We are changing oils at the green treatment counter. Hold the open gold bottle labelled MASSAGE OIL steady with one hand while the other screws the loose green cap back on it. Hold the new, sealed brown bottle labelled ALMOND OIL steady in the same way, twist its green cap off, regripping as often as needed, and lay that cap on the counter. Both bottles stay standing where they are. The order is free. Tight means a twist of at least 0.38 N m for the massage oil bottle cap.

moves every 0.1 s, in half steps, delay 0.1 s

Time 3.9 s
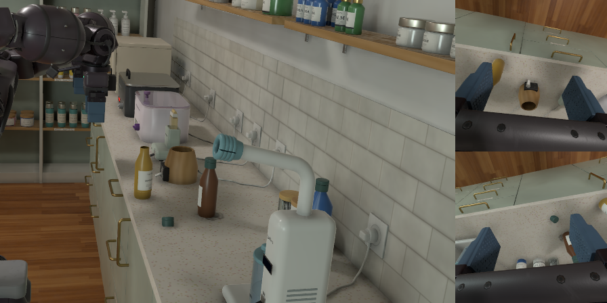C516 R426587610500600500474500597094e365536550 L394590709500600501473499596094e393560793

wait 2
R504502499500498500500
R509506496502496500500
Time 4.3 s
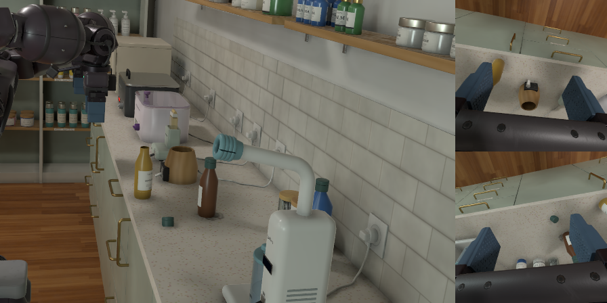C516 R426587610500600500474500596094e365535550 L394590709500600501473499596094e393560793

R514512493502494500500e513520488
R519516490504492501500e519528486
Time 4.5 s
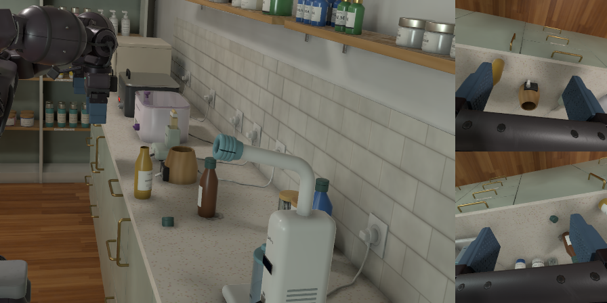C516 R428587610500600501472500596094e365536549 L394590709500600501473499596094e393560793

R525522489504488501500e526534485
R531528488504486501500e532540484
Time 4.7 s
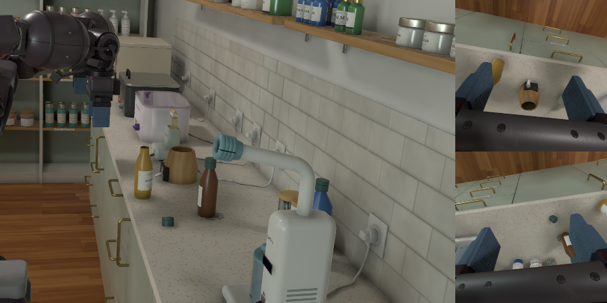C516 R430589609500600502469498595094e367539548 L394590709500600501473499596094e393560793

R535536489504484501500e538548483
R539542492504480503500e544552485
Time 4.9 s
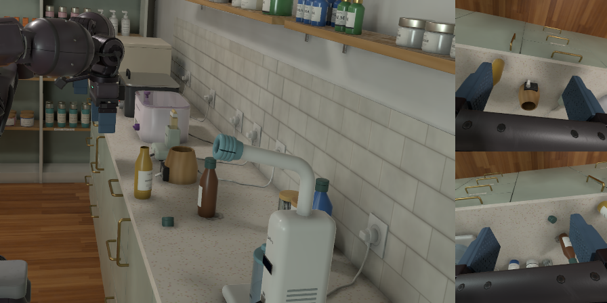C516 R433593608499600503464497593094e370543546 L394590709500600501473499596094e393560793

R542550494502476502500e551556488
R545556499502474502500
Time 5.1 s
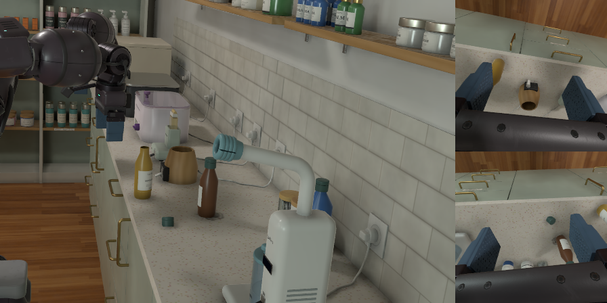C516 R436596607498600504459495591094e375548544 L394590709500600501473499596094e393560793

R548562506499472504500
R547568512499470504500e568566506
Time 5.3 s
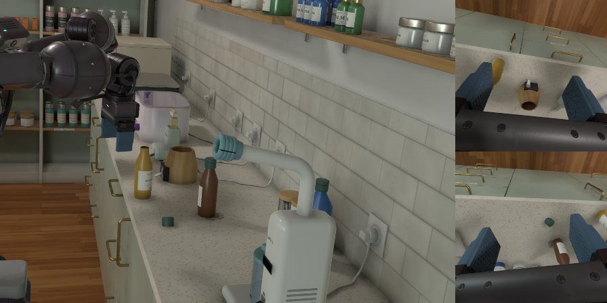C516 R441602607497600505450495587094e380554544 L394590709500600501473499596094e393560793

R549572520497466504500e569562512
R547572530495462503500e575556524
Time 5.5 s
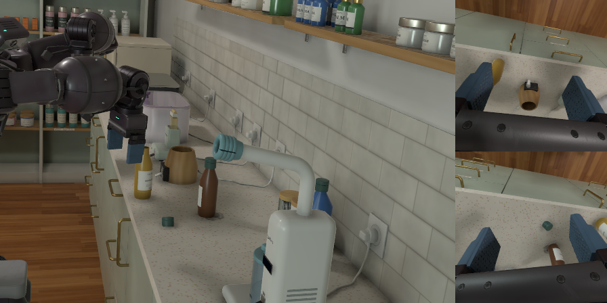C516 R447611608494600503439494579094e388562544 L395590708500600501473499596094e393560793

R543576538493460505500e577560530
R542576543491458504500e578554539
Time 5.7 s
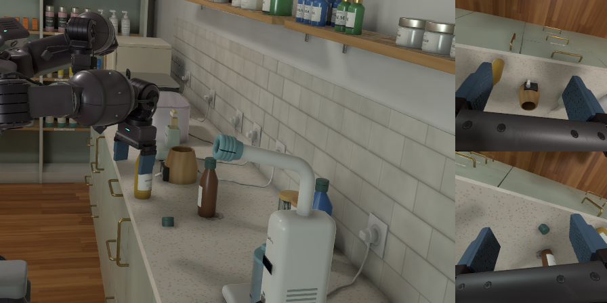C516 R452618612492600500428494570094e395568546 L394590709500600501473499596094e393560793

R539576549489456504500e578552547
R538570555487456501500e576546555
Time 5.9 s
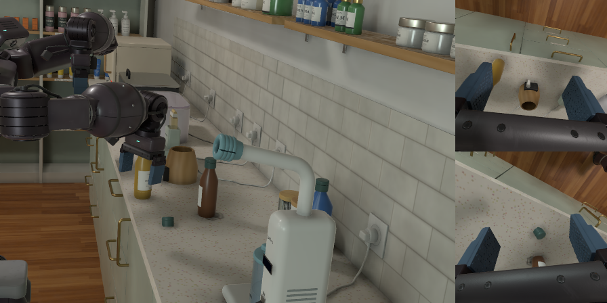C516 R456627616490599496419495558094e404574550 L394590708500600501473499596094e393560793

R533566558485456501500e573540560
R529562559484456501500e568532565
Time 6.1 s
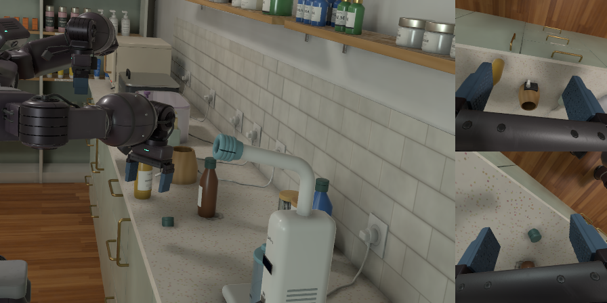C516 R460634622491599489410496544094e412579555 L395590709500600501473499596094e393560793

R526556561482456500500e563526568
R523550558482456500500e559522571
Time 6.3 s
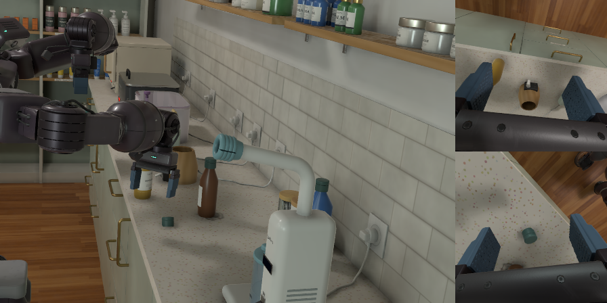C516 R462639626492598484406498533094e419582562 L394590708500600501473499596094e393560793

R519544555482458500500e553518570
R518536551482462498500e545512567
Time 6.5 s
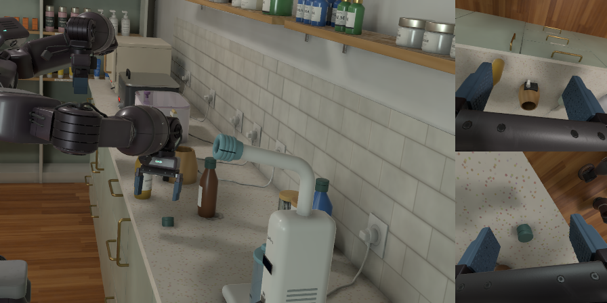C516 R465644633495597476402499518094e425585569 L394590709500600501473499596094e393560793

R516530548482466498500e538508561
R514524542484468499500e533506558
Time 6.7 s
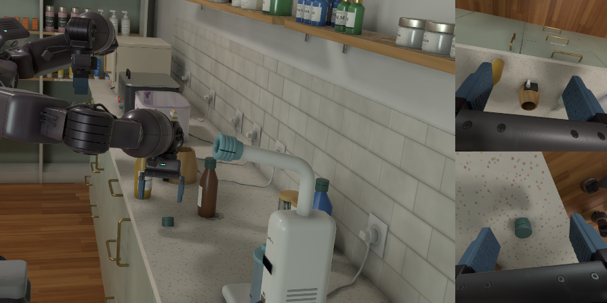C516 R467649639500594467400500501094e430586576 L395590709500600501473499596094e393560793

R513520537484472499500e526504550
R510514531486478497500e520502541
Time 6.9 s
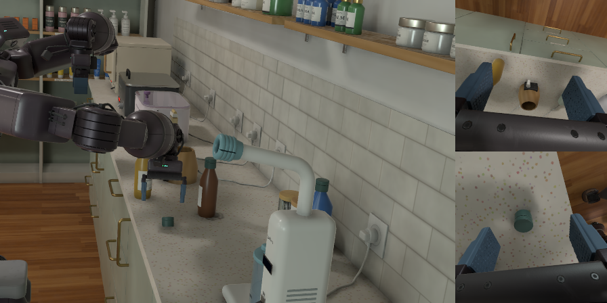C516 R469651644504592462401500489094e434587583 L394590709500600501473499596094e393560793

R507510524490482498500e515500534
R505506515492486498500e510498522
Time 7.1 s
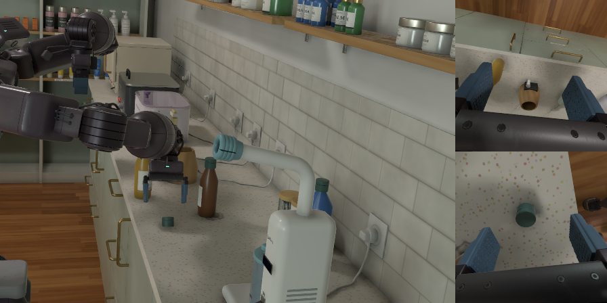C516 R470653647508590458402500482094e436587587 L394590709500600501473499596094e393560793

R504504511e507500516
R501502504498496500500
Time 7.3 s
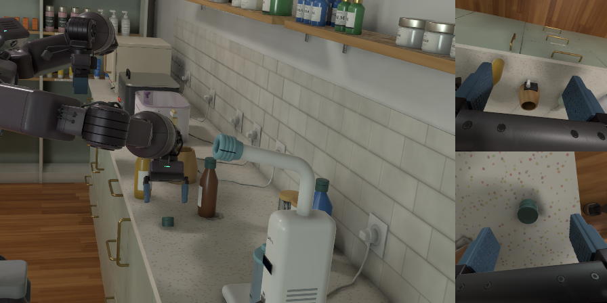C516 R470653648510589456403500477094e437587590 L394590709500600501473499596094e393560793

hold
R500500500
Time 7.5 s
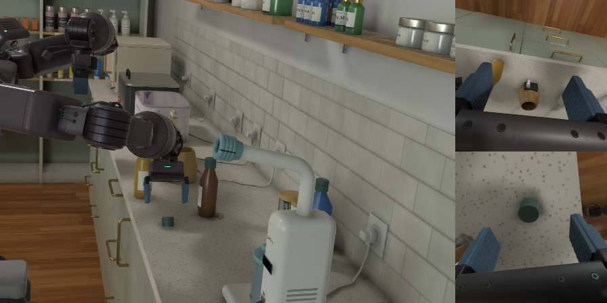C516 R470654649510589456403500477094e438587591 L394590709500600501473499596094e393560793

hold
R500502500500500500463
R504520491 L511512508495506495500
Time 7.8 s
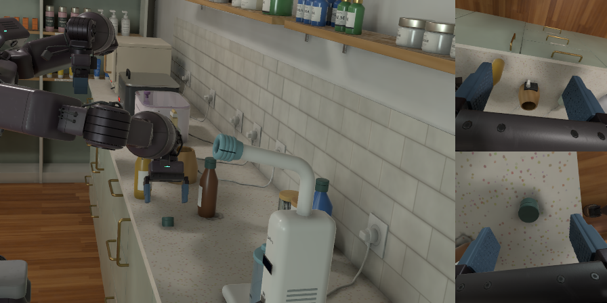C516 R470654649511589456403500476094e438587591 L394590709500600501473499596094e393560793

R511546476500502498500 L525528517490514488500
R512558470 L542548531482524480500
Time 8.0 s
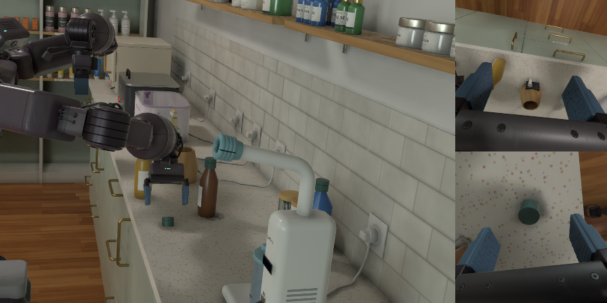C516 R471656647511589456403500476094e438588591 L396592709503600499476502597094e392561794

R509550475500500500460 L555562538477532473500
R505528485500500500460 L562570546476534466500
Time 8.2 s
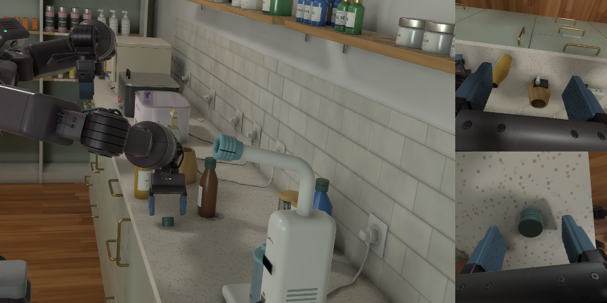C516 R472661645511589456403500477075e437591589 L399595712508599494483508598094e390567799

R501510494500500500465 L562572546477536463500e431584576
L563572542480534461500e424580570
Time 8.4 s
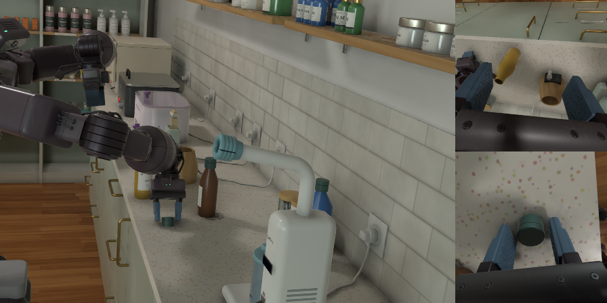C516 R472665643511589456403500477039e437592589 L407605718520596481500520598094e385577807

L565574540480534459500e422578559
L564576536483532456500
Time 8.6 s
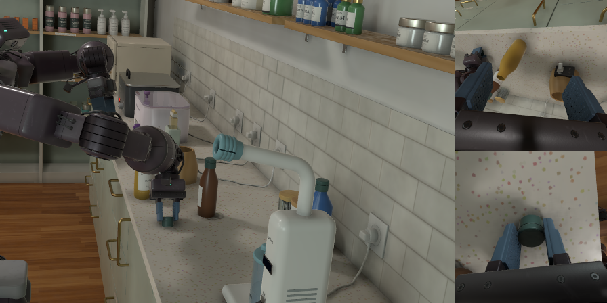C516 R472665643511589456403500477033e436592588 L412610721528592473512524596094e377585815

R500502500500500500493 L565578532485530454500
R500500500500500500504 L565578524487528454500
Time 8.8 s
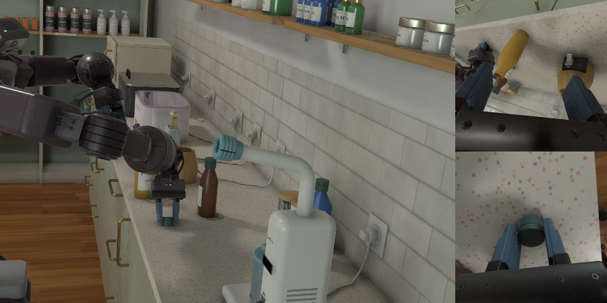C516 R472665643511589456403500477032e436592588 L420620725540583462531527591094e369593820

L563582513487528452500
L555582491488526450500
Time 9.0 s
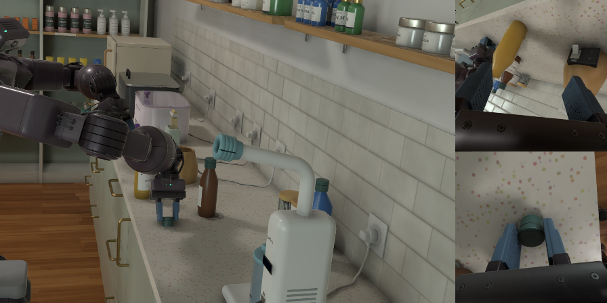C516 R472665643511589456403500477032e436592588 L427628728548574454544525586094e363601823

L548580467490524451500
L530562435490522449500
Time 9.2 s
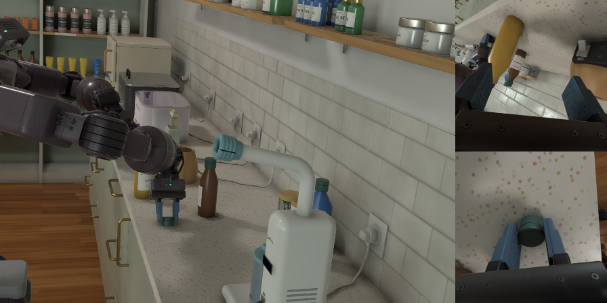C516 R472665643511589456403500477032e436592588 L432635727554566448554521582094e359610823

L511542410490518449500
L495522407493514458500
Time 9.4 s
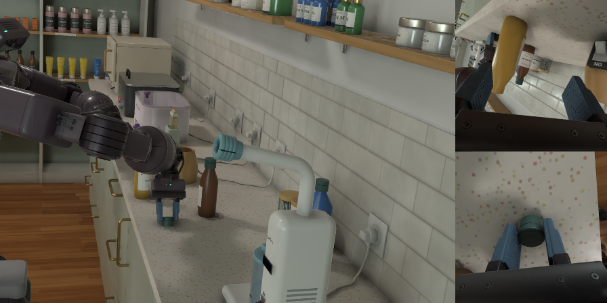C516 R472665643511589456403500477032e436592588 L436643719561551439565510575094e359620820

L490510420496508471500
L492502449497504485500
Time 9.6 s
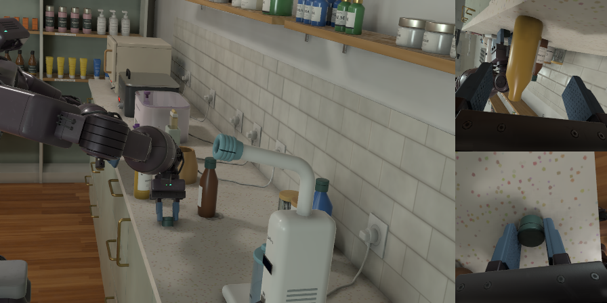C516 R472665643511589456403500477032e437592589 L435645710565541436570502572094e359632814

R500502500
hold
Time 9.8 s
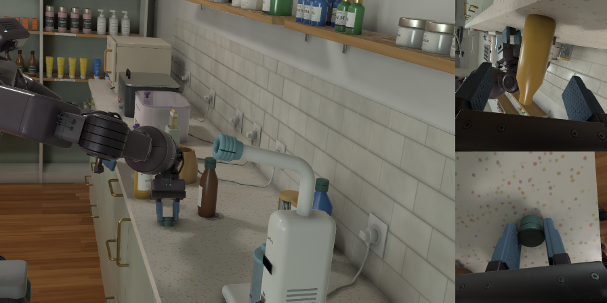C516 R472665643511589456403500477032e437592589 L434645706566538435570500571094e359638810

L500500500500500500500
hold
R500500500
R496484507502494502500
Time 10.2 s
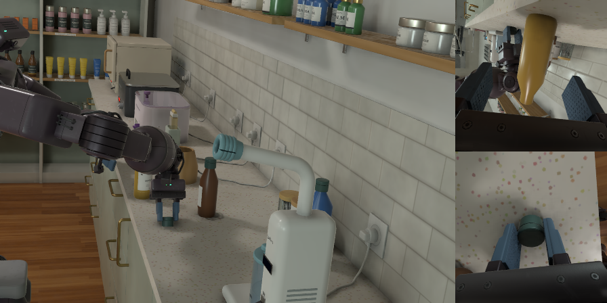C516 R472665643511589456403500477032e436592589 L434645706566538435570500571094e359638809

R490462518503486507500
R485438532505468517500
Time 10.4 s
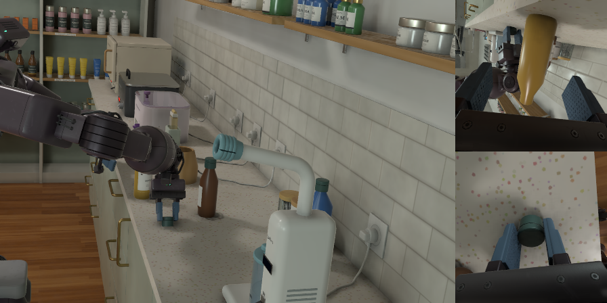C516 R472664643511589456403500475032e436592588 L434646706566538435570500571094e359638809

R480424539506448528500e501454504
R476420544508434532500
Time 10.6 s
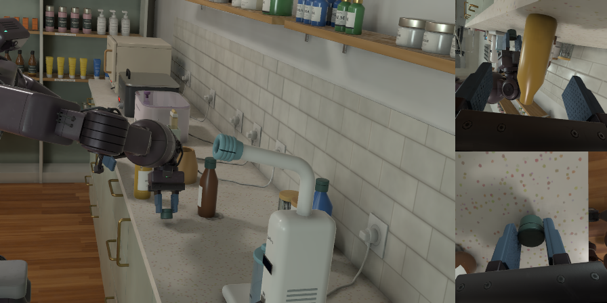C516 R471658646510590458406495466032e437589588 L434645706566538435570500571094e360638809

R476420546508430530500
R476424548510428529500
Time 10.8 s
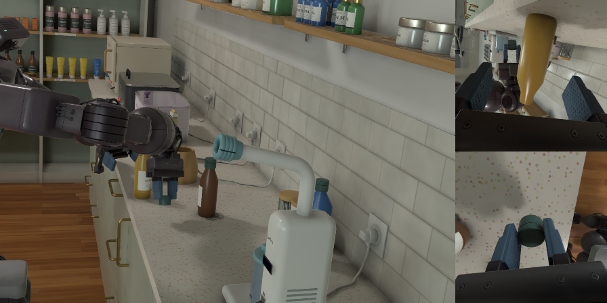C516 R469651649509592462414488451033e437584589 L434645706566538435570500571094e359638809

R478422548511428527500 L502502498
R473424550511428525500 L509504494
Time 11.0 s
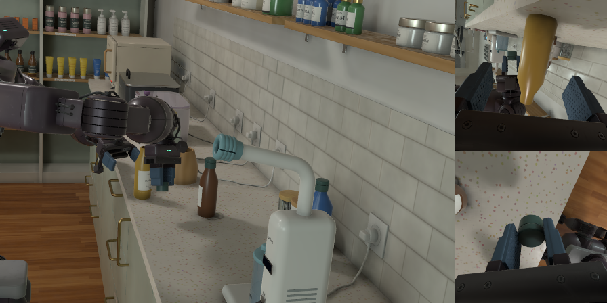C516 R466641656508595469436481425032e437580589 L434645706566538435570500571094e359638809

R473424552512426523500 L519510486500500500495
R472428555512426521500e504470519 L534514474
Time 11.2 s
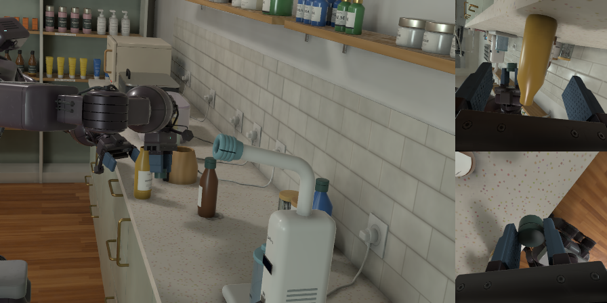C516 R463633661507596475459479411032e437577590 L435646705566538435570500571094e360638809

R472432557510426519500e505472524 L547516463500500500489
R468436563513424517500e508478530 L549512459
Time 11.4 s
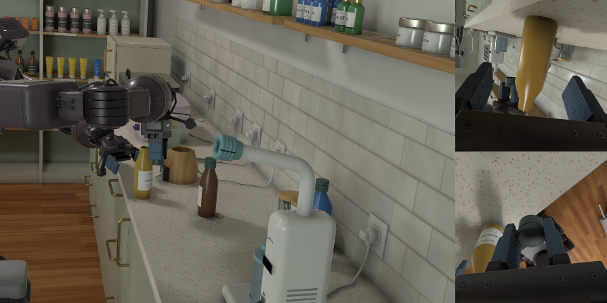C516 R460626667505598480486481403032e437574592 L438647703566538435570500571094e363639806

R465444568513424515500e511486535 L545508458500500500494
R462460576514424511500e514494542 L536504465
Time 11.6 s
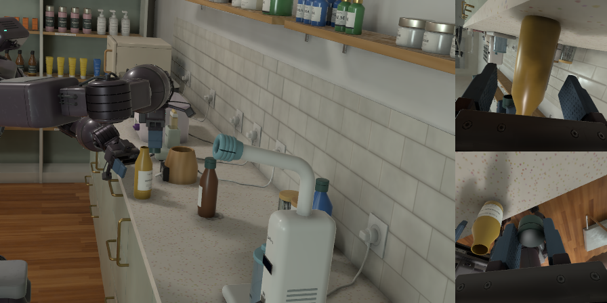C516 R458620671504599484507484402032e438572595 L442649699566537435571500571083e367640801

R459474581514426509500 L528500473500500500464
R463488572513436507500 L515500485
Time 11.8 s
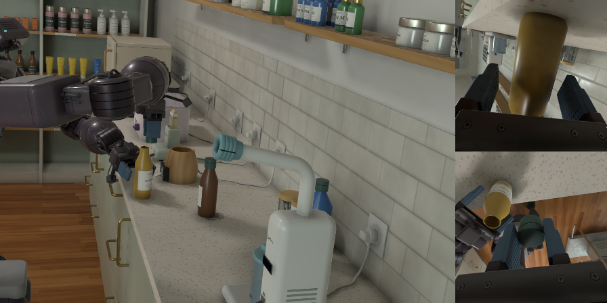C516 R454615679503599490534490407032e439571599 L447649695566537435571500571080e371641797

R472500555511450504500
R485506532507470504500
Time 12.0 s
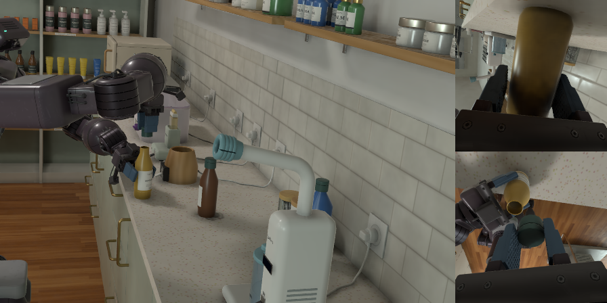C516 R450613687502600496558496418032e441572604 L449649693566537435571500571058e373641796

R493504513 L500500500
hold
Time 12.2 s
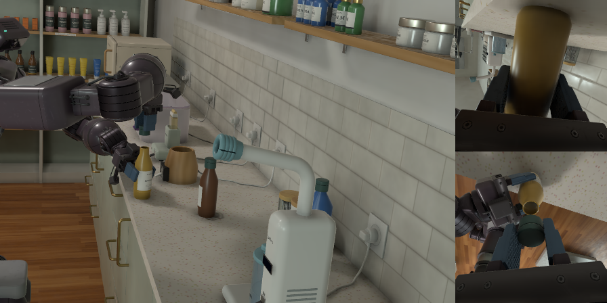C516 R447613693500600500571500430032e442573607 L449649692566537435571500571053e373641795

hold
R504526499
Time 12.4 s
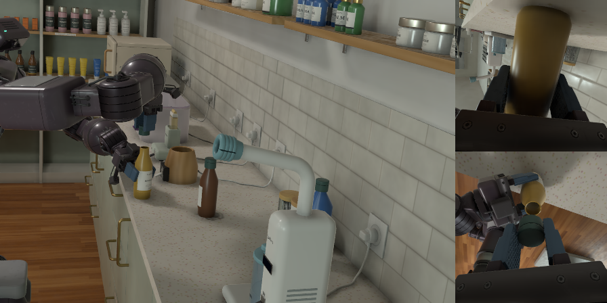C516 R447613693500600500572500430032e442573607 L449649692566537435570500571052e373641795

R506552499
R504560499
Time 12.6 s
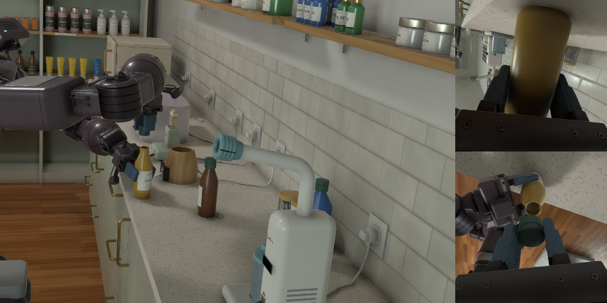C516 R447614693500600500571500430032e442574607 L449649692566537435570500571052e373641795

R502548500
R500532500e500510500
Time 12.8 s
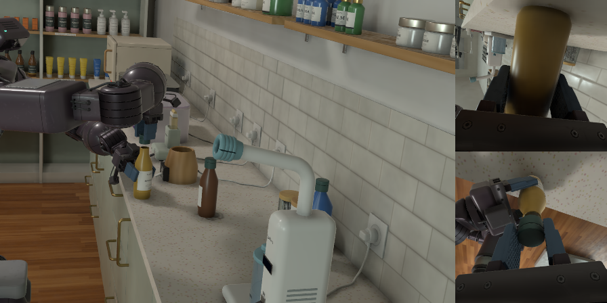C516 R448620693500600500571500430032e442578607 L449649692566538435570500571052e373641795

R500520500
R502510500
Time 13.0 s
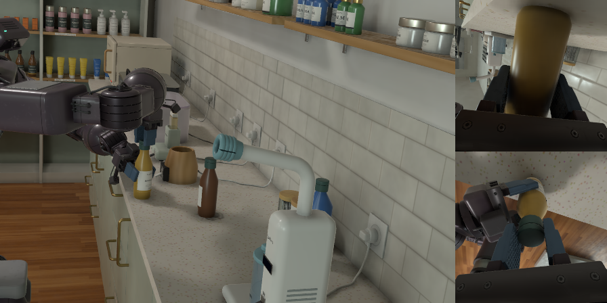C516 R448624693500600500571500430032e442579607 L449649692566537435570500571052e373641795

R500508500500504500500
R500508500500522500500
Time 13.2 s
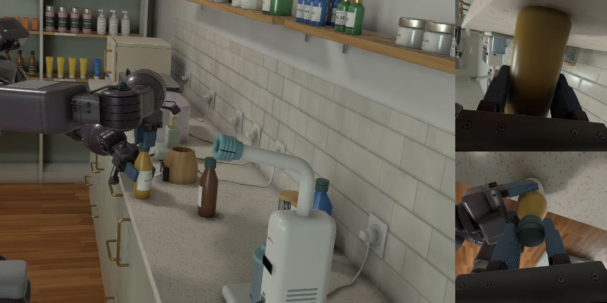C516 R448626693500600500571500430033e442579607 L449649692566538435570500571053e373641795

R500508498500548500500
R502508498500576500500
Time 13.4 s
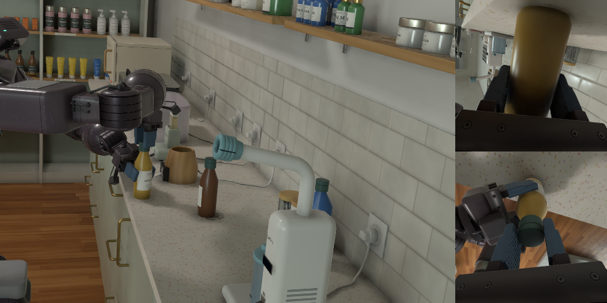C516 R448626693500600500570500428032e442579607 L449649692566537435570500571052e373641795

R502508500500596500500
R500508500500606500500e500496500
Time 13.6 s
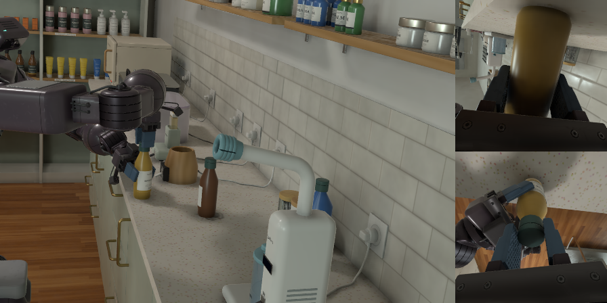C516 R448626693500600500547500412032e442579607 L449649692566538435571500571052e373641795

R500508500500608500500e500492500
R500508500500608500500e500496500
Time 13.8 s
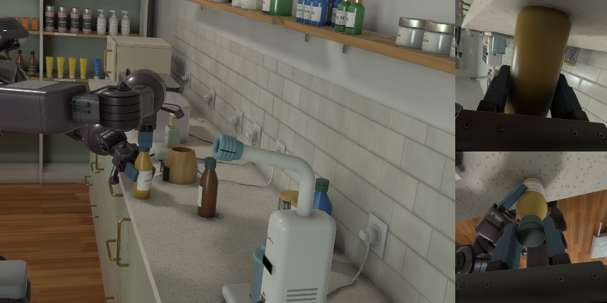C516 R448626693501600500512500401032e442579607 L449649692566538435571500571052e373641795

R502508500500608502500
R500508500502606502500
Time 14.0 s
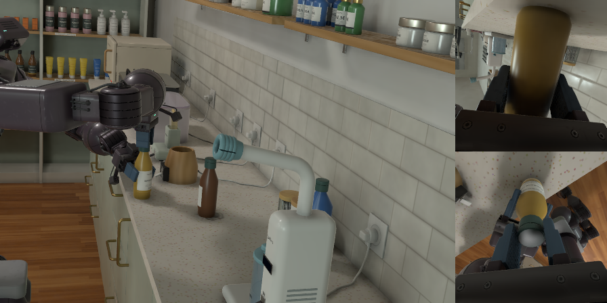C516 R448626693501600500474500404032e442578607 L449649692566538435571500571052e373641795

R500506500502608500500e500496498
R500506500500608500500
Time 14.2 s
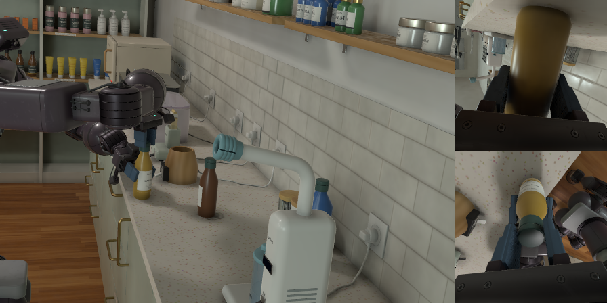C516 R448626693501600500440500420032e442578607 L449649692566538435571500571052e374641795

R502506502500608502500
R502506502502608500500
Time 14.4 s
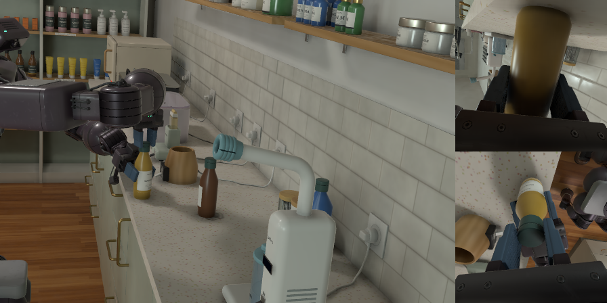C516 R448626693501600500414501448032e442577607 L449649692566538435571500571052e374641796

R500506500502608500500e498496498
R500506500502608500500
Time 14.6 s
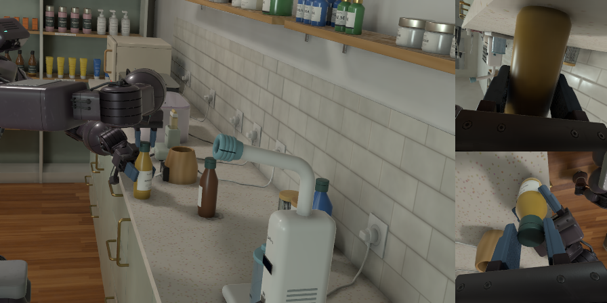C516 R448626693501600499401501484032e442577607 L449649692566538435571500571052e374641796

R500506500502608500500
R500506500502608500500
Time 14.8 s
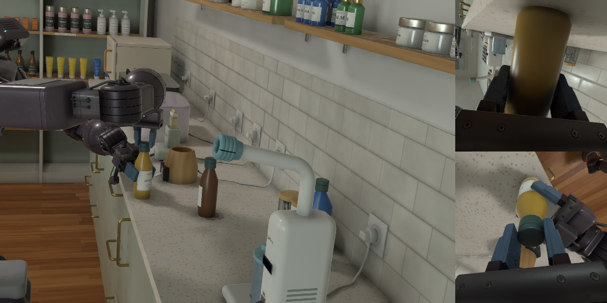C516 R448626693501600500402501522032e442576607 L449649692566538435571500571052e374641795

R500506500502608502500e498494500
R502504502502608502500
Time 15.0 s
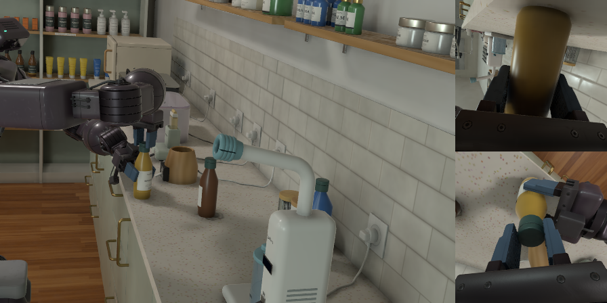C516 R448626693501600500417501556032e442576607 L449649692566538435571500571052e374641795

R500504502502608500500
R500504502502608500500
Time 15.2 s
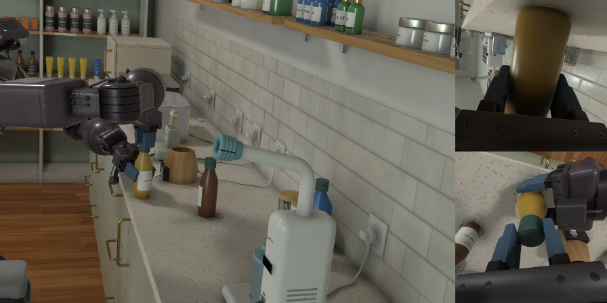C516 R448626693501600500437501577032e442575607 L449649692566538435571500571052e374641795

R500504500502606500500e500494498
R502504500502606500500
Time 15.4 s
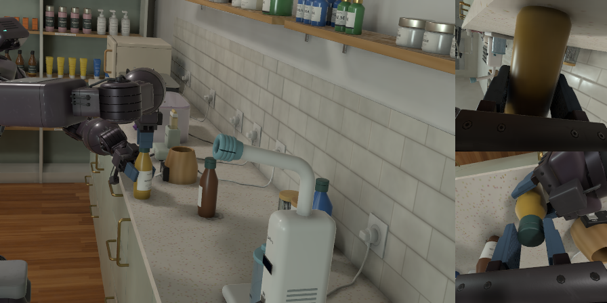C516 R448626693501600499470501595032e442575607 L449649692566538435571500571052e373641795

R502504500502606500500
R502504500502596500500
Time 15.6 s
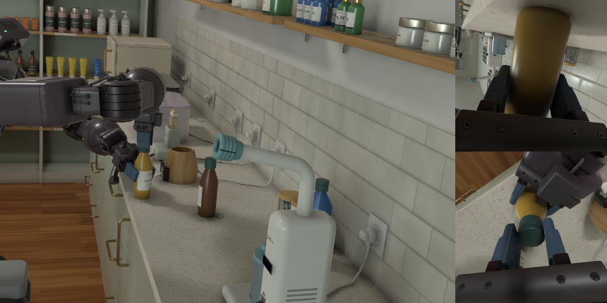C516 R448626693500600499516501599032e442574607 L449649692566538435571500571052e374641795

R500504502502582498500e498494498
R500502502502564498500
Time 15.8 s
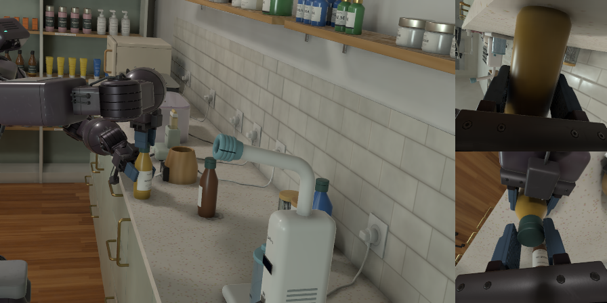C516 R448626693500600499549501587032e442574607 L449649692565538435571500571052e374641796

R502502500502552500500
R502502500502544500500
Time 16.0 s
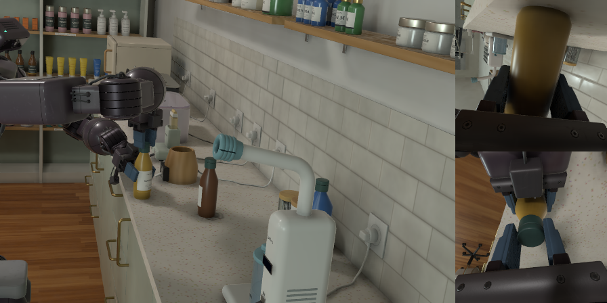C516 R448626693500600499567501574032e442573607 L449649692565538434571500570052e374641796

R502502500502540498500
R502502500500536498500
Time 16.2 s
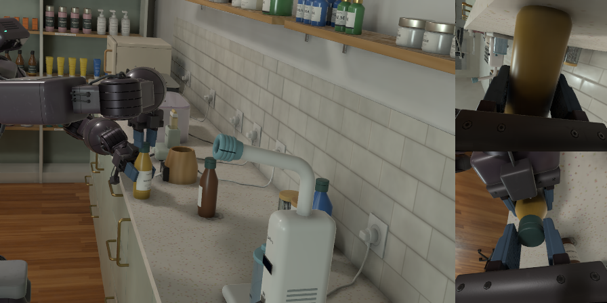C516 R448626693499600499577501563032e442573607 L449649692565538434572500570052e374640796

R502504498500530498500 L500500502498496502490
R502504498500520498500 L500500502
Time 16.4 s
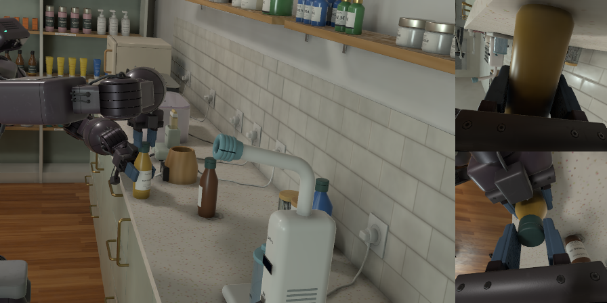C516 R448626693499600500583501556033e442573607 L450649692565538434572500570051e374640796

R502504498500512498500 L500500502500494500500
hold
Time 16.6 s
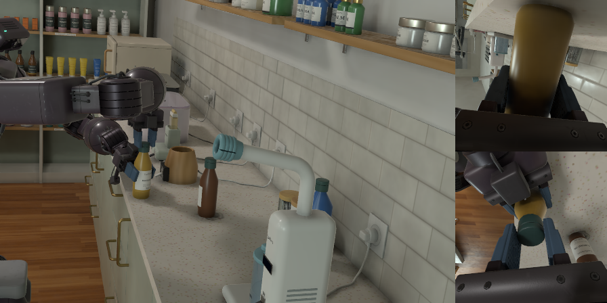C516 R448626693500600500587500550033e442573607 L449649692564537433572500569051e374640796

hold
hold
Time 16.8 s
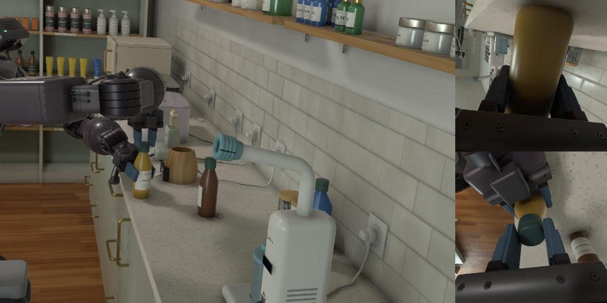C516 R448626693500600500587500549032e442573607 L449649692564537433572500569051e374640796

hold
R500500500500500500500
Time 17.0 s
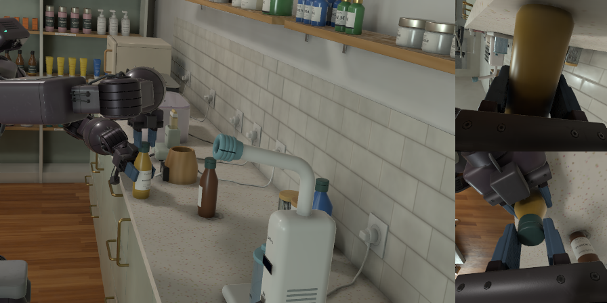C516 R448626693500600500587500549032e442573607 L449649692564537433572500570051e374640796

hold
hold
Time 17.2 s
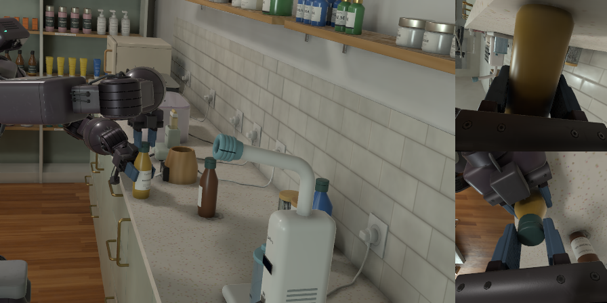C516 R448626693500600500587500549032e442573607 L449649692565537433572500570051e374640796

hold
R500500500500504500525 L500500500500498500534
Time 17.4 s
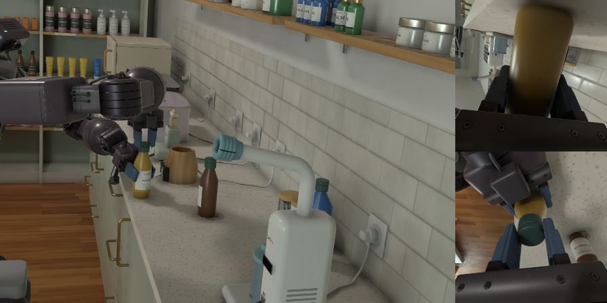C516 R448626693500600500587500550032e442573607 L449649692565537434571500570051e374641796

hold
hold
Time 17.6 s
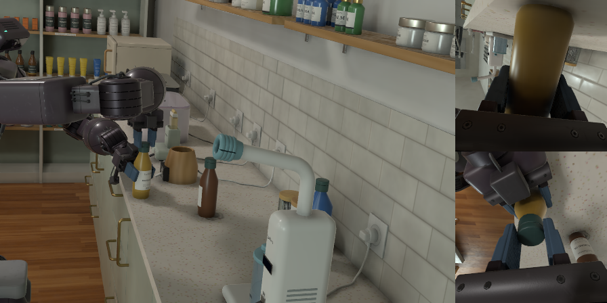C516 R448626693500600500587500549032e442573607 L449649692565538434571500570051e374640796

hold
hold
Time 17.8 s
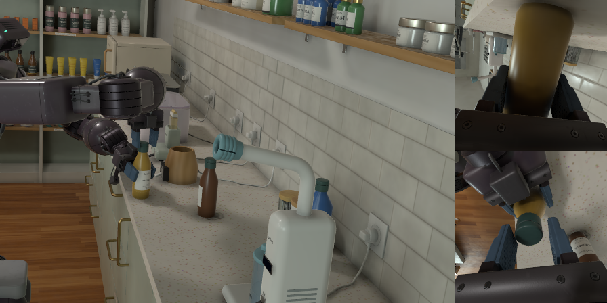C516 R448626693500600500587500549044e442573607 L449649692565537434571500570055e374641796

R502500500500500500500 L502502500500498500500
R502494500500502500500 L494500507
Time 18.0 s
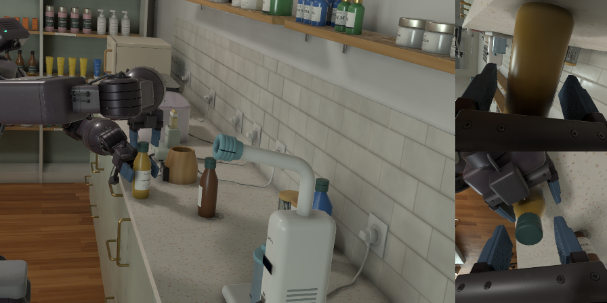C516 R448626693500600500588500548057e442573607 L449649692565537434571500571083e374641796

R500476498500504500500 L474500525
R507456495500504500500 L462480537
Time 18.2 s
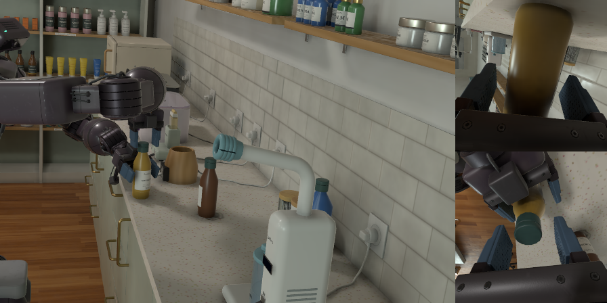C516 R448626693500600500588500548057e442573607 L449649693566538435570500571085e373641796

R523442488500504500500 L466434536502500500500
R544444476500506500500 L481392523504500503500
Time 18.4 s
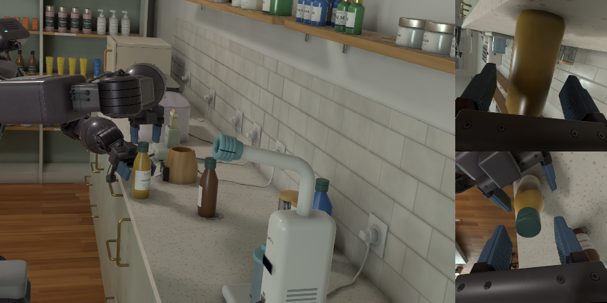C516 R448622693500600500588500547057e441571607 L445648697566537435570500571085e370641800

R564462466500514500500 L493374513505500505500
R576482461500524500500 L507378506507500508500
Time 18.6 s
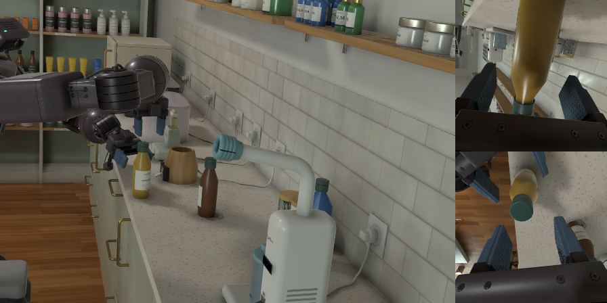C516 R453615691500600500589500545057e440568605 L443637699566538435570500571085e371634804

R580494458500528500500 L536388493509502508500
R583500456500528500500 L565412475507502508500
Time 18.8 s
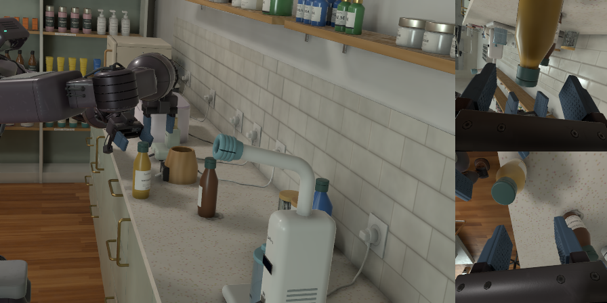C516 R460613687500600500593500538057e440567602 L443624700565542436570500571085e376623806

R583502456500528500500e497500487 L593452456505506505500
R582504458500528500500e497500493 L605496446504512503500e567472432
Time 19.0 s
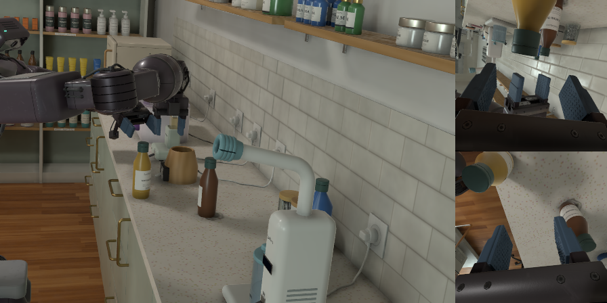C516 R469613682500600500596500528057e439568600 L449614698563545437571500571085e384613803

R582504460500528498500 L608528443500522500500e557478432
R574506460500526498500 L597542449496524497505e549466443
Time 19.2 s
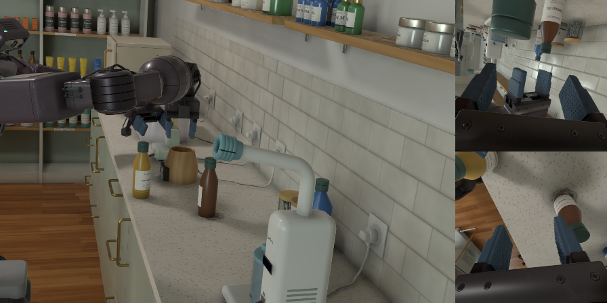C516 R475613678500600500598500520057e439568600 L457612694561547436572500569085e391609796

R556504469500520498500 L572544466497516495500e533474458
R541504478500514500500 L549542480497506495500e522474472
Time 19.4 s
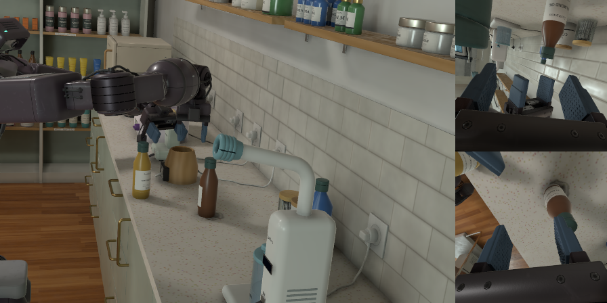C516 R485614673500600500600500508057e439569600 L470617687554546429579501561085e397606790

R536504485498512500500 L536544485496502497500e521450476
R534506483498512500500 L536542485496502497503e527412471
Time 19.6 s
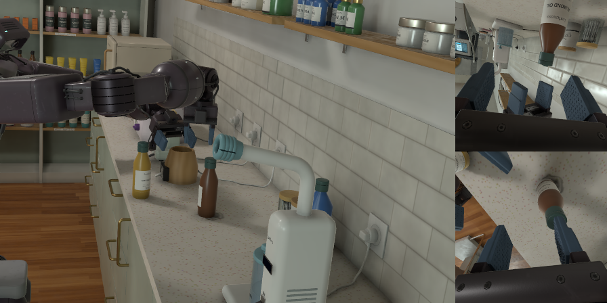C516 R490614671500600501600500503057e439569600 L476621684552544427581500558090e399604786

R528508483500508500500 L531546488496500497500e528404463
R519508490500504500500 L524548493496498497500e526404452
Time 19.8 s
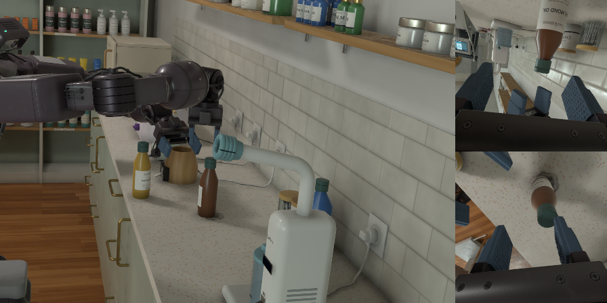C516 R493615669500600500600500498057e440570601 L479625682552543426582500558093e402595783

R513508495500502498500 L521550498e525414440
R513508495500502498500 L520546500498500498500e519452447
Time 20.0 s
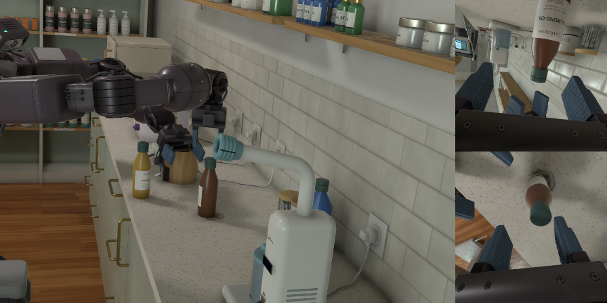C516 R496616667500600500600500497057e440570601 L482630681553541426581500558093e405585779

R512508490500504500500 L517550495498502498500e514504462
R509508496 L517558497496500497500e510546480
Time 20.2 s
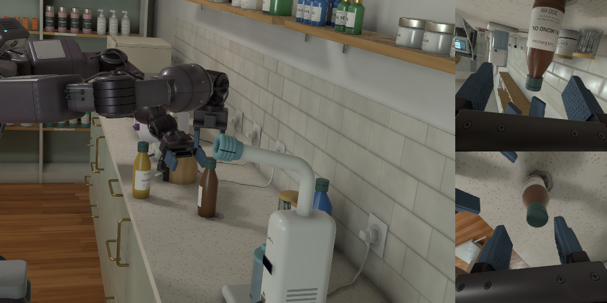C516 R497616667501600500600499496057e440571601 L484634681554540426581500558093e407579773

R504502501500500500500 L518558500e507556487
L508542500498500500500e504540493
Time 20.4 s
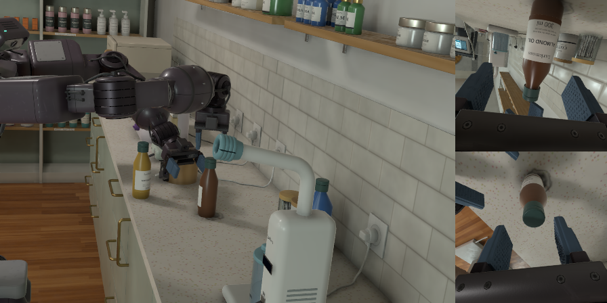C516 R498617666500600500600500495057e440571602 L486640681554538425581500558093e408583770

hold
hold
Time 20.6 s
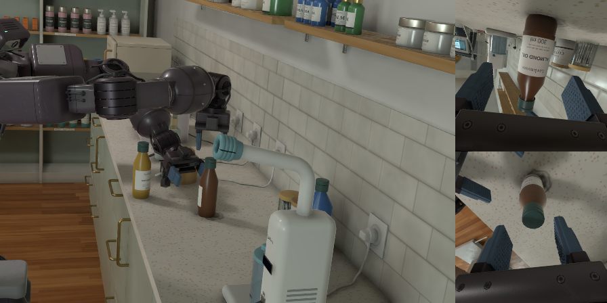C516 R498617666500600500600500495057e440571601 L488646681554538425581500558093e408587769

hold
hold
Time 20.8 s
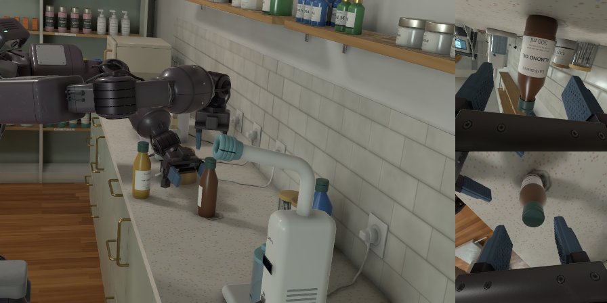C516 R498617666500600500600500495057e440571601 L487645681554537424581500558093e408587769

hold
R502508500 L510504490
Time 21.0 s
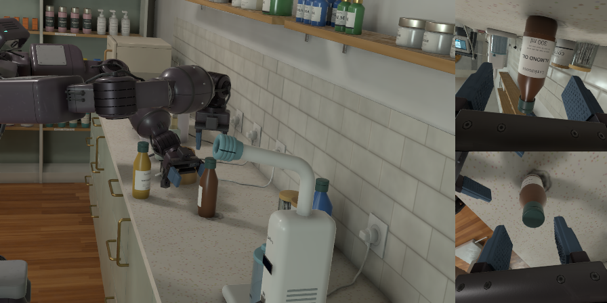C516 R498617666500600500600500495057e440571601 L487646681554538425581500558093e408588769

R504516501 L523510478500500500496
R504528501 L536516463
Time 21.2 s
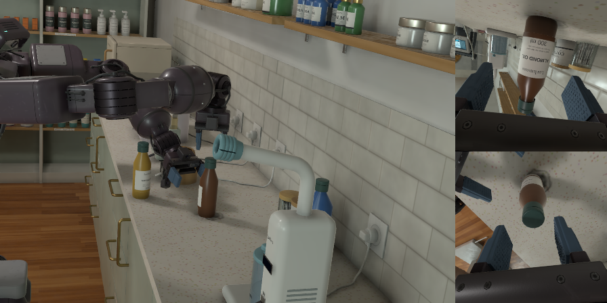C516 R498617666500600500600500495057e440571601 L488646680554537425581500558093e409587768

R504532501 L542516454500500500490
R502528502 L541510451
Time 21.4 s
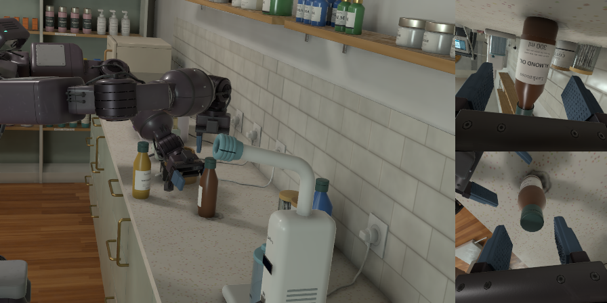C516 R499620666500600500600500495057e441573602 L492648677554537424581500558089e411587760

R500524500 L536506454500500500497
R500520500 L528502463
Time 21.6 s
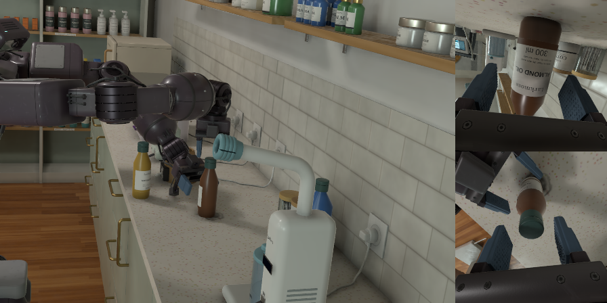C516 R499623666500600500600500495057e441574602 L496649672554537424582500558083e412587751

R500518500 L520500473
L511500486
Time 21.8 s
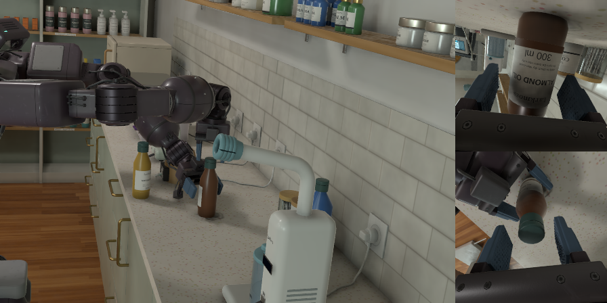C516 R499625666500600500600500495057e441575602 L499649668554537424582500558080e413587743

R500504502
hold
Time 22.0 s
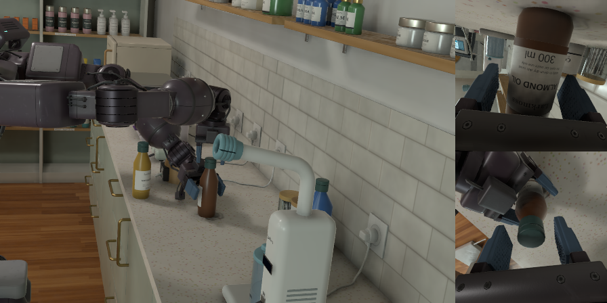C516 R499627666500600500600500495057e441576602 L501649666554537424582500558080e413588740

R500500500500500500465 L500500502500500500463
hold
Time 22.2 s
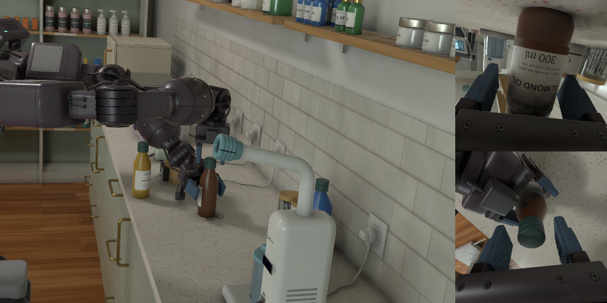C516 R499627667500600500600500495057e441576602 L501649665554537424581500558080e413588740

L500500500
hold
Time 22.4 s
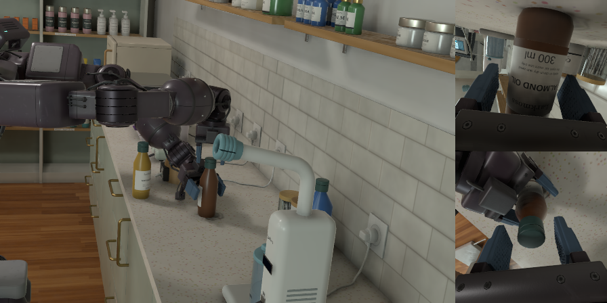C516 R499627666500600500600500495057e441576602 L501649666554537424582500558080e413588740

hold
hold
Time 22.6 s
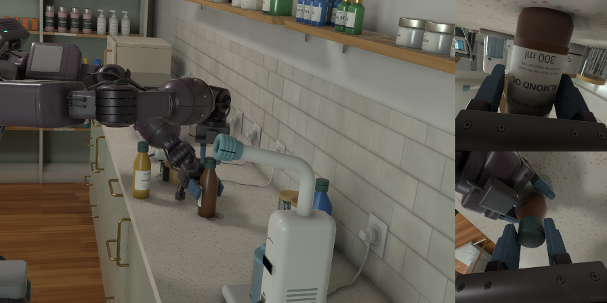C516 R499627666500600500600500495034e441576602 L501649666554537424582500558066e413588740

hold
hold
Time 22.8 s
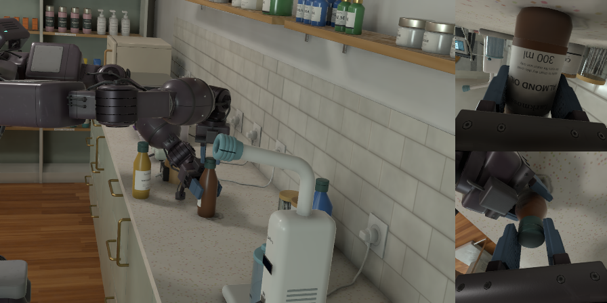C516 R499627666500600500600500495032e441576602 L501649666554537424582500558053e413588740

hold
hold
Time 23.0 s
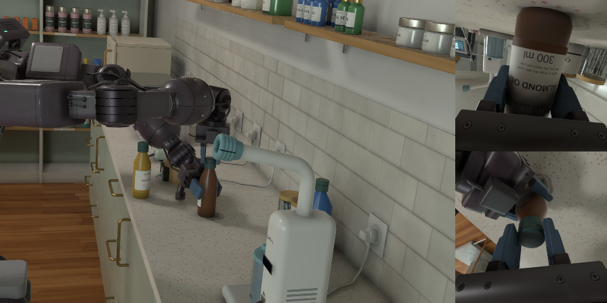C516 R499627666500600500600500495032e441576602 L501649666554537424581500558053e413588740

R500500500500484500500
R500500500500466500500
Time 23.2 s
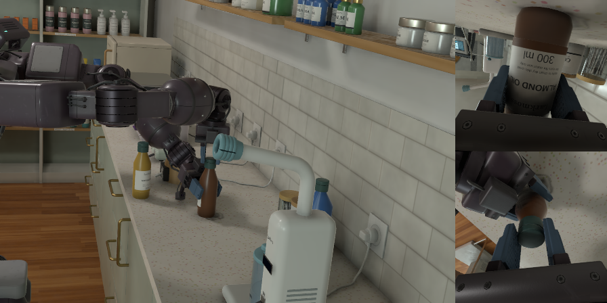C516 R499627666500600500600500495032e441576602 L501649666554537424581500558053e413588740

R500500502500444500500
R500500502500426500500e500498502
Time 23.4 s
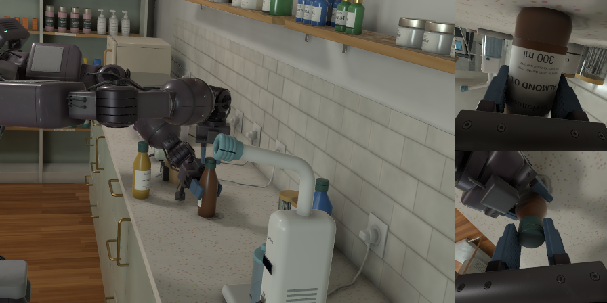C516 R499627666500600500600500504032e441576602 L501649666555537425580500559053e413589741

R500500502500406500500
R500500500502390498500
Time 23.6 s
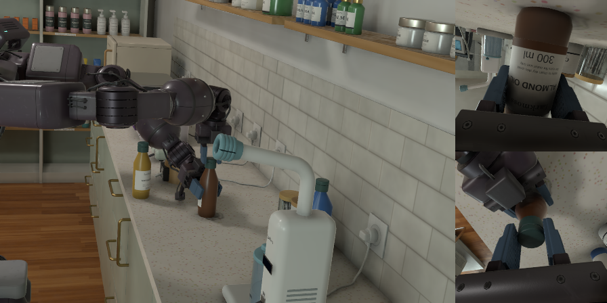C516 R499627667500600500596500529032e441576602 L501649666555537425581500559053e413589741

R500500500502384498500
R500500498500384498500e500502498 L498500498502500500500
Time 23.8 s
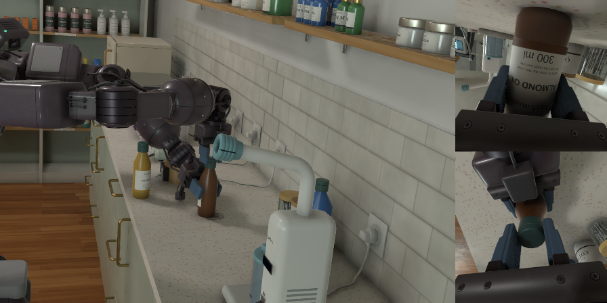C516 R499627667500600500584500554032e441577602 L501649666554537425581500558053e413588740

R502502500500384498500
R502502502500386498500
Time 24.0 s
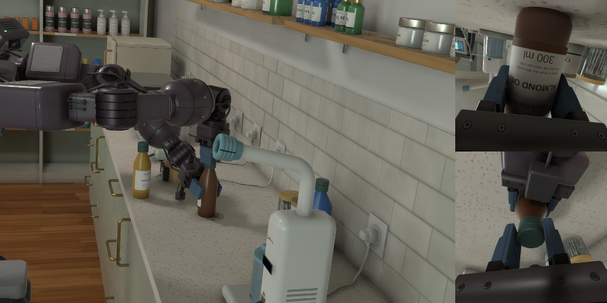C516 R499627666500600500546500589032e441578602 L501649666554537425581500558053e413588740

R502502500500386498500e500502500
R502502500502384498500
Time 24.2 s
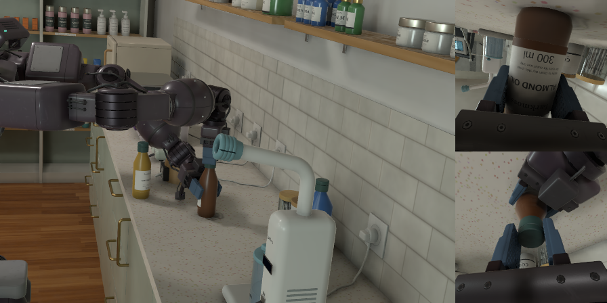C516 R499627666500600500507500600032e441578602 L501649666554537425581500558053e413588740

R502502500502384498500
R502502502500384498500
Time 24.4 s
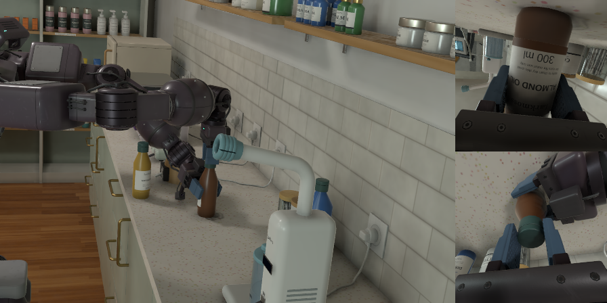C516 R499627666500600500466500594032e441578602 L501649666554537425581500558053e412588740

R502502502500386498500e500502498
R502502502502386498500
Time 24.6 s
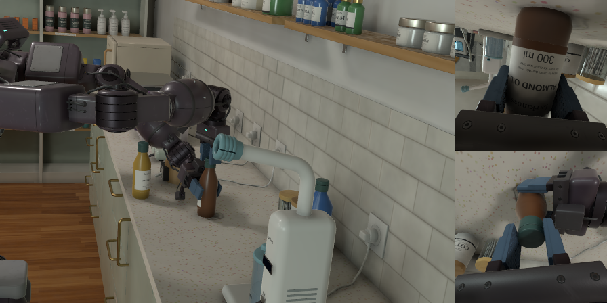C516 R499626666500600499431500573032e441579602 L501649666554538425581500558053e412588740

R502504500502384498500
R502504502502384498500e498502498
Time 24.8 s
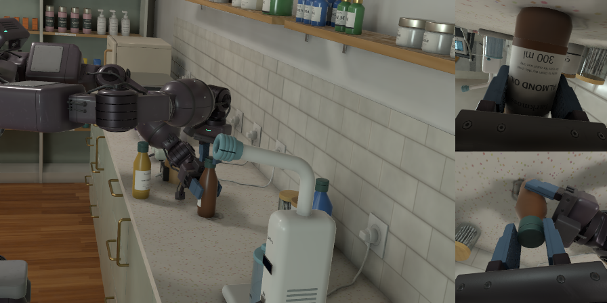C516 R499626666500600499408500540032e441579602 L501649666554537425581500558053e413588740

R502504502502384498500
R502504502502384498500
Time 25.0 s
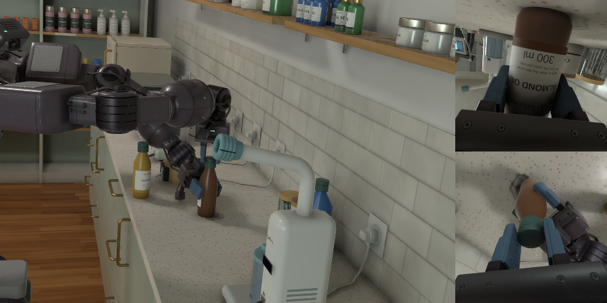C516 R499626666500600500400500499032e441579602 L501649666554537425581500558053e413588740

R500504502502384498500
R500504502502386498500e500502498
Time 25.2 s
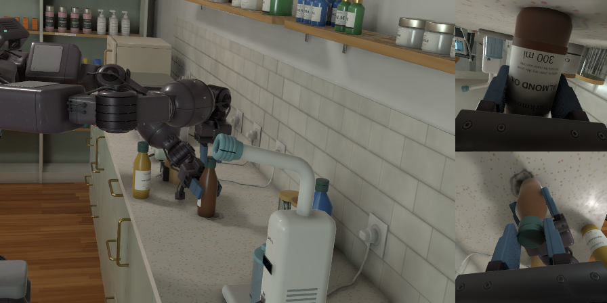C516 R499626666500600500409500459032e441580602 L501649666554538425581500558053e413588740

R502504502500386500500
R502504500500384500500 L500500498
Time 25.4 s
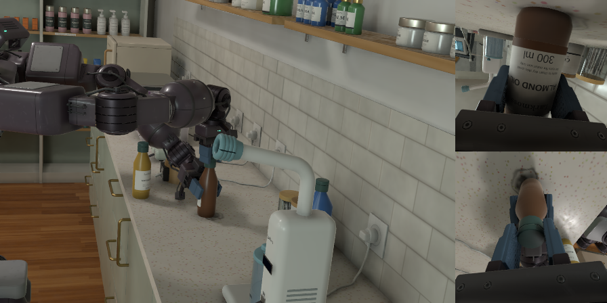C516 R499626666500600500426500433032e441580602 L501649666554537425581500558053e413588740

R500506500502384500500e500504498
R500504500502390500500
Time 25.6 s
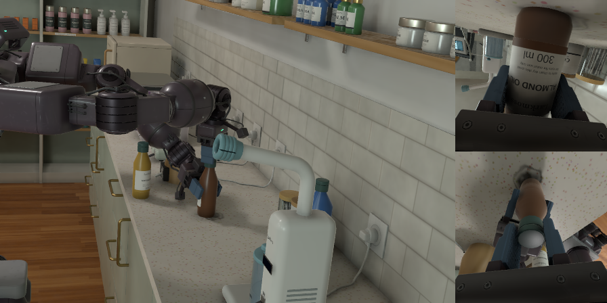C516 R499626666500600499458499409032e441580602 L501649666554537425581500558053e413588740

R500500502500414500500
R500494500500444500500
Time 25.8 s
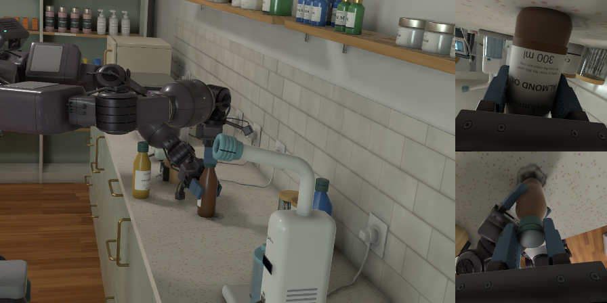C516 R499626666500600500508500400032e441580602 L501649666554538425581500558053e413588740

R500492500500474500500
R500494500
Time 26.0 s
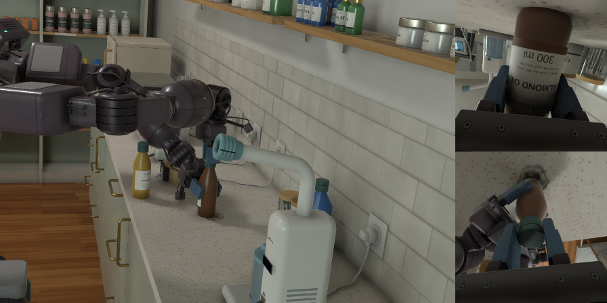C516 R499626667500600500526500403032e441581602 L501649666554537425581500558053e413588740

hold
R500502500500500500500
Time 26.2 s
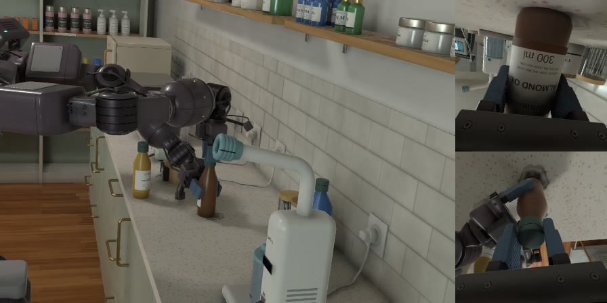C516 R499625667500600500533500406032e441580602 L501649666554538425581500558053e413588740

R500498498 L500500500500500500532
R503478495
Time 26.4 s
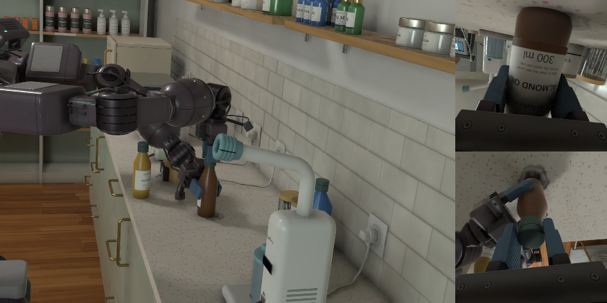C516 R499625667500600500533500406032e441580602 L501649666554538425581500558053e413588740

R507458485
R519454457
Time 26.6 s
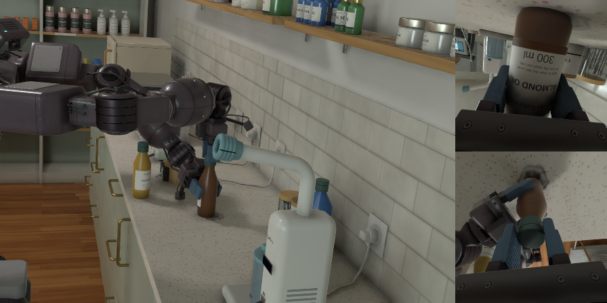C516 R499624666500600500533500406032e441580602 L501649666554538425581500558053e413588740

R532466427e488480471
R539496412e489492467
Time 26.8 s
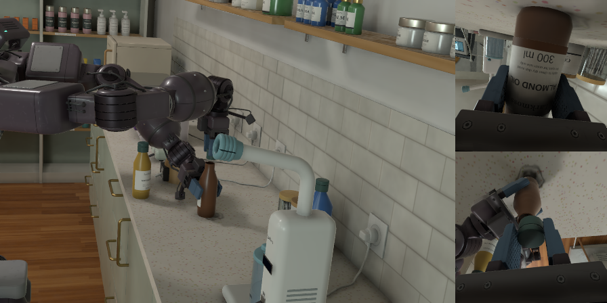C516 R500618663500600500533500406032e441577600 L501649666554538425581500558063e413588740

R538526418e490508469
R530564437500500500500e495528476
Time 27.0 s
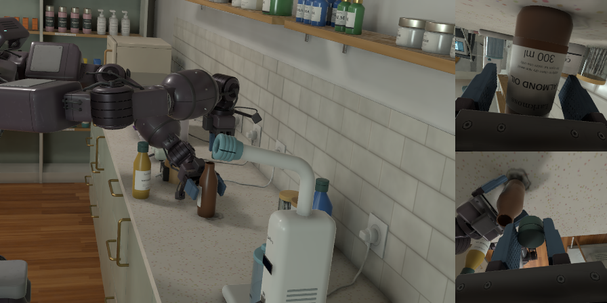C516 R504617653500600500533500406032e439576597 L501649665554538425581500558085e412588740

R524584456e497538483 L502500502
R512600472e500546492 L491498514
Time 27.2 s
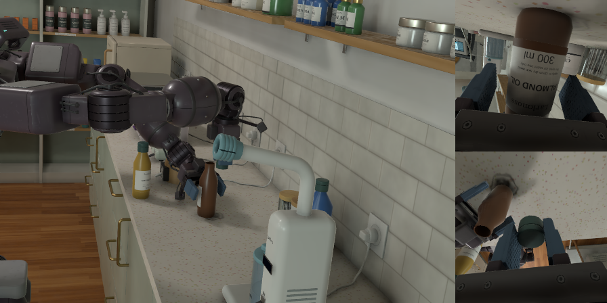C516 R508623646500600500533500406032e439579594 L501649666554538425581500558085e412588740

R508604483e501546496 L479496530
R506604493 L467492548
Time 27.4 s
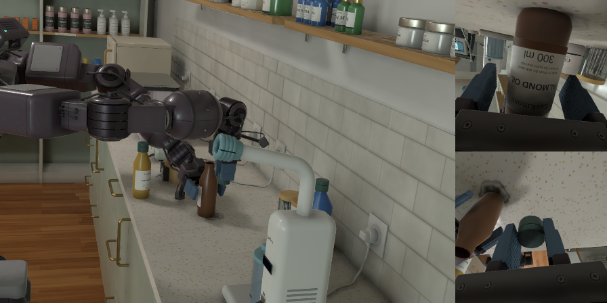C516 R509633643500600500533500406032e438583593 L500649666554538425581500558085e412587742

R503604495 L460490557
R503600496 L459480561
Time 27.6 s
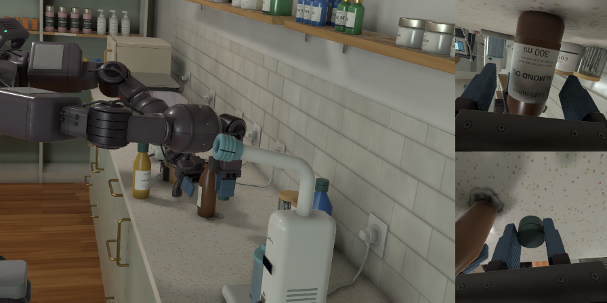C516 R510644642500600500533500406032e439588593 L497648671554538425581500558085e412586750

R500594500 L457474558498500500500
R500574500 L458466557
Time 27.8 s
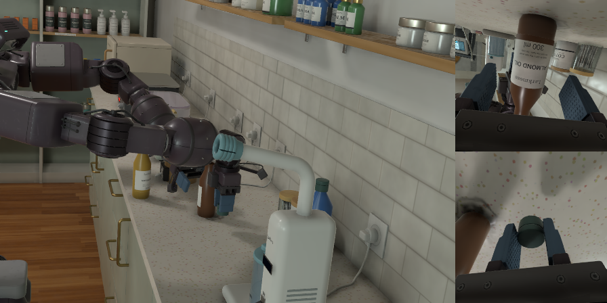C516 R510655641500600500533500406032e439594594 L492646677554538425581500558085e411585760

R500554502 L460466553
R500528500 L471466541
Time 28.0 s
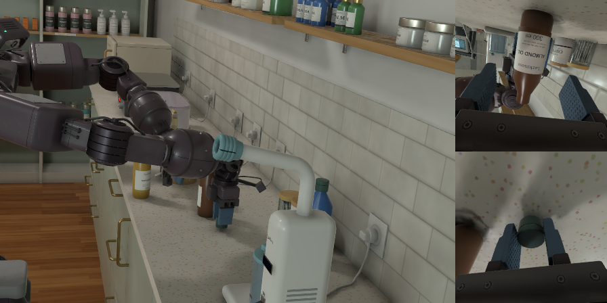C516 R510663641500600500533500406032e439598596 L488643683554537425581500558085e408585770

R498514500 L478474528
L489486514
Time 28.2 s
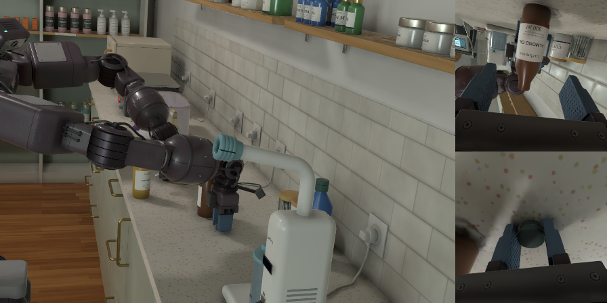C516 R510666642500600500533500406032e439600596 L485640687554537425581500558085e405583777

L497496505
hold
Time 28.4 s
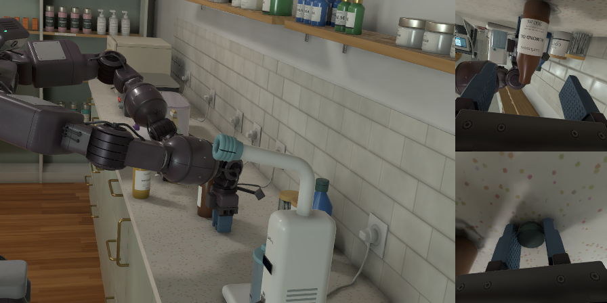C516 R510667641500600500533500406032e439601596 L483638690554537425581500558085e404582780

hold
R500500500500500500525
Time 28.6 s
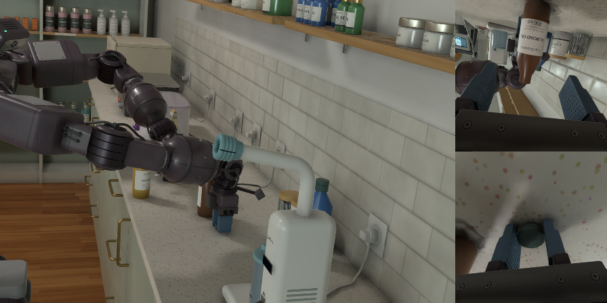C516 R510667641500600500533500406032e439601596 L483638690554537425581500558085e404582780

L500500500
hold
hold
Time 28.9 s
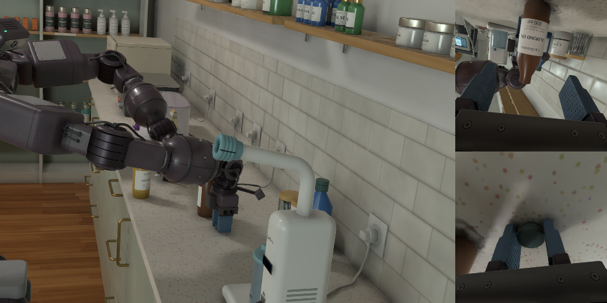C516 R510667641500600500533500406032e439601596 L483638690554537424581500558085e404582780

hold
hold
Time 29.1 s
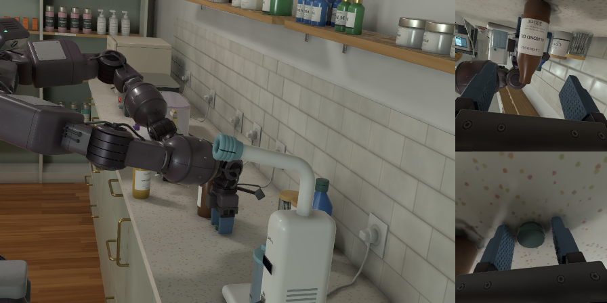C516 R510667641500600500533500406052e439601596 L483638690554537424581500558085e404582780

R500490500
R500470500e501478496
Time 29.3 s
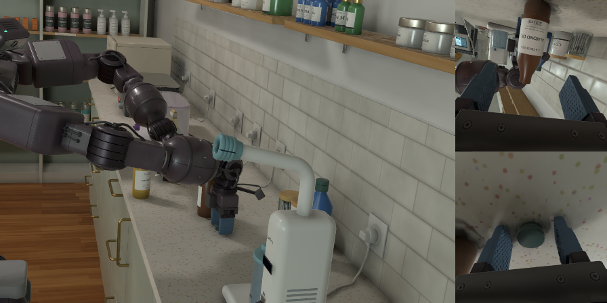C516 R510667641500600500533500406057e439601596 L483638690554537424581500558085e404582780

R500444500e500464490 Le500506502
R496422499e499458485
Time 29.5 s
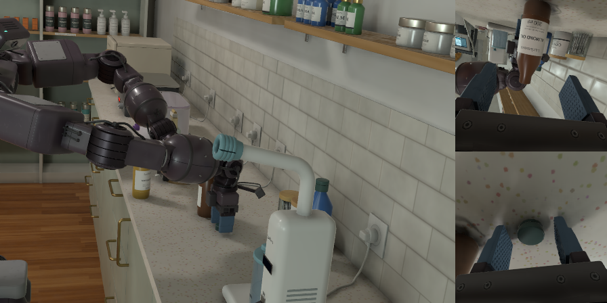C516 R510665641500600500533500406057e439599596 L483638690554537424581500558085e404581780

R490416498e496456479
R486410497
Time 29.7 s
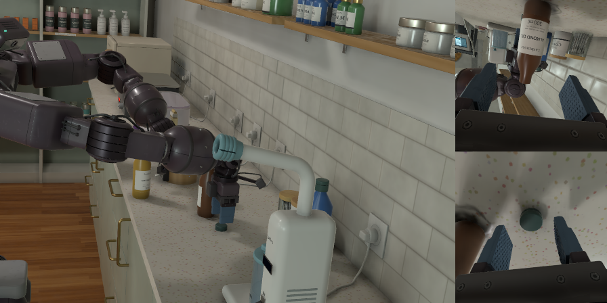C516 R510659641501600500533500406057e439595594 L483637690554537425581500558085e404582780

R481412494
R477412493
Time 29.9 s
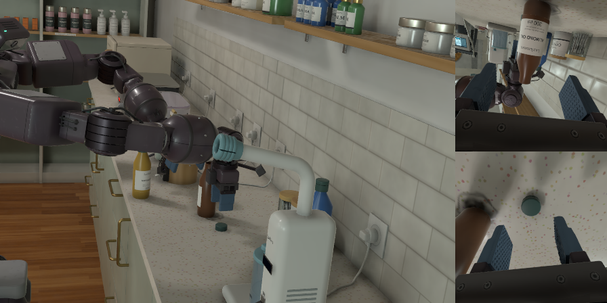C516 R509650641501600500533500406057e438590592 L483638690554537425581500558085e404582780

R475422493
R477440493
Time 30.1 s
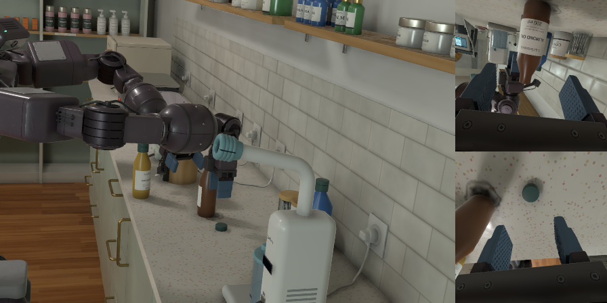C516 R506638640501600500533500406057e437585588 L483638690554537424581500558085e404582780

R485464495
R494486499
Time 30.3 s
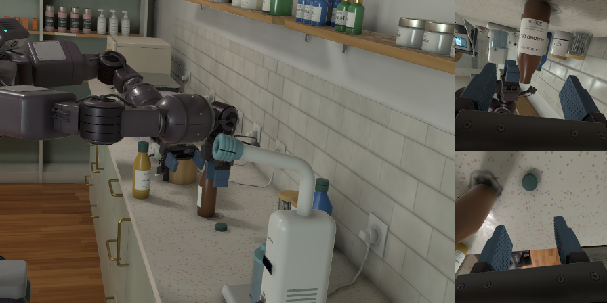C516 R504633640501600500533500406057e435582586 L483638690554537424581500558085e404582780

hold
hold
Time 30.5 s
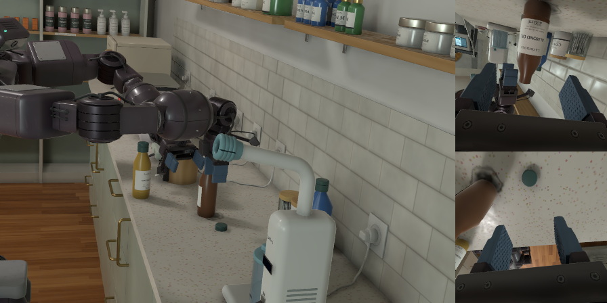C516 R503630639501600500533500406057e435581585 L483638690554537424581500558085e404582780

R500500500
hold
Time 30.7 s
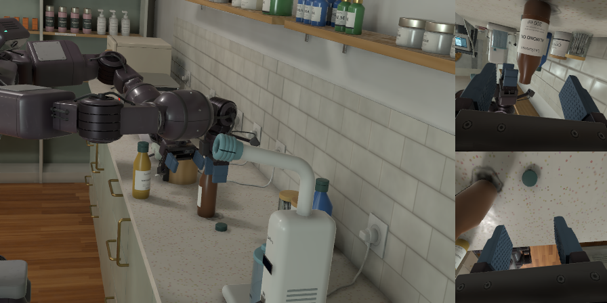C516 R503630639500600500533500406057e435581585 L483638690554537424581500558085e404582780

hold
hold
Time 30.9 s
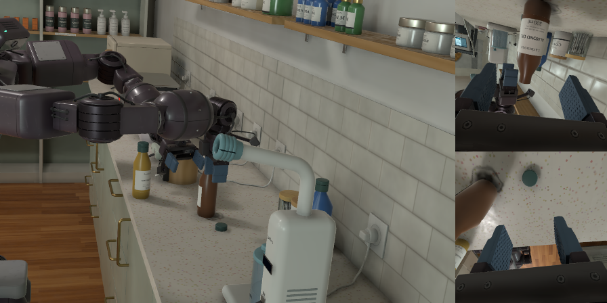C516 R503629639500600500533500406057e435581585 L483638690554537424581500558085e404582780

hold
hold
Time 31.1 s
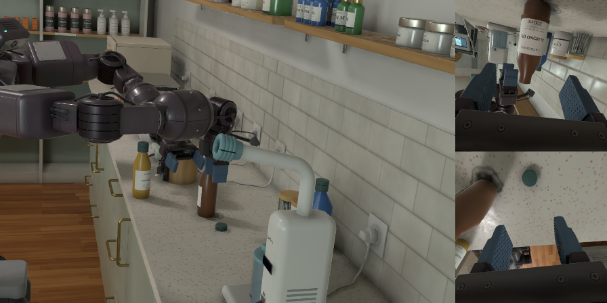C516 R503630639500600500533500406057e435581585 L483638690554537424581500558085e404582780

hold
hold
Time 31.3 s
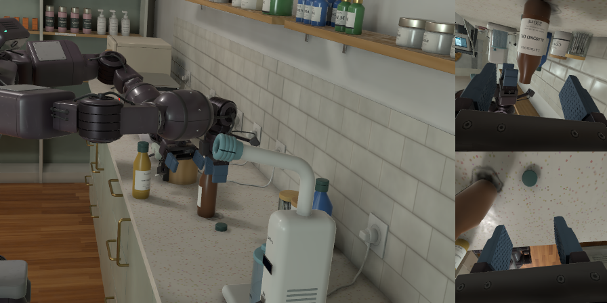C516 R503630639500600500533500406057e435581585 L483638690554537425581500558085e404582780

done
